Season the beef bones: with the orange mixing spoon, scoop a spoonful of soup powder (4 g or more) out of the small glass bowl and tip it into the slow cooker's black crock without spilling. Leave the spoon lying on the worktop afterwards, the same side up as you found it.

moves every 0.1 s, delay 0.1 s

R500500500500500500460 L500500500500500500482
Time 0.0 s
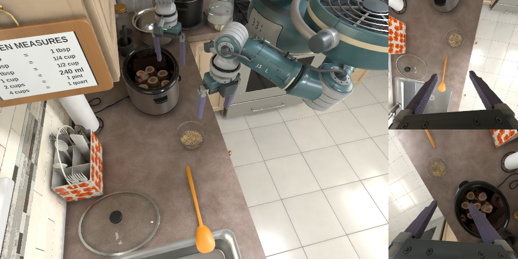C555 R479647428501600493405503532080e487597485 L514636361490599503588507548080e570593343

R501502498499499500460 L501505500501502499500
R504504496499498499460 L503512501501505498500
R508508492497497499460 L506524501502510495500
R511512487495495498462 L509534500503515493500
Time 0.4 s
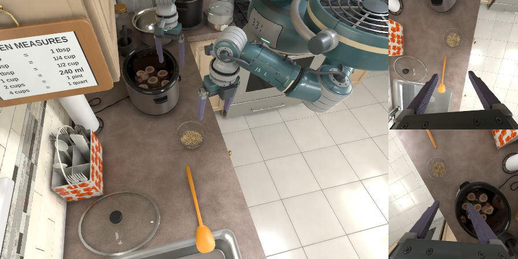C555 R480648427502600492405504530065e487598485 L514639361492600504590505544071e570594343

R512513483493494498500 L511539499503519493500
R513512481492493498500 L511536497503521495500
R513509482491494499500 L509530495502522496500
R511508483491495499500 L507525493502522497500
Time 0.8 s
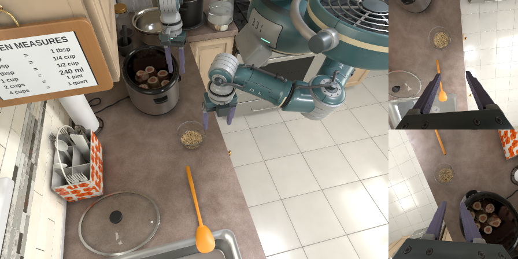C555 R485653420505598483403509521032e488601485 L518653360503600509598495518062e570601343

R510506484491495499500 L506521493501523497500
R509504483491495499500 L507518491500523498500
R509503484491495500500 L506515491499522498500
R508502485491496500500 L505512489499522498500
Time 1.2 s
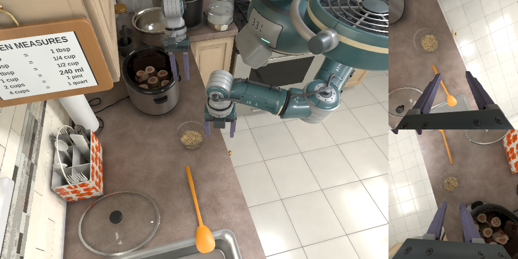C555 R488655414508596473402512514032e488604485 L521661358509599509599492491062e570605343

R508502487491496500500 L504511489499523498500
R507501487491496500500 L504509489499523498500
R507501487492496500500 L504508489499523498500
R507500488492496501500 L503507488499522498500
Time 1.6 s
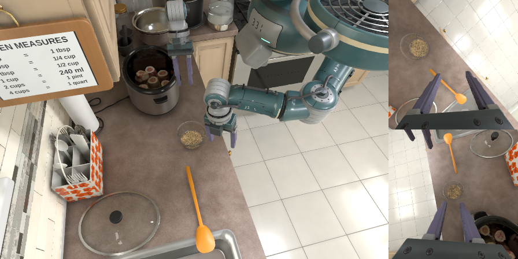C555 R492656408510591461401513506032e488606486 L523666353515599504589488457062e570606344

R507499489492496501500 L502506488499522497500
R506499490492497501500 L502505488499522497500
R506500490493497501500 L502504488498522497500e495496502
R506500490493497501500 L502504488498523497500
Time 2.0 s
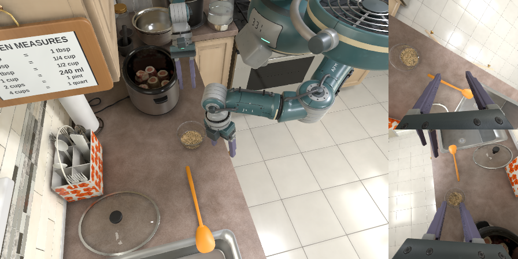C555 R495656403511587452401512499032e489608487 L524668348519598497572485432062e568606345

R506500491494496501500 L501503488498523496500
R506500492494497501500 L500502488498522495500
R506499492493497501500 L499501488497522495500
R506499493493497501500 L499502488497522495500
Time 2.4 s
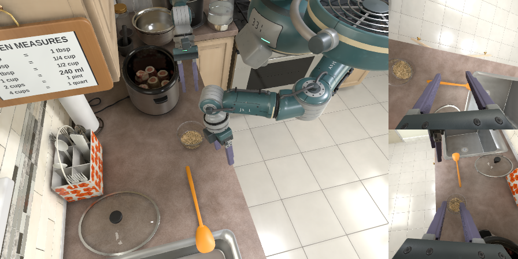C555 R497656400512583445401510494032e490610488 L524669343522597488546479414062e566605346

R506500493494497502500 L499501488498522495500
R506500493495497502500 L499501489498521494500
R506500494495497502500 L498500489497522494500
R506500495494497501500 L497500489497522494500
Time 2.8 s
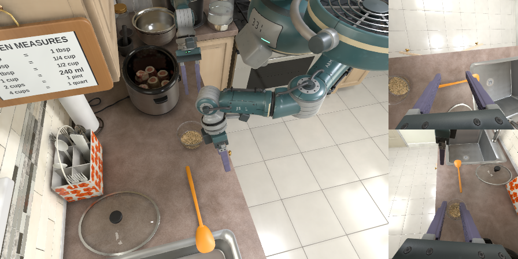C555 R500655397513578439401507489032e490612489 L524670339525594478516474405062e564605348

R505500495494497502500 L496499488497521493500
R506500494495498502500 L496499489497521492500
R505500495495498502500 L495499490497521492500
R506500495495498502500 L495499489497521492500
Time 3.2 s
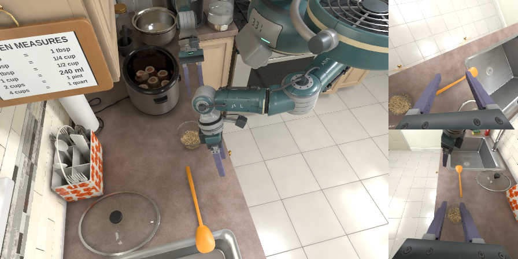C555 R502655395513573433401504485032e491613490 L522669334526591467485470406062e562605350

R505500496495497502500 L494498489496521492500
R506500496495497502500 L494498490496521492500
R505501497495498502500 L493498491496520491500
R506500497495498502500 L493497491496520490500e492496508
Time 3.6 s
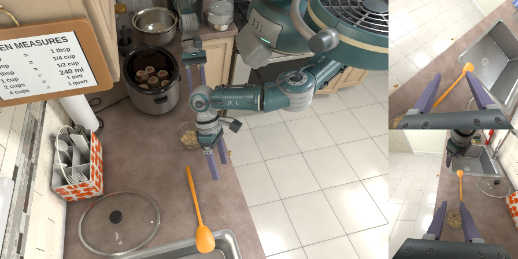C555 R504655393514570429402500481032e492615491 L520669330525587457458469414062e560604352

R505500497496498502500 L492497492496520490500
R505500497496498502500 L492496491495520490500
R505500497496498502500 L491497492495519490500
R506500497496498502500 L490496492495519490500
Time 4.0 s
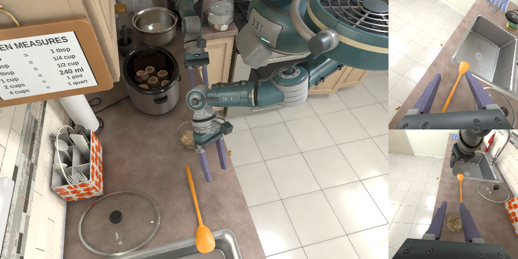C555 R506655392514565425402496479032e492616492 L517667326522579444430473434062e557604355

R506500498496498502500 L490496493495519489500
R506499498496498502500 L489495493495519489500
R505499498496498502500 L488495494495519489500
R506499498495498502500 L488495495494518488500
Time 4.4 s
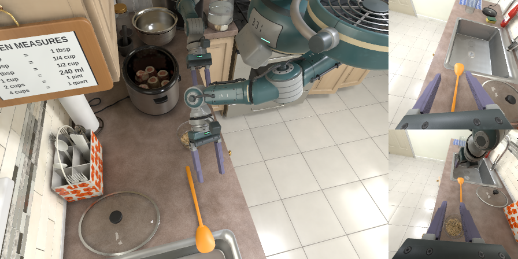C555 R508655391514562422403492477032e493618493 L513666324519573434413481454062e555604358

R506500498496498502500 L488495496494518488500
R505500499496499502500 L487494497494518488500
R504499498497499502500 L489494496495515490500
R503499499497499501500 L491496498496510493500
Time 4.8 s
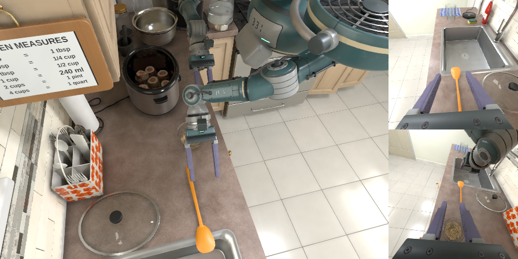C555 R511655390514557419404488475032e494619494 L508663322511564424402495481062e553604361

L495498499497506496500
R501500500
R500500500500500501500
hold
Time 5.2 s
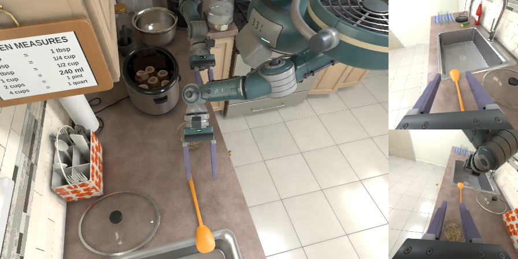C555 R511655390514555418404486474032e495620494 L506663321509561421401500489062e552605363

hold
hold
R501503500e498500499 L500503500e499501501
R500509500e498506499 L500509500e499507501
R500516500e499515500 L500516500e500515500
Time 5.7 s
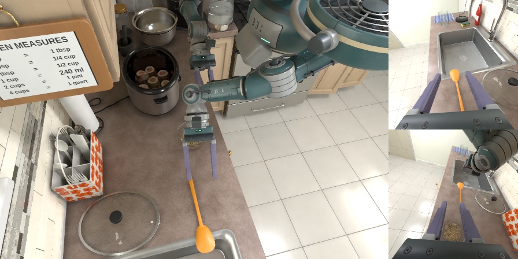C555 R511655390514555418404486474032e494620494 L506663321509561421401500489062e552605363

R500522500e500521500 L500521500e500521500
R500527500e501525500 L500526500e500526501
R500528500e501525500 L500528500e499527502
R500525500e501524500 L500526500e500525501
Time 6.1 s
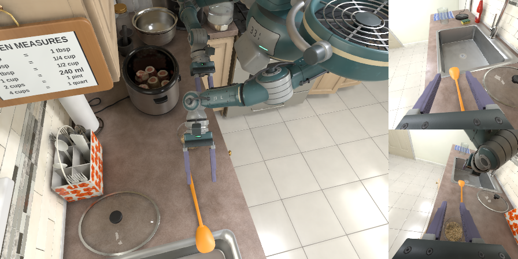C555 R511662390514555418404486474032e494627494 L506670321509561421401500489062e551613363

R500522500e500522500 L500523500e500522500
R500522500e500522500 L500522500e500522500
R500523500e500522500 L500522500e500522500
R500522500e500522500 L500521500e500521500
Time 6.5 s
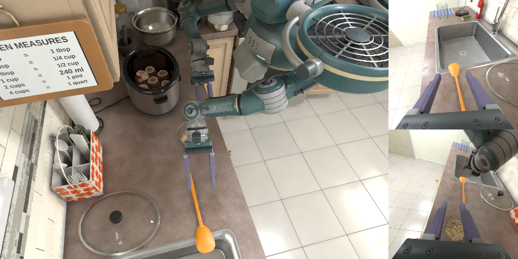C555 R511673390514555418404486474032e495637494 L506681321509561421401500489062e551622363

R500521500e500521500 L500521500e500521500
R500519500e500520500 L499519500e500520500
R500520500e500520500 L500520500e500520500
R500520500e500520500 L500520500e500520500
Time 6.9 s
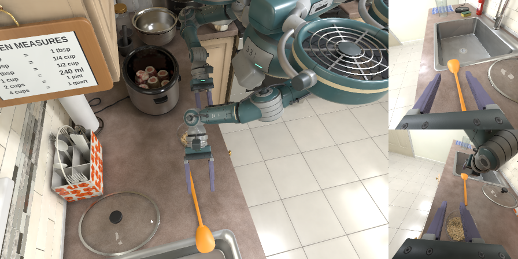C555 R511682390514555418404486474032e495645494 L506690321509561421401500489062e551631363

R500520500e500520500 L500521500e500520500
R500520500e500520500 L500520500e500520500
R500519500e500520500 L500519500e500519499
R500520500e500520500 L500520500e500520499
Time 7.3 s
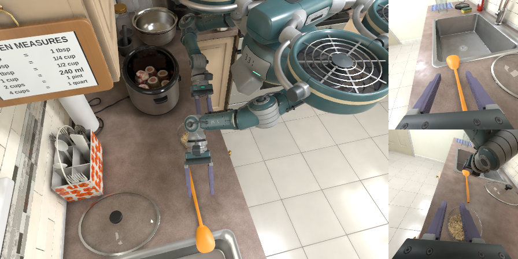C555 R511690390514555418404486474032e495654494 L506698321509561421401500489062e551639363

R500518500e499520500 L500518500e500519499
R500514500e499517500 L500514500e501516498
R500507500e499510500 L500507500e501509498
Re499503500
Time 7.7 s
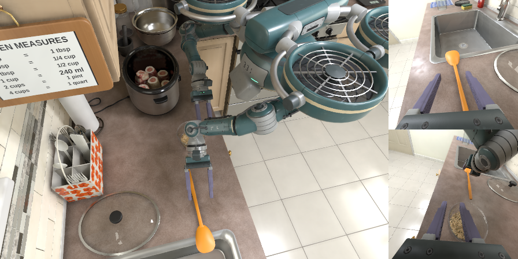C555 R511698390514555418404486474032e494661494 L506705321509561421401500489062e551647363

hold
hold
R500507501500500499500 L499506503
R501514501499501499500 L498513506
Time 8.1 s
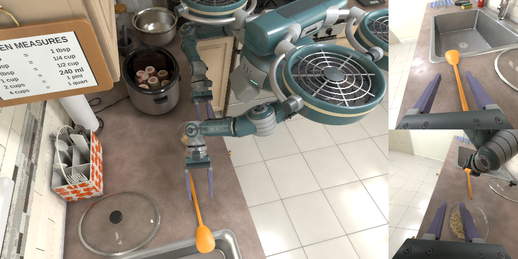C555 R511698390514555418404486474032e494662494 L506706321509561421401500489062e552647363

R501522501 L499521506
R501524500 L500524502
R500523500 L500523500500501500500
R500519500 L500519500
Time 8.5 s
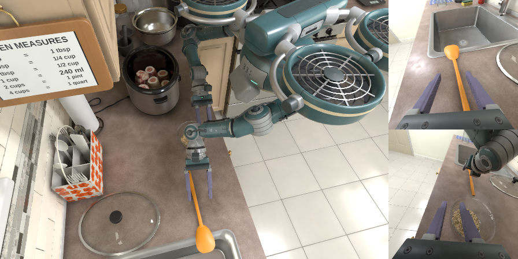C555 R512705390514555417404486475032e496666494 L506713323509561421401500489062e551653366

R500513500 L500513500
R500507500 L500508500
R499503500
hold
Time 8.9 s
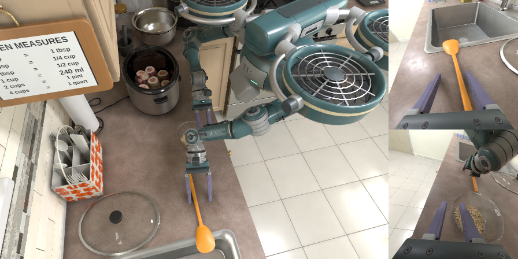C555 R512711390514554417404486475032e497668494 L506718323508561421401500489062e550657369

hold
R500500500500500500468 L500500500500500500460
L500500500500500500460
L500500500500500500460
hold
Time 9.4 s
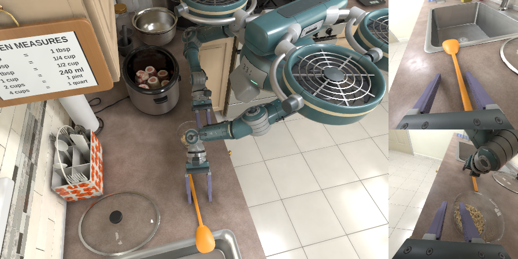C555 R511711390514555417404486475026e497668494 L506719323508561421401500489062e550657369

L500501500500500500460
L500501500500500500460
L501501500500500500465
hold
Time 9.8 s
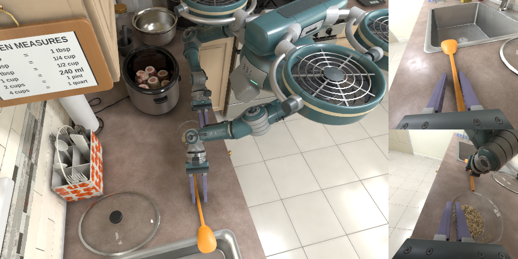C555 R511711390514555417404486475009e497668494 L506719323508561421401500489026e550657370

hold
hold
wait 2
L508501502
L514501503500499499510
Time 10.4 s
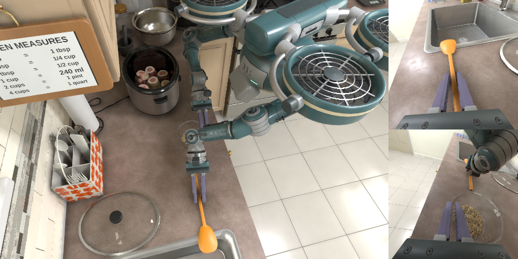C555 R511711390514555417404486475009e497668494 L506719323508561421401500490018e550657369

L513501502500500499507
hold
hold
L500500500500498500500
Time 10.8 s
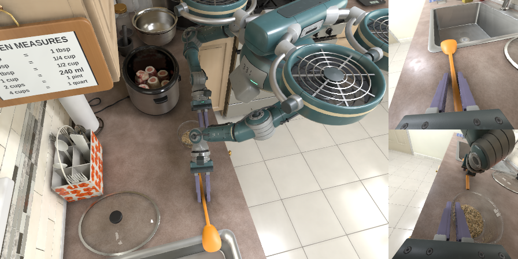C555 R511711390513555417404486475009e497668494 L510719324508560421401500490025e552655364

L500500500500495500500
L501500500500492500500
L501500501500493500500
hold
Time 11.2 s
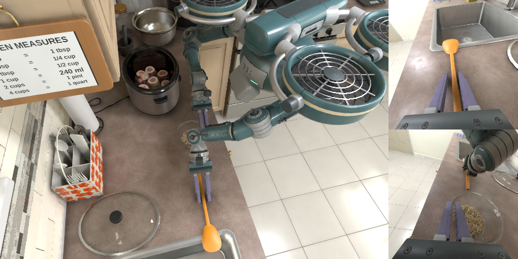C555 R511711390514555417404486475009e497668494 L510719324513560421401500484025e551657368

hold
L500500499500500500475
hold
L500500500
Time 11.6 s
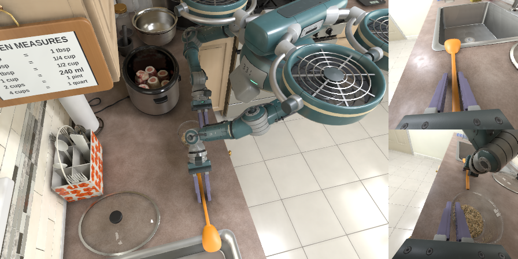C555 R511711390514555417404486475009e497668494 L510719324516560422402500481025e550658370

hold
hold
hold
hold
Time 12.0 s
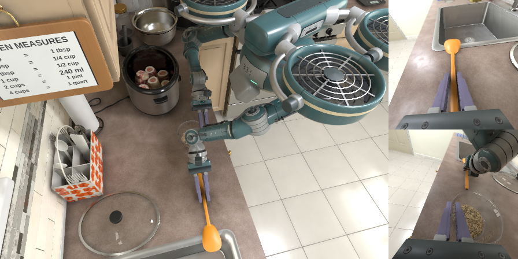C555 R511711390514555417404486475009e497668494 L510719324516560422402500481018e550658370

hold
R500495500 L500495500
R500489500 L500488500
R499480499501500501500 L496478498500501503500
R498477500501500503500 L492473497500502507500
R497483500503500505500 L485476495501503513500e508475478
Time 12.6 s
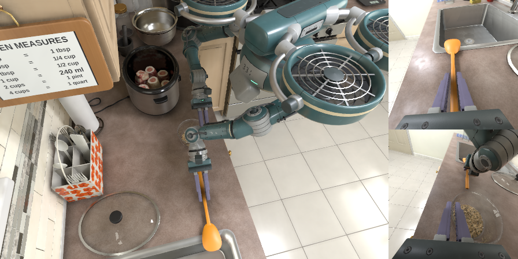C555 R512707390513555418404487475009e496667494 L509714324514561422402499481017e551654367

R495493501504500506500 L480483495503504518500e509479479
R495498500505501507500 L477488495504505521500e510484480
R494500500505501507500 L477490496504505522500
R495501499505501507500 L478491496504505522500
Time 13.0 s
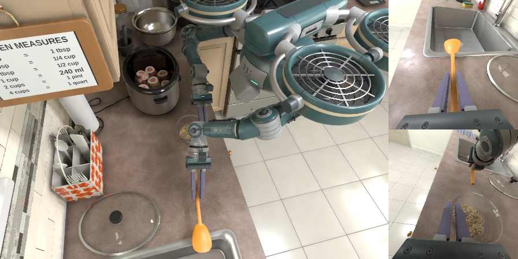C555 R510703390509561421405481475009e495665493 L502707322496564424404477486017e555646358

R495501499505500507500 L479490497505504522500
R495500499505501507500 L481490497506504521500
R495500499505501507500 L482490498507504521500
R495500498505501507500 L484490499508504521500
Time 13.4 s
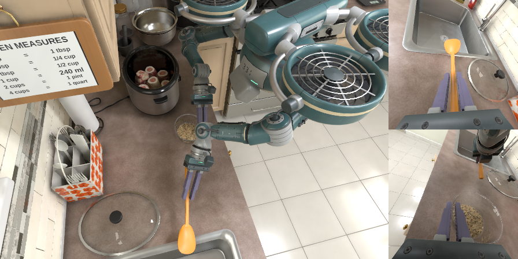C555 R508703390502567426407474474009e494664489 L494703320472564429414450489017e561643351

R496499498505501506500 L486489500508504521500
R496499497506501506500 L489489501509504521500
R497498497506501505500 L490490502509503520500
R498498496505501505500 L492490503510503520500
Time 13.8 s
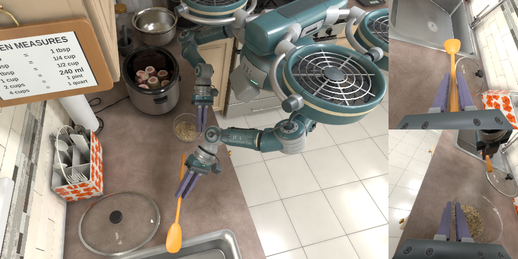C555 R506703389495572431409468474009e492664484 L488698320449560438432428486017e569643344

R498497497505501505500 L494490504511503520500
R499497496506501505500 L497490505512503520500
R500497496506501504500 L499491505512503518500
R501496495506501504500 L501491506513504518500
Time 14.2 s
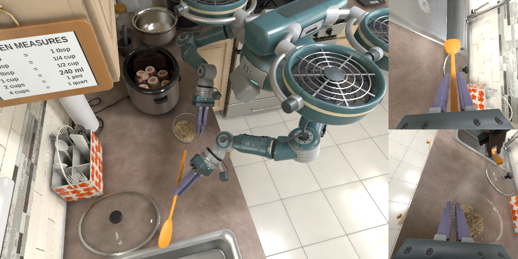C555 R505702388489577437411464472009e491663477 L486694322431552449453415476017e578645339

R503496495506500503500 L503492507514504518500
R505495495507500503500 L506492507515503517500
R506495496507500502500 L508492508515503516500e525508495
R507494495507500501500 L509492509515504515500
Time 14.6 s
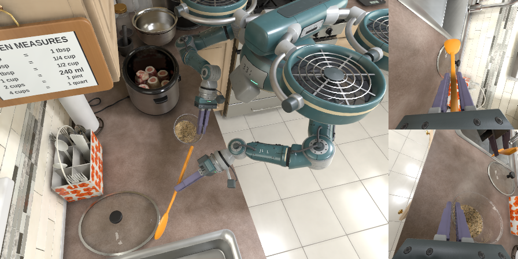C555 R507701386485582444412463469009e491661468 L487691325417542462473412461017e588650336

R509494495507499501500 L510492511516505515500
R513493497508498500500 L511490511518506514500
R515492498508498499500 L512488511518506513500
R517490498508497498500 L513485510518506512500
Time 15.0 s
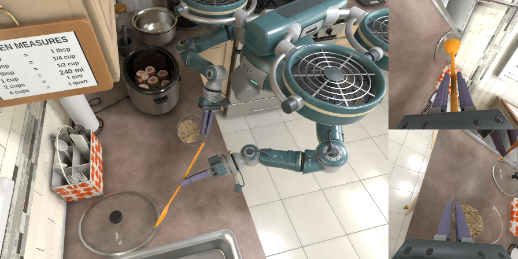C555 R510699384485587453413466465009e492658459 L491687329408531476488419443017e599654335

R519489499508496497500 L514484510518507511500
R520488500508494496500 L516482509519509509500
R520487501508493495500 L518481509519510508500
R519486503507493494500 L519479508518512506500
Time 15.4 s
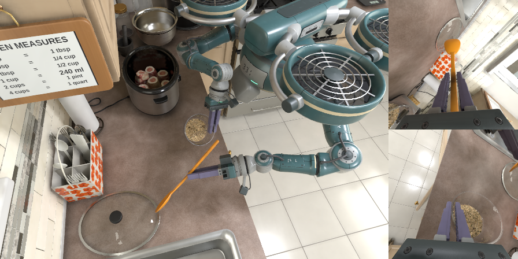C555 R518695384491592463414474457009e494654451 L497681333402520492493435425017e609656336

R517486505507492493500 L520478509518513505500
R515486506506491493500 L523476509517514504500
R513486506505491493500 L525475510516515503500
R511486507505491493500 L529473510515517503500
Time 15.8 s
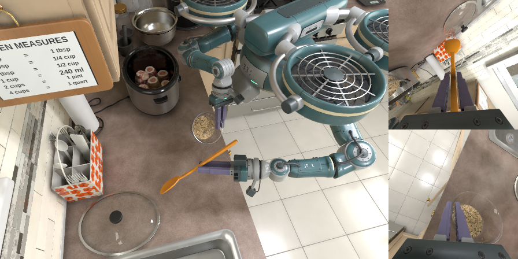C555 R525689386504596472417487445009e495650447 L505672337402513513483454413017e618655337

R509486508505490493500 L532471510515518503500
R507486509504489494500 L536470510515518502500
R505487510504489494500 L538471510514518500500
R503487510503489495500e497489503 L541472512513519499500
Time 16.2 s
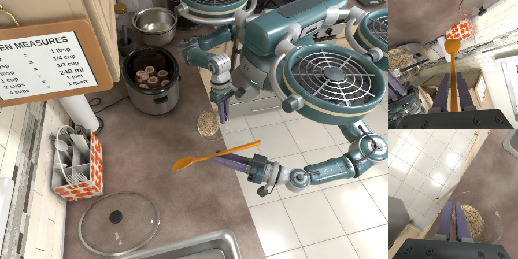C555 R529684389517597480425499434009e495648446 L518661341407504538463472411018e625649338

R501486510503488496500e496483504 L543473513512520498500
R500485509502488497500e496485505 L543477515510520496500
R500485508501489497500e497486504 L542482516509519494500
R500486506500490498500e497487503 L538487515508517494500
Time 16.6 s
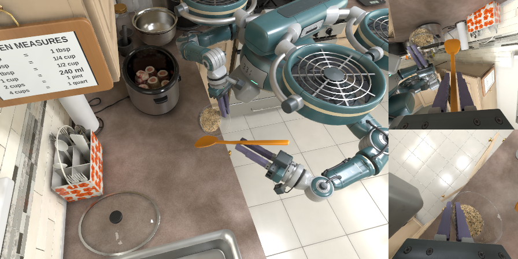C555 R530678393526596488437507422009e494643447 L535651346420499560440488421018e629643339

R500488504499492499500e498489502 L530491512506514494500
R500491502499495499500e500493502 L521495509504510496500
R500494501499497500500 L513497505502506497500
L506500503
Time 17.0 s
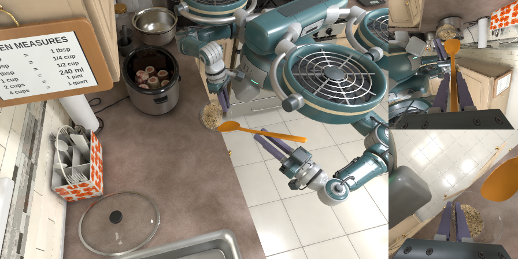C555 R530674395529595490446508416009e493639448 L547646350433499574426499433018e631640340

hold
R500499500500500500500
hold
hold
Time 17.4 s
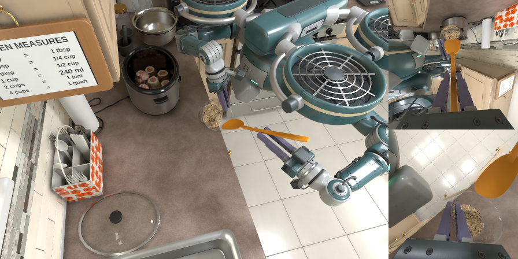C555 R530673395529595490448507415009e493638448 L549646352435499576424502435018e631640340

hold
hold
R499500500
hold
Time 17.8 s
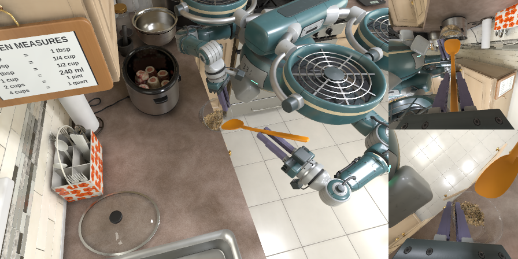C555 R530673395530595490448508415009e493638448 L549646351435499576424502435018e631640340

hold
hold
L491507507497502497500
L482515515494504494500
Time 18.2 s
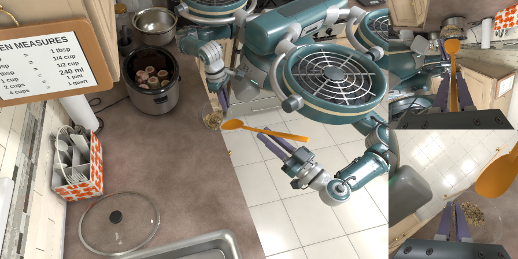C555 R530673395530595490448508415009e493638448 L549646351435499576424501435018e631640340

L477519522492503492500
L478519525491501492500
L483517521493499494500
L489513514
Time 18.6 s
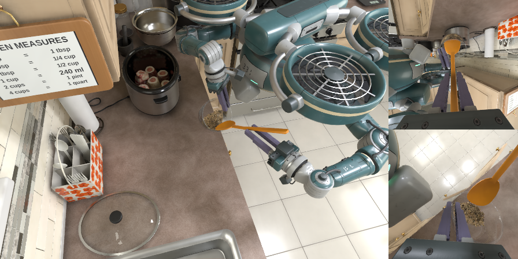C555 R530673395530595490448508415009e493638448 L542652358439511578422503438018e627644338

L495508506499500499500
hold
hold
hold
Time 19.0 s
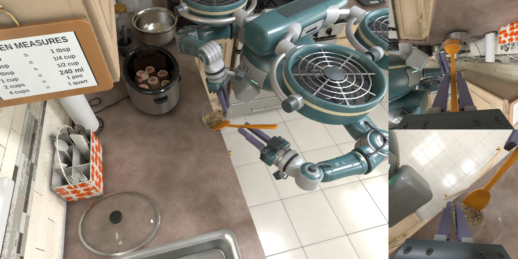C555 R530673395530595491448508415009e493638448 L538656363439516578422503438018e626645338

hold
hold
hold
hold
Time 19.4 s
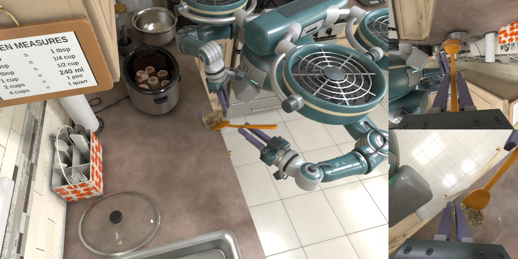C555 R530673395530595491448508415009e493638448 L538656363439517578422503438018e626645338

hold
hold
hold
hold
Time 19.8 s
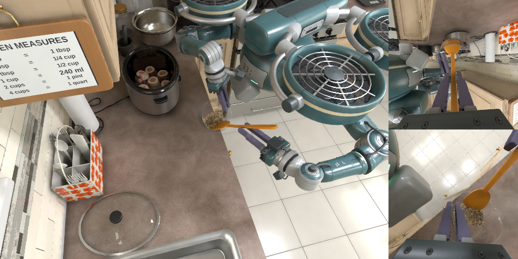C555 R530673395530595491448508415009e493638448 L538656363439517578422503438018e626645338

hold
hold
hold
hold
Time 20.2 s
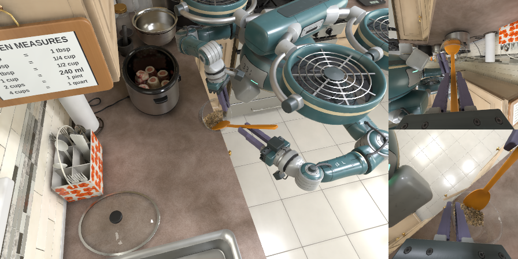C555 R530673395530595491448508415009e493638448 L538656363439517578422503438018e626645338

hold
hold
hold
hold
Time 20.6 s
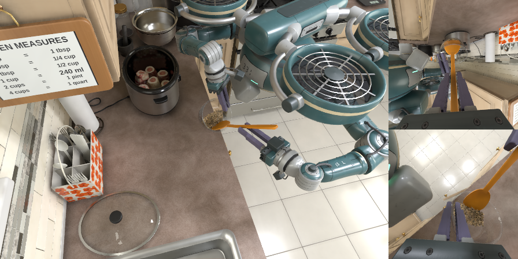C555 R530673395530595491448508415009e493638448 L538656363439517578422503438018e626645338

hold
hold
hold
hold
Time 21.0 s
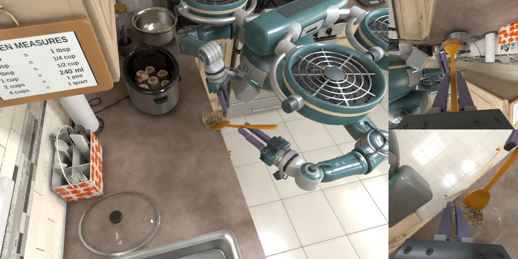C555 R530673395530595491448508415009e493638448 L538656363439517578422503438018e626645338

hold
hold
hold
hold
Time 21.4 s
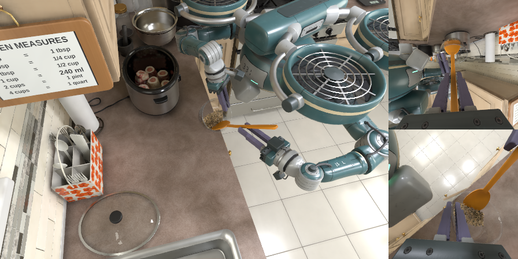C555 R530673395530595491448508415009e493638448 L538656363439517578422503438018e626645338

hold
hold
hold
hold
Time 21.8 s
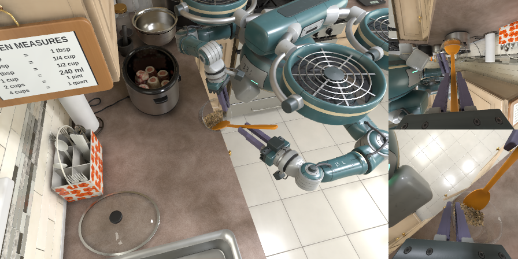C555 R530673395530595491448508415009e493638448 L538657363439517578422503438017e626645338

hold
Re501506497
Re503512495
R501499499501499502500 L502502499501499501500
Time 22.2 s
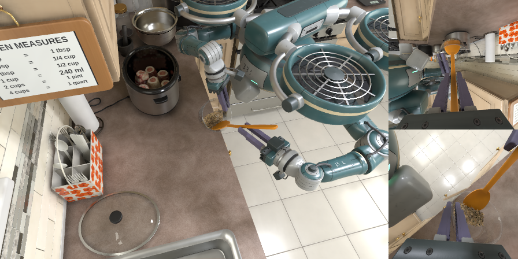C555 R530673395530595491448508415009e493639448 L538657363439517578422503438017e626645338

R502497497505497505500 L507506497505497504500
R503497496509495509500 L512512495509495508500
R504497495510495511500 L514516494511494510500
R503498497509495510500e518490477 L513516494510494510500
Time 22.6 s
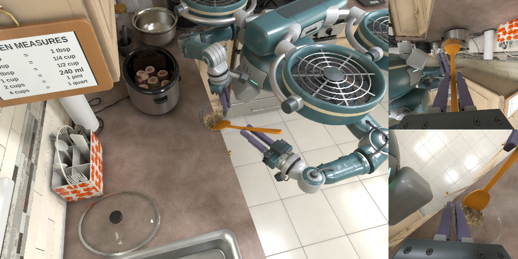C555 R530673395524597499450511414009e497638442 L541659362436508576424503435017e629644339

R501498499505495506500 L510513497508494508500
R500498500503494503500 L509510500508495508500
R499499501501495502500 L508509502509495509500
R499498501500495501500 L507510503510495511500
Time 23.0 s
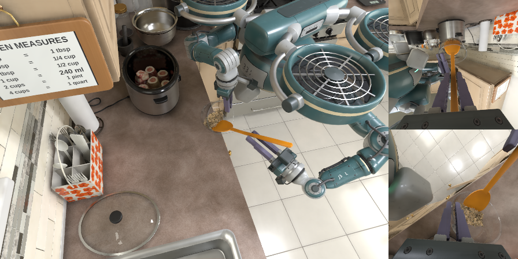C555 R531672394514599509455515412009e502635435 L546664360430489570429502429017e631644340

R498498502499495500500 L505511504511495513500
R498498501499495499500 L503511504512496514500
L500511504513498514500
L497511505513499515500
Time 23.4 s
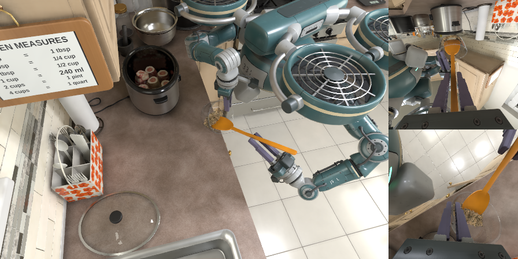C555 R531672395512599510461515409009e503635435 L548668361429467562434501425017e629652340

L494511506513500515500
L492510507512500514500
L490508508511500513500
L491506508509499511500
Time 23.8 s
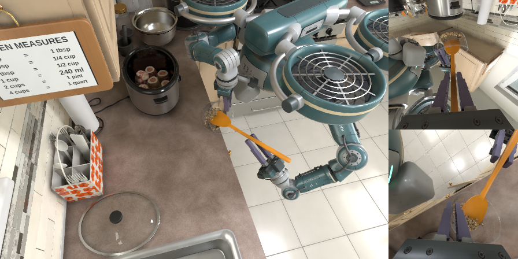C555 R531671395513599510462515409009e502635435 L546673364438442553434501425017e621668344

L493504506507500509500
L496501503505500506500
L498498500503500503500
L502496497501500502500
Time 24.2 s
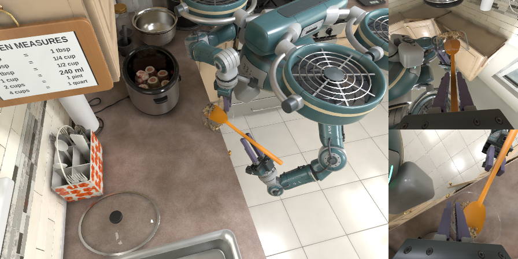C555 R531671395513599510462514409009e502635435 L543675366447429546434500425017e614678348

L507496493
L511497490500500500500
L514498488
L512499490500500499500
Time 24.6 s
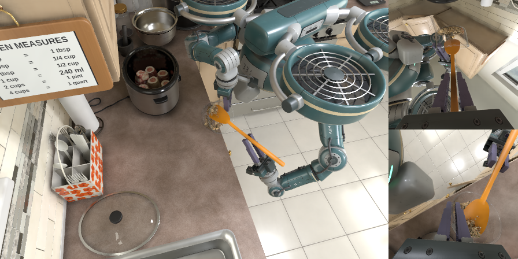C555 R531671395513599510462514409009e502635435 L546673364447428546434500425017e615677348

R499500500500500501500 L507500494
hold
hold
R500499500
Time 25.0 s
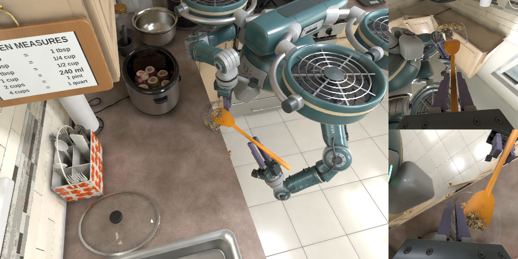C555 R531672395513599510462514409009e502635435 L549673361447429546434501425017e617676347

hold
hold
R499501501498501497500
R498504502495502494500
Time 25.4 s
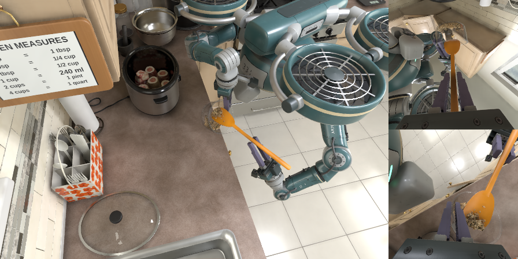C555 R531672395512599510462514409009e502635435 L549673361447429546434501425018e616676347

R497506503491503490500e481510524 L499500499
R496507503489503488500e478510531 L499499498
R496507502487504486500e478511536 L498498497
R497506500487505486500e482516536 L498498497
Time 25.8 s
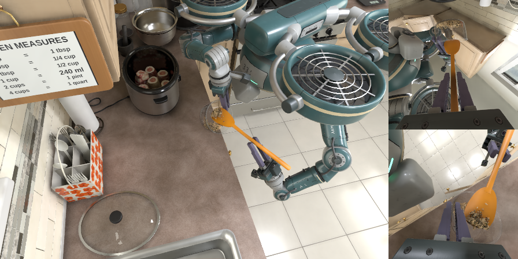C555 R530674396525597499460509409009e496638443 L549673361447429546434501425018e616676347

R498504499487505486500 L498497497501500501500
R499502498487505487500 L499495497501500502500
R499501497487506487500 L499494497502500502500
R500500496486507487500 L499493496502500503500
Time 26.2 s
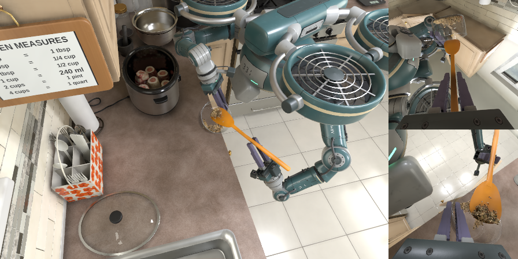C555 R529676395543588480455501411009e490646456 L548672360448428545434500425018e616676347

R500499495486507488500 L499492496503500503500
R501498494486507489500 L499491496503500503500
R502497493485507488500 L499491496503500503500
R502497492484507488500 L499490496502500503500
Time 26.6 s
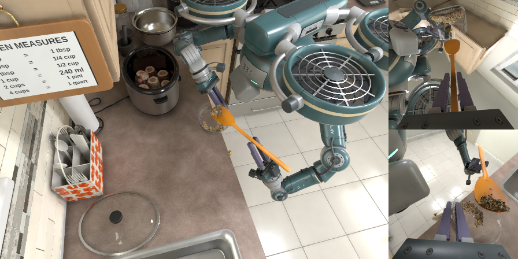C555 R529676394554574459446493416009e489655468 L548669358451424543434501425018e615676347

R502496491484507489500 L499490496503500504500
R502495490484507490500 L498489496503499504500
R502495490484507490500 L498490496503499504500
R503495489484508490500 L498490496503500503500
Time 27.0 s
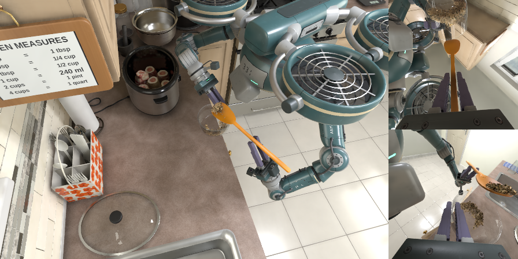C555 R530674390559553440437484424009e492664477 L547665357455420540434500424018e614676347

R503496488484508491500 L499490496503500503500
R503496488484507491500 L498490496503500503500
R503496488483507491500 L498490496503500503500
R503496488482507492500 L498491497502500503500
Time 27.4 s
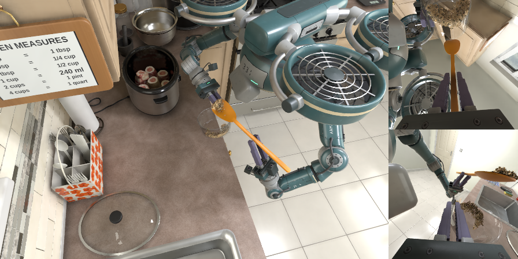C555 R531673385558530424427478436009e497673483 L546661355458417536435500424017e613676347

R503497488482507493500 L499492497502500503500
R503498488483506493500 L499493498502500502500
R503499489483505493500 L499494498502500502500
R503500489483505493500 L499496498
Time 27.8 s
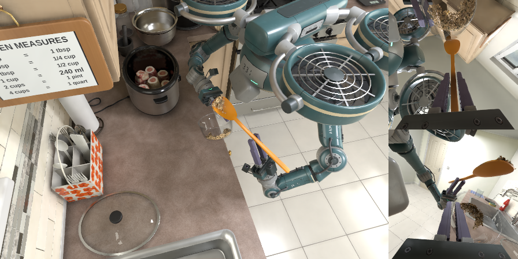C555 R532671381552504415418473449009e507683485 L546657354461414534435500424017e612676346

R502501490483505494500 L500497498501500501500
R501501492486504496500 L500498499
R501501496491503498500
hold
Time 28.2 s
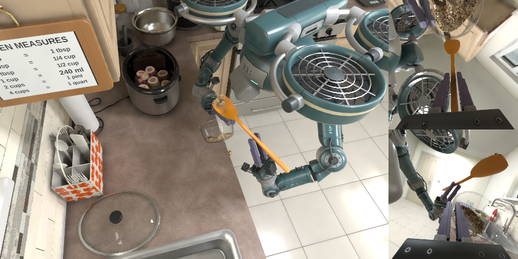C555 R533672377546480413413470461009e521693481 L546656353462413532435500424017e612676346

hold
hold
hold
hold
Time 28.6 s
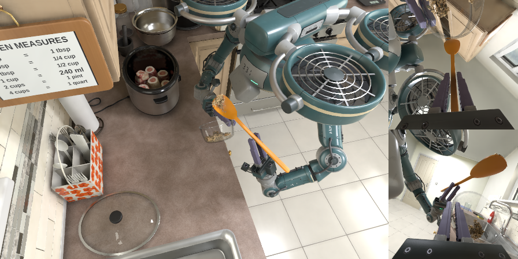C555 R533672376544477413412470463009e523694481 L546656353462413532435500424018e612676346

hold
hold
hold
R499499502503498502500 L501500500499500500500
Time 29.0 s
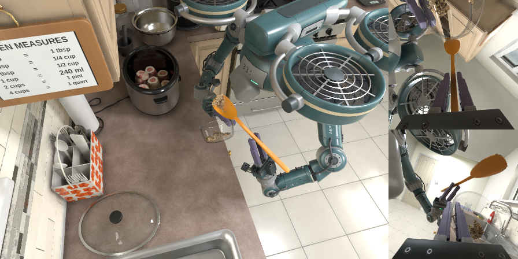C555 R533672376544477413412470463009e523694481 L546656353462413532435500424018e612676346

R498499505507496505500 L501500500498500499500
R497498509511495508500 L501499500497500498500
R497498511514494510500 L501498501497501496500
R497497511515493510500 L502498500496501495500
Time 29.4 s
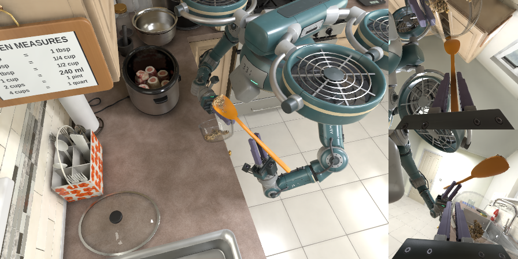C555 R533672378549487414416468457009e516690483 L546656353461414534435499424018e613675346

R496496511515493510500 L501498500496501495500
R496495510514494510500 L501498500495501495500
R496495510514494511500 L500498500495501495500
R497495509515494511500 L500497500494501495500
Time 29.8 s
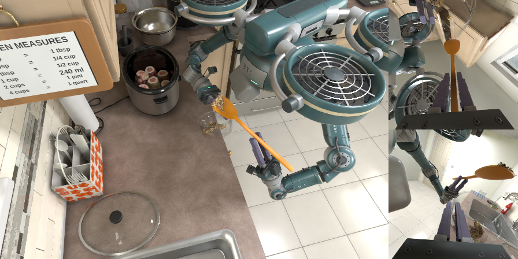C555 R531670383557513419425468442009e502679484 L546655354456420540434500425018e616671344

R497494508515494510500 L500497500494501494500
R497493508515494510500 L499496500494501494500
R497492507514493510500 L499496500494501494500
R497492507515493511500 L498496500494501494500
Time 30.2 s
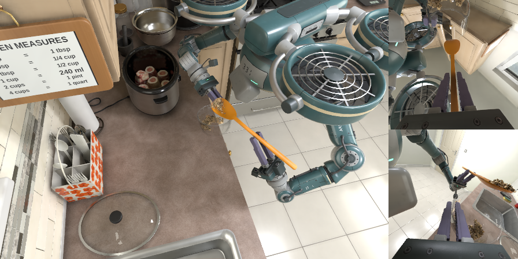C555 R530668386560538429435471430008e494667480 L546654354450427547432499426017e619667342

R497491506515493510500 L498496500494501493500
R498491506515494510500 L497496501494501493500
R498491505514494510500 L496496501493501493500
R498491504514494511500 L496496502493501493500
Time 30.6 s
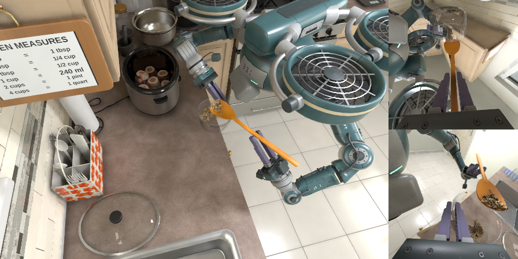C555 R529665389559560446446479419008e489656470 L546653354444436553431499427017e622661340

R498490503515494511500 L496495502493501492500
R499490503515494511500 L495495503493502492500
R500490502515494510500 L495496502493502493500
R500495500513496511500e510480471 L496502499494501494500
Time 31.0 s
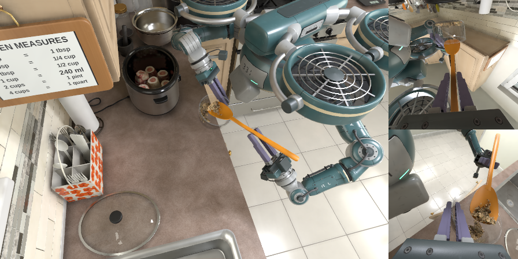C555 R528661391552578465455490411008e489643458 L544651355439448560430500429017e625655339

R501500499510498510500e511490473 L497508497495500495500
R502503499507500508500 L497506496493500493500
R501502499504500505500 L496500496490500490500
R500500499502500503500 L497496497488499488500
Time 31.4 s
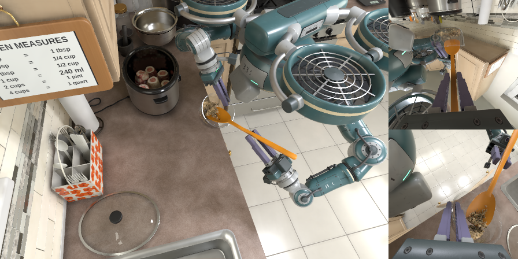C555 R529661391542589480460499409008e493637448 L542653354436459565429500429017e625653339

L498496499489499488500
L499500502493500492500
L498504502497500497500
L496506502502500503500
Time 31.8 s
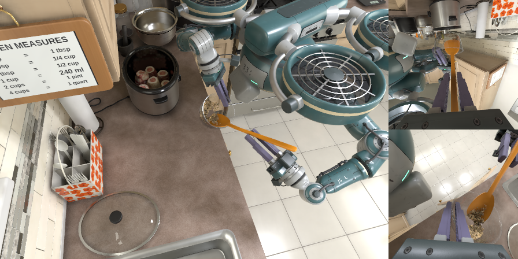C555 R529661391540590482460500409008e494636447 L541651353431478569430500429017e628646339

L493506501505500506500
L492506502507499507500
L492508504508500508500
L494509505509500508500
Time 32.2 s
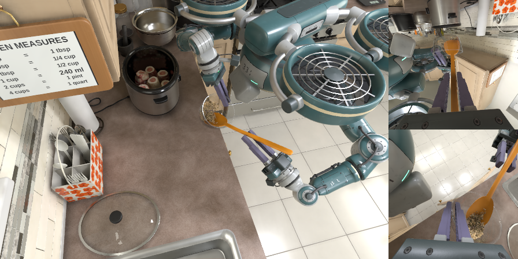C555 R529661391540590482459500409008e494636447 L539654354432471568429500429017e625651339

L495509507509500509500
L497508507507499507500
L499507508506499506500e492511501
R501500499 L500506508505500506500
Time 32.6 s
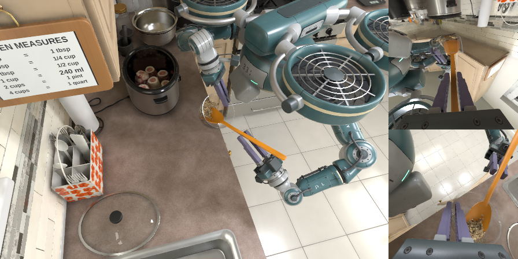C555 R529661391539590482459500409008e494636447 L537657357437456563430500429018e621659339

R501501499501500501500e503502493 L501507508506500506500
R501501500502500503500e505504490 L502507507507500507500
R501501500503500503500 L504507504507500507500
L502504502504500505500
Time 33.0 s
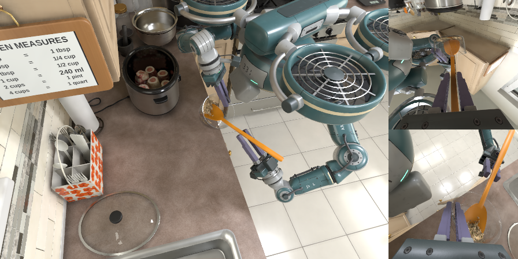C555 R529661390538591483459500409008e495637445 L538660360441445559430500429018e618664340

L501501500
hold
L500500500
hold
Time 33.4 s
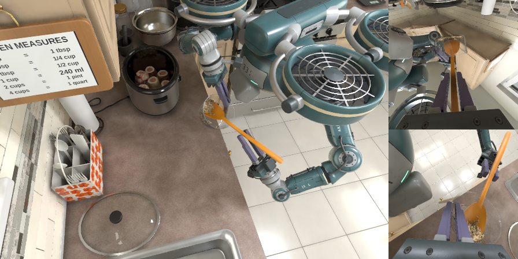C555 R529661390537592485459501409008e495637444 L538661360443441557430499429018e617667341

hold
hold
L500500500501500500500
hold
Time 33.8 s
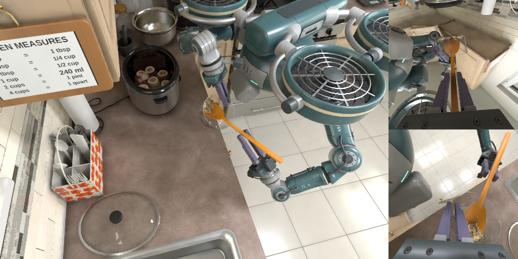C555 R529661390537592485459501409008e495637444 L538661360443441557430499429018e617667341

hold
hold
hold
hold
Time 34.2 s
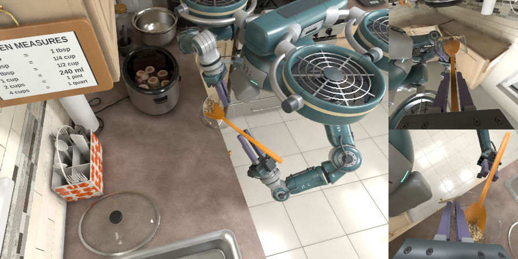C555 R529661390537592485459501409008e495637444 L538661360443440557430500429018e617667341

hold
hold
R499500502501497499500 L506495498498499498500
R499500504503494498500 L513490497495499495500
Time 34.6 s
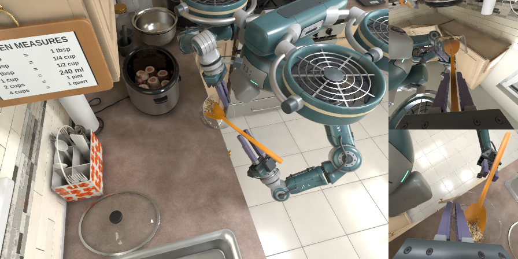C555 R529661390537592485459501409008e495637444 L538661360443440557430500429018e617667341

R499499505504491497500 L518488498492498492500
R498498506504490497500 L520489501489498489500
R498498506503490497500 L520493508489498488500
R498499506502492498500 L518497513490499489500
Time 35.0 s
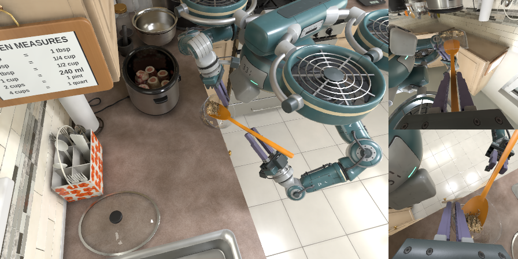C555 R528661392541591494470508405008e497636442 L545657360436453560432500427018e626655340

R499500505502494499500 L511501514494499493500
R500501504 L505505511498498498500
R501502504501498501500 L501509510503498504500
R500502504501498502500 L499512511506499508500
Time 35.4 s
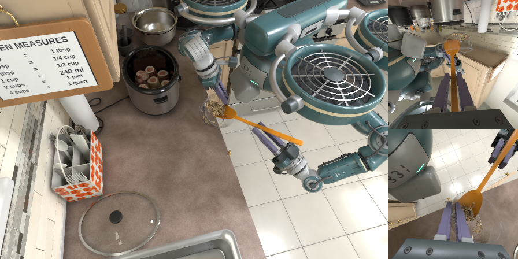C555 R528661394544590500478511403008e497636441 L549657364429466562434500425018e633643341

R500502503501498503500 L497514511509500511500
R500502502501498503500 L496515510510499512500
R501503503502500505500 L494516509510499512500
R502505503501501506500 L492516507510499512500
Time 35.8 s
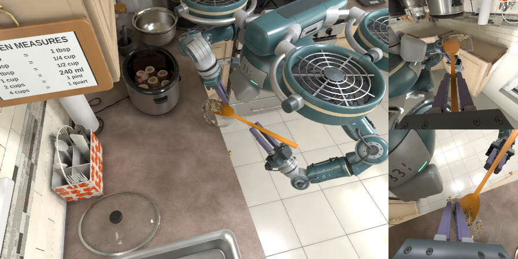C555 R528662396541591504481512403008e497636441 L549663369433450555436500423018e629655341

R503506502500503508500 L491516505509499512500
R503507502499504509500 L491517504509498511500
R504506500499506509500e501504498 L493513502508499510500
R504506498498506509500 L495509499507499509500
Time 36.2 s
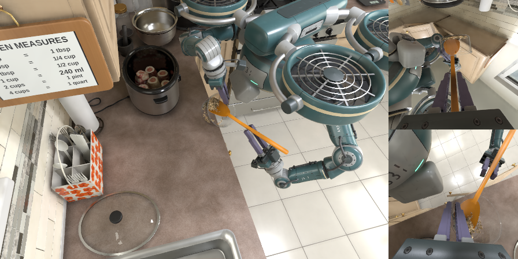C555 R529665397531595504476511404008e497636441 L546670371442432546438499422018e620672345

R504506497497506508500 L498504496506499507500
R503506497497505506500 L501501494505499505500
R502504498498504504500 L505498491
R501502499499503502500 L509497487
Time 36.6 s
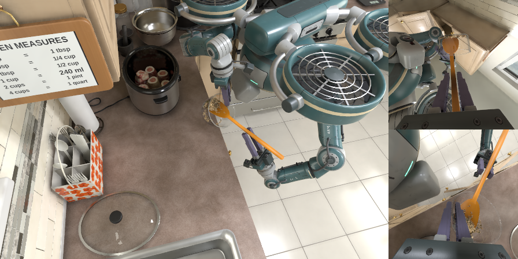C555 R530667397521598499468506405008e498637441 L545673370450424541438499422018e614680350

R499500501499502501500 L514493485499499498500
R500499500498500499500e497498505 L515492487497500495500
Re497497505 L511494491
R500499500
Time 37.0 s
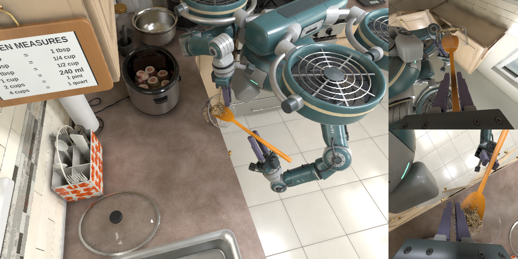C555 R531667396520598495465503407008e497637442 L550671365448425541439499421017e619675347

hold
hold
hold
hold
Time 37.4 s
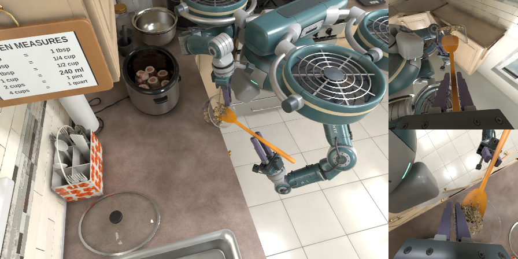C555 R531667396520598495465503406008e497636442 L551670364447426542438500421017e620674347

hold
L501500499502499502500
L503502498504497504500
R500500500500500499500 L510504494507496506500
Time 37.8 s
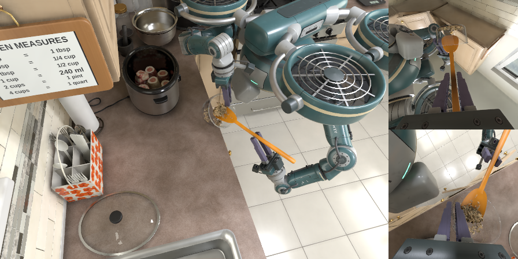C555 R531667396520598495465503406008e497636442 L551670364448425541439500421017e619674347

R498502500500501498500 L515504490508496507500
R491511500500504495500e492506513 L513498489506497506500
R481520501499508491500e486508524 L505491493
R468526501497513489500e482513535 L495487501500502502500
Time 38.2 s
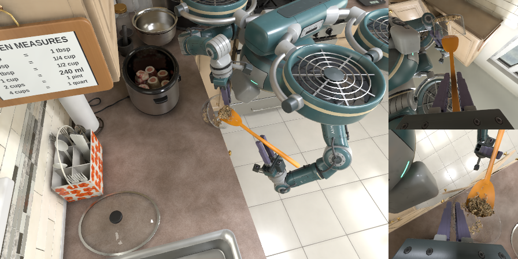C555 R530668396522597495464503407008e496637444 L555671361452418532442502418017e619678349

R459526500494516489500e484520539 L487486511499504502500
R453519499491517491500e487518540 L481488523499507502500
R453508497489516495500e492514534 L478490531498508500500
R455498495488515498500e494506528 L475494537498508499500
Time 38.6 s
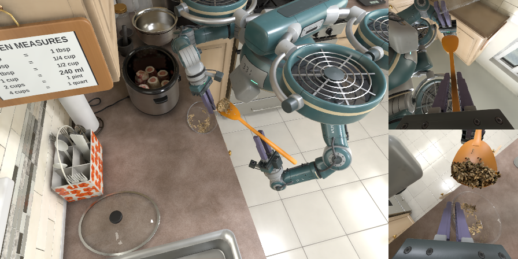C555 R515679396536591482446505416008e489644458 L552666364456417534439500421017e617677349

R459489494488513499500 L472496540497507498500
R463483493487512500500 L469499543496506497500
R468479491487511500500 L466498544496505497500e476509507
R474479490488510500500e499500507 L463498543496504497500
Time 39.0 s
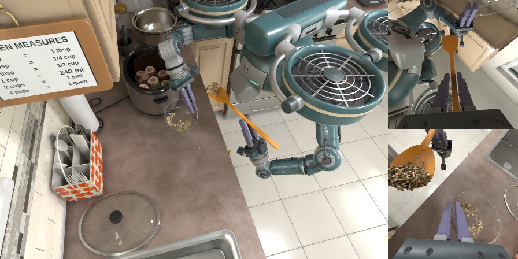C555 R498676394533585460431493428008e487646468 L540664380459419541431499428017e611681350

R477478490489509499500e500502505 L460497542496502497500
R481479491490508498500 L458495540496500497500
R483480492491507498500 L455493538497498497500
R485482493491507498500 L453492535498496497500
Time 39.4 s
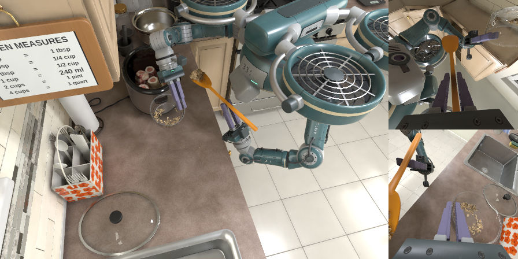C555 R489667390529577444423484439008e487646471 L525662397458422546429498430017e599686355

R487483494492507498500 L453493532498495497500
R487486496492507498500 L453495531498494496500
R487486496493507498500 L452496529498493496500
R486488498493508498500 L453497529494492497500
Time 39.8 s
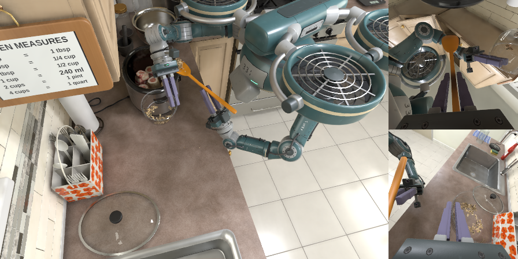C555 R483660388525570433416480449008e487646473 L507659410452425545433498426017e585689364

R485489500493508498500 L457498527490492498500
R486491501494508498500 L467500522484493501500
R489494502496506499500 L478502516481494504500
R491495501497505500500 L487504511479495506500
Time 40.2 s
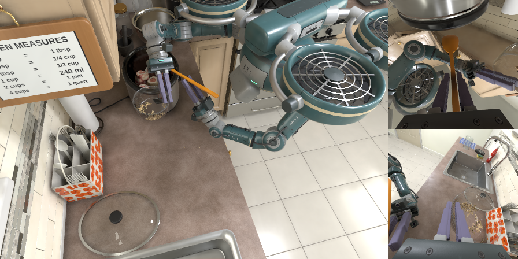C555 R478657387520563425411479459008e487646476 L491658420447430548439492421017e573687372

R492496501497504500500 L491503509479496507500
R492497502497504500500 L493503507479497508500
R493497502497504500500 L495502506479497509500
R493498502498504500500 L497502505480498509500
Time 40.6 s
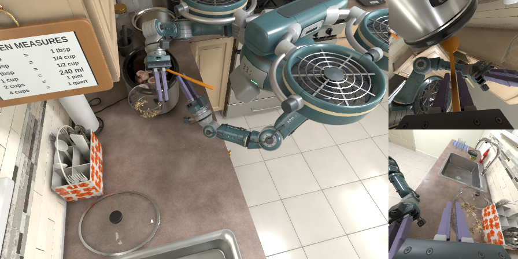C555 R474655388515559421409478466008e487647478 L486659425449442563446464423017e567682369

R493498503498504500500 L498502505480498510500
R493497503498504500500 L498502504480499510500
R493497503498504500500 L498502503480499510500
R493497502498504501500 L499503502480499510500
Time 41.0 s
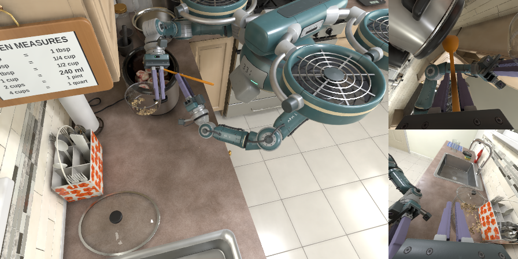C555 R471654389510557418406478473008e487648481 L485660427454457578456434438017e564676364

R493498503497504501500 L499503503480500511500
R493498503497504501500 L499503503480500511500
R493498503498504500500 L499503502481500511500
R493497503498504501500 L499503501481500511500
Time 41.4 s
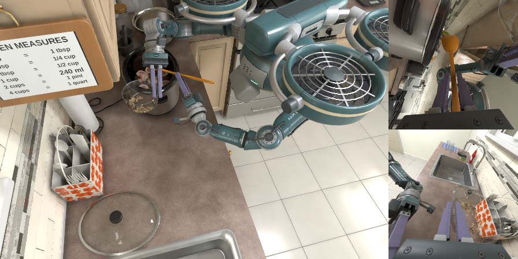C555 R469653390506554416405477478008e488648483 L484661428458472586466416457017e562669360

R494497503498504501500 L499503502481501511500
R494497503498503501500 L498503502480501511500
R494497502498503501500 L498503501480501511500
R494496502497503502500 L498503500481501511500
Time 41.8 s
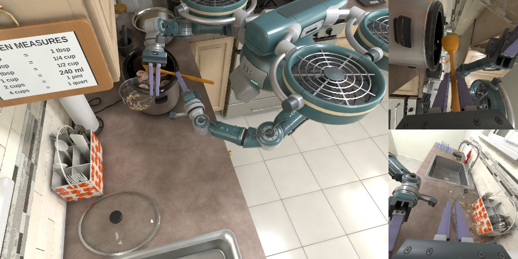C555 R466652391501552414404475484008e488649485 L484663429462493592482403485017e559661357

R496496502497504502500 L497503500481501511500e495476496
R497496502498503502500 L497503499481501511500
R498497500498502501500 L497503499482501511500
R499498500499501501500 L497502499486501509500
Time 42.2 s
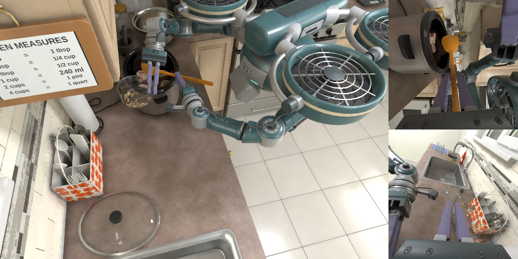C555 R464651392496549413404473490008e489649487 L483664429463512592497401512017e557652356

R500499500499501501500 L498502499490501506500
hold
hold
hold
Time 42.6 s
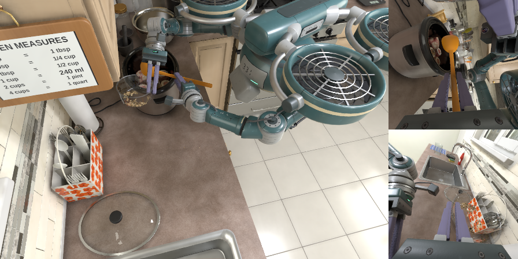C555 R464650392494547412404472491008e489649488 L482665428462523590506404527017e557647355

hold
R502500498 L498499493498499503500
R503500496499500501500 L496498484496498506500
R506501492498500501500 L495498472494497510500
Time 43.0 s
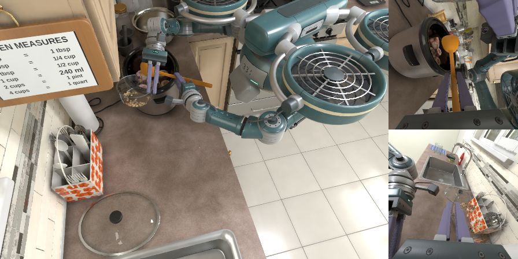C555 R464650392494547412404472491008e489649488 L482665427462523589507404528017e557647355

R509502490497500501500 L494500463491496513500
R514503488497500502500 L495504457489496514500
R516504489497499502500 L496510455487496513500
R518506489497498502500 L500521456485496511500
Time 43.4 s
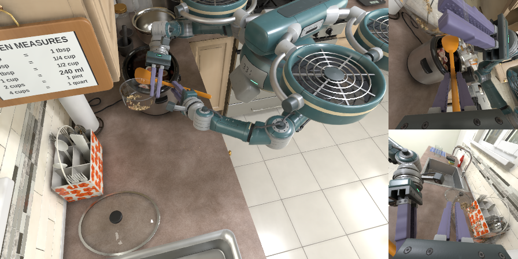C555 R468651388493544411405470493008e489651487 L480665414453527584521411540017e562646350

R520509490497498501500 L503530456484497510500
R522515492499498501500 L506535459483498508500
R523521495500498500500 L508536461482499507500
R524527497501497499500 L509535464481500507500
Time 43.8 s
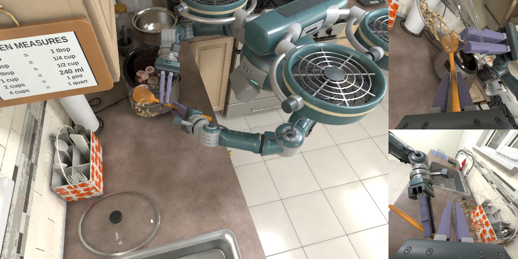C555 R475654384494541409405469492008e490654488 L480674398446535577530423556017e568648345

R524532499502497499500 L509534466482502507500
R524534501503497499500 L510533469482502506500
R525534503503497499500 L510532471482503505500
R527535504504497498500 L510529472482503505500
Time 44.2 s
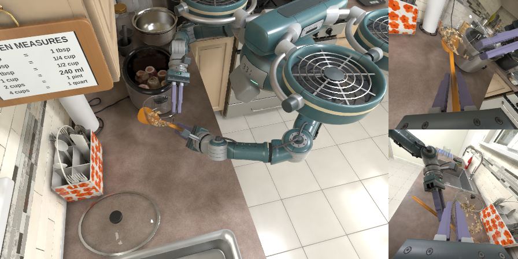C555 R484666383498543410406470488008e492659490 L484688384443548567537443573017e574650342

R528536504504496498500 L509528473482504505500
R529537505504496497500 L509527474482505506500
R530538506503496497500 L509525475482505506500e507499496
R531541507504496497500 L508522478482506506500
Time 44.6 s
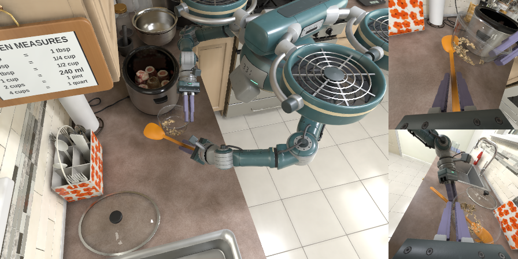C555 R497682385504548412405474481008e495665492 L489701371442560554546469583017e578652340

R531543508505496496500 L506519481483506505500
R526542509505498496500 L504518487486507505500
R520540508504499497500 L503519492489506504500
R511532505 L501521497494504503500
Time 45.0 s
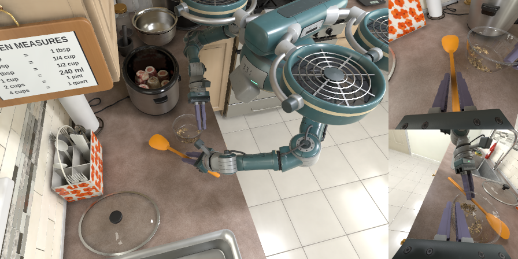C555 R509699388511553416405480475008e500672494 L492710364441567545555492583017e580652339

R504524502 L500522499
R500514501501500500500 L500517500
R499508500500500500524 L500509500500500500523
R499503499500500500500 L499503500
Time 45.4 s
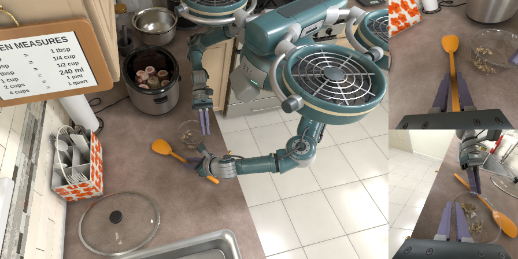C555 R512710390512554417405482475008e503675495 L492718363441568543558498582017e579657341

hold
L500500500
hold
hold
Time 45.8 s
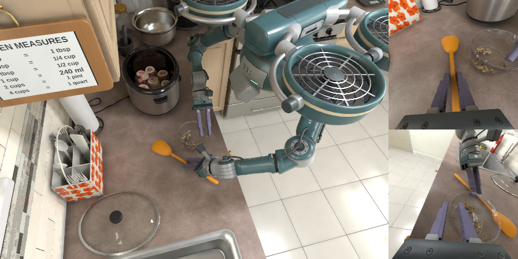C555 R512710390512554417405482475030e503676495 L492719363441568543558498581025e578657341

hold
hold
hold
hold
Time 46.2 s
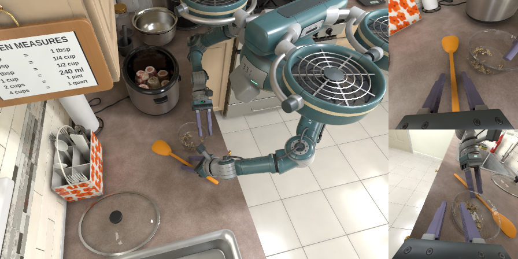C555 R512710390512554417405482475032e503676495 L492719363441568543558498582040e579657341

R500497501 L500497500
R500493501e495494501 L500493500500499500500
R500485501e493491501 L501486500
R499477501e493490500 L501479500499499499500
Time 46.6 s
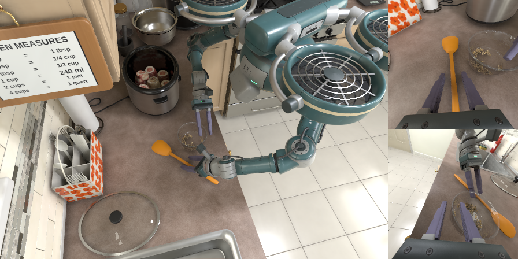C555 R512709390512554417405482475032e502675495 L492718363441568543557498582040e579656341

R499469501 L500472500
R500463500 L499466500
R500459500500499500500 L500463501
R500460499 L500463500
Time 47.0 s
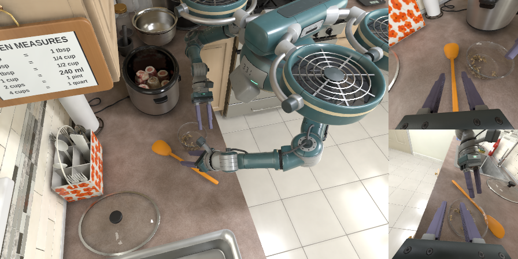C555 R511698390512554417405482475032e499671495 L492707363441569542557498582040e580649338

R500467499 L500470501
R500477500 L500479500
R500488500 L500490500
hold
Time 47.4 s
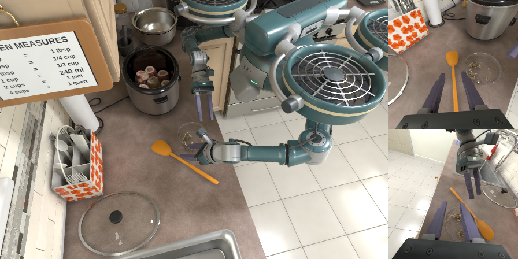C555 R511684390513554417405482474032e496666493 L492695363441569542557498582040e582643337

hold
hold
L500500501
hold
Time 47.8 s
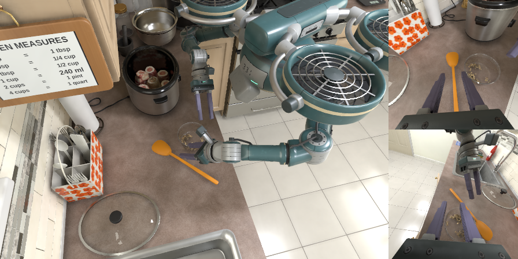C555 R511683390513554417405482474032e495665493 L492694363441569542557498582040e582642337

hold
hold
hold
hold
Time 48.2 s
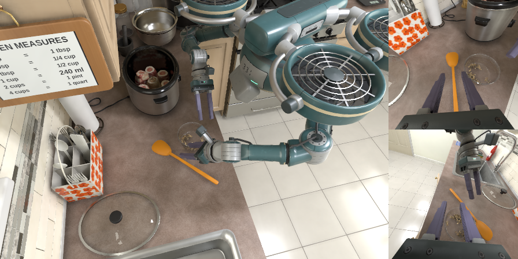C555 R511683390513554417405482474032e495665493 L492694363441569542557498582040e582642337

done
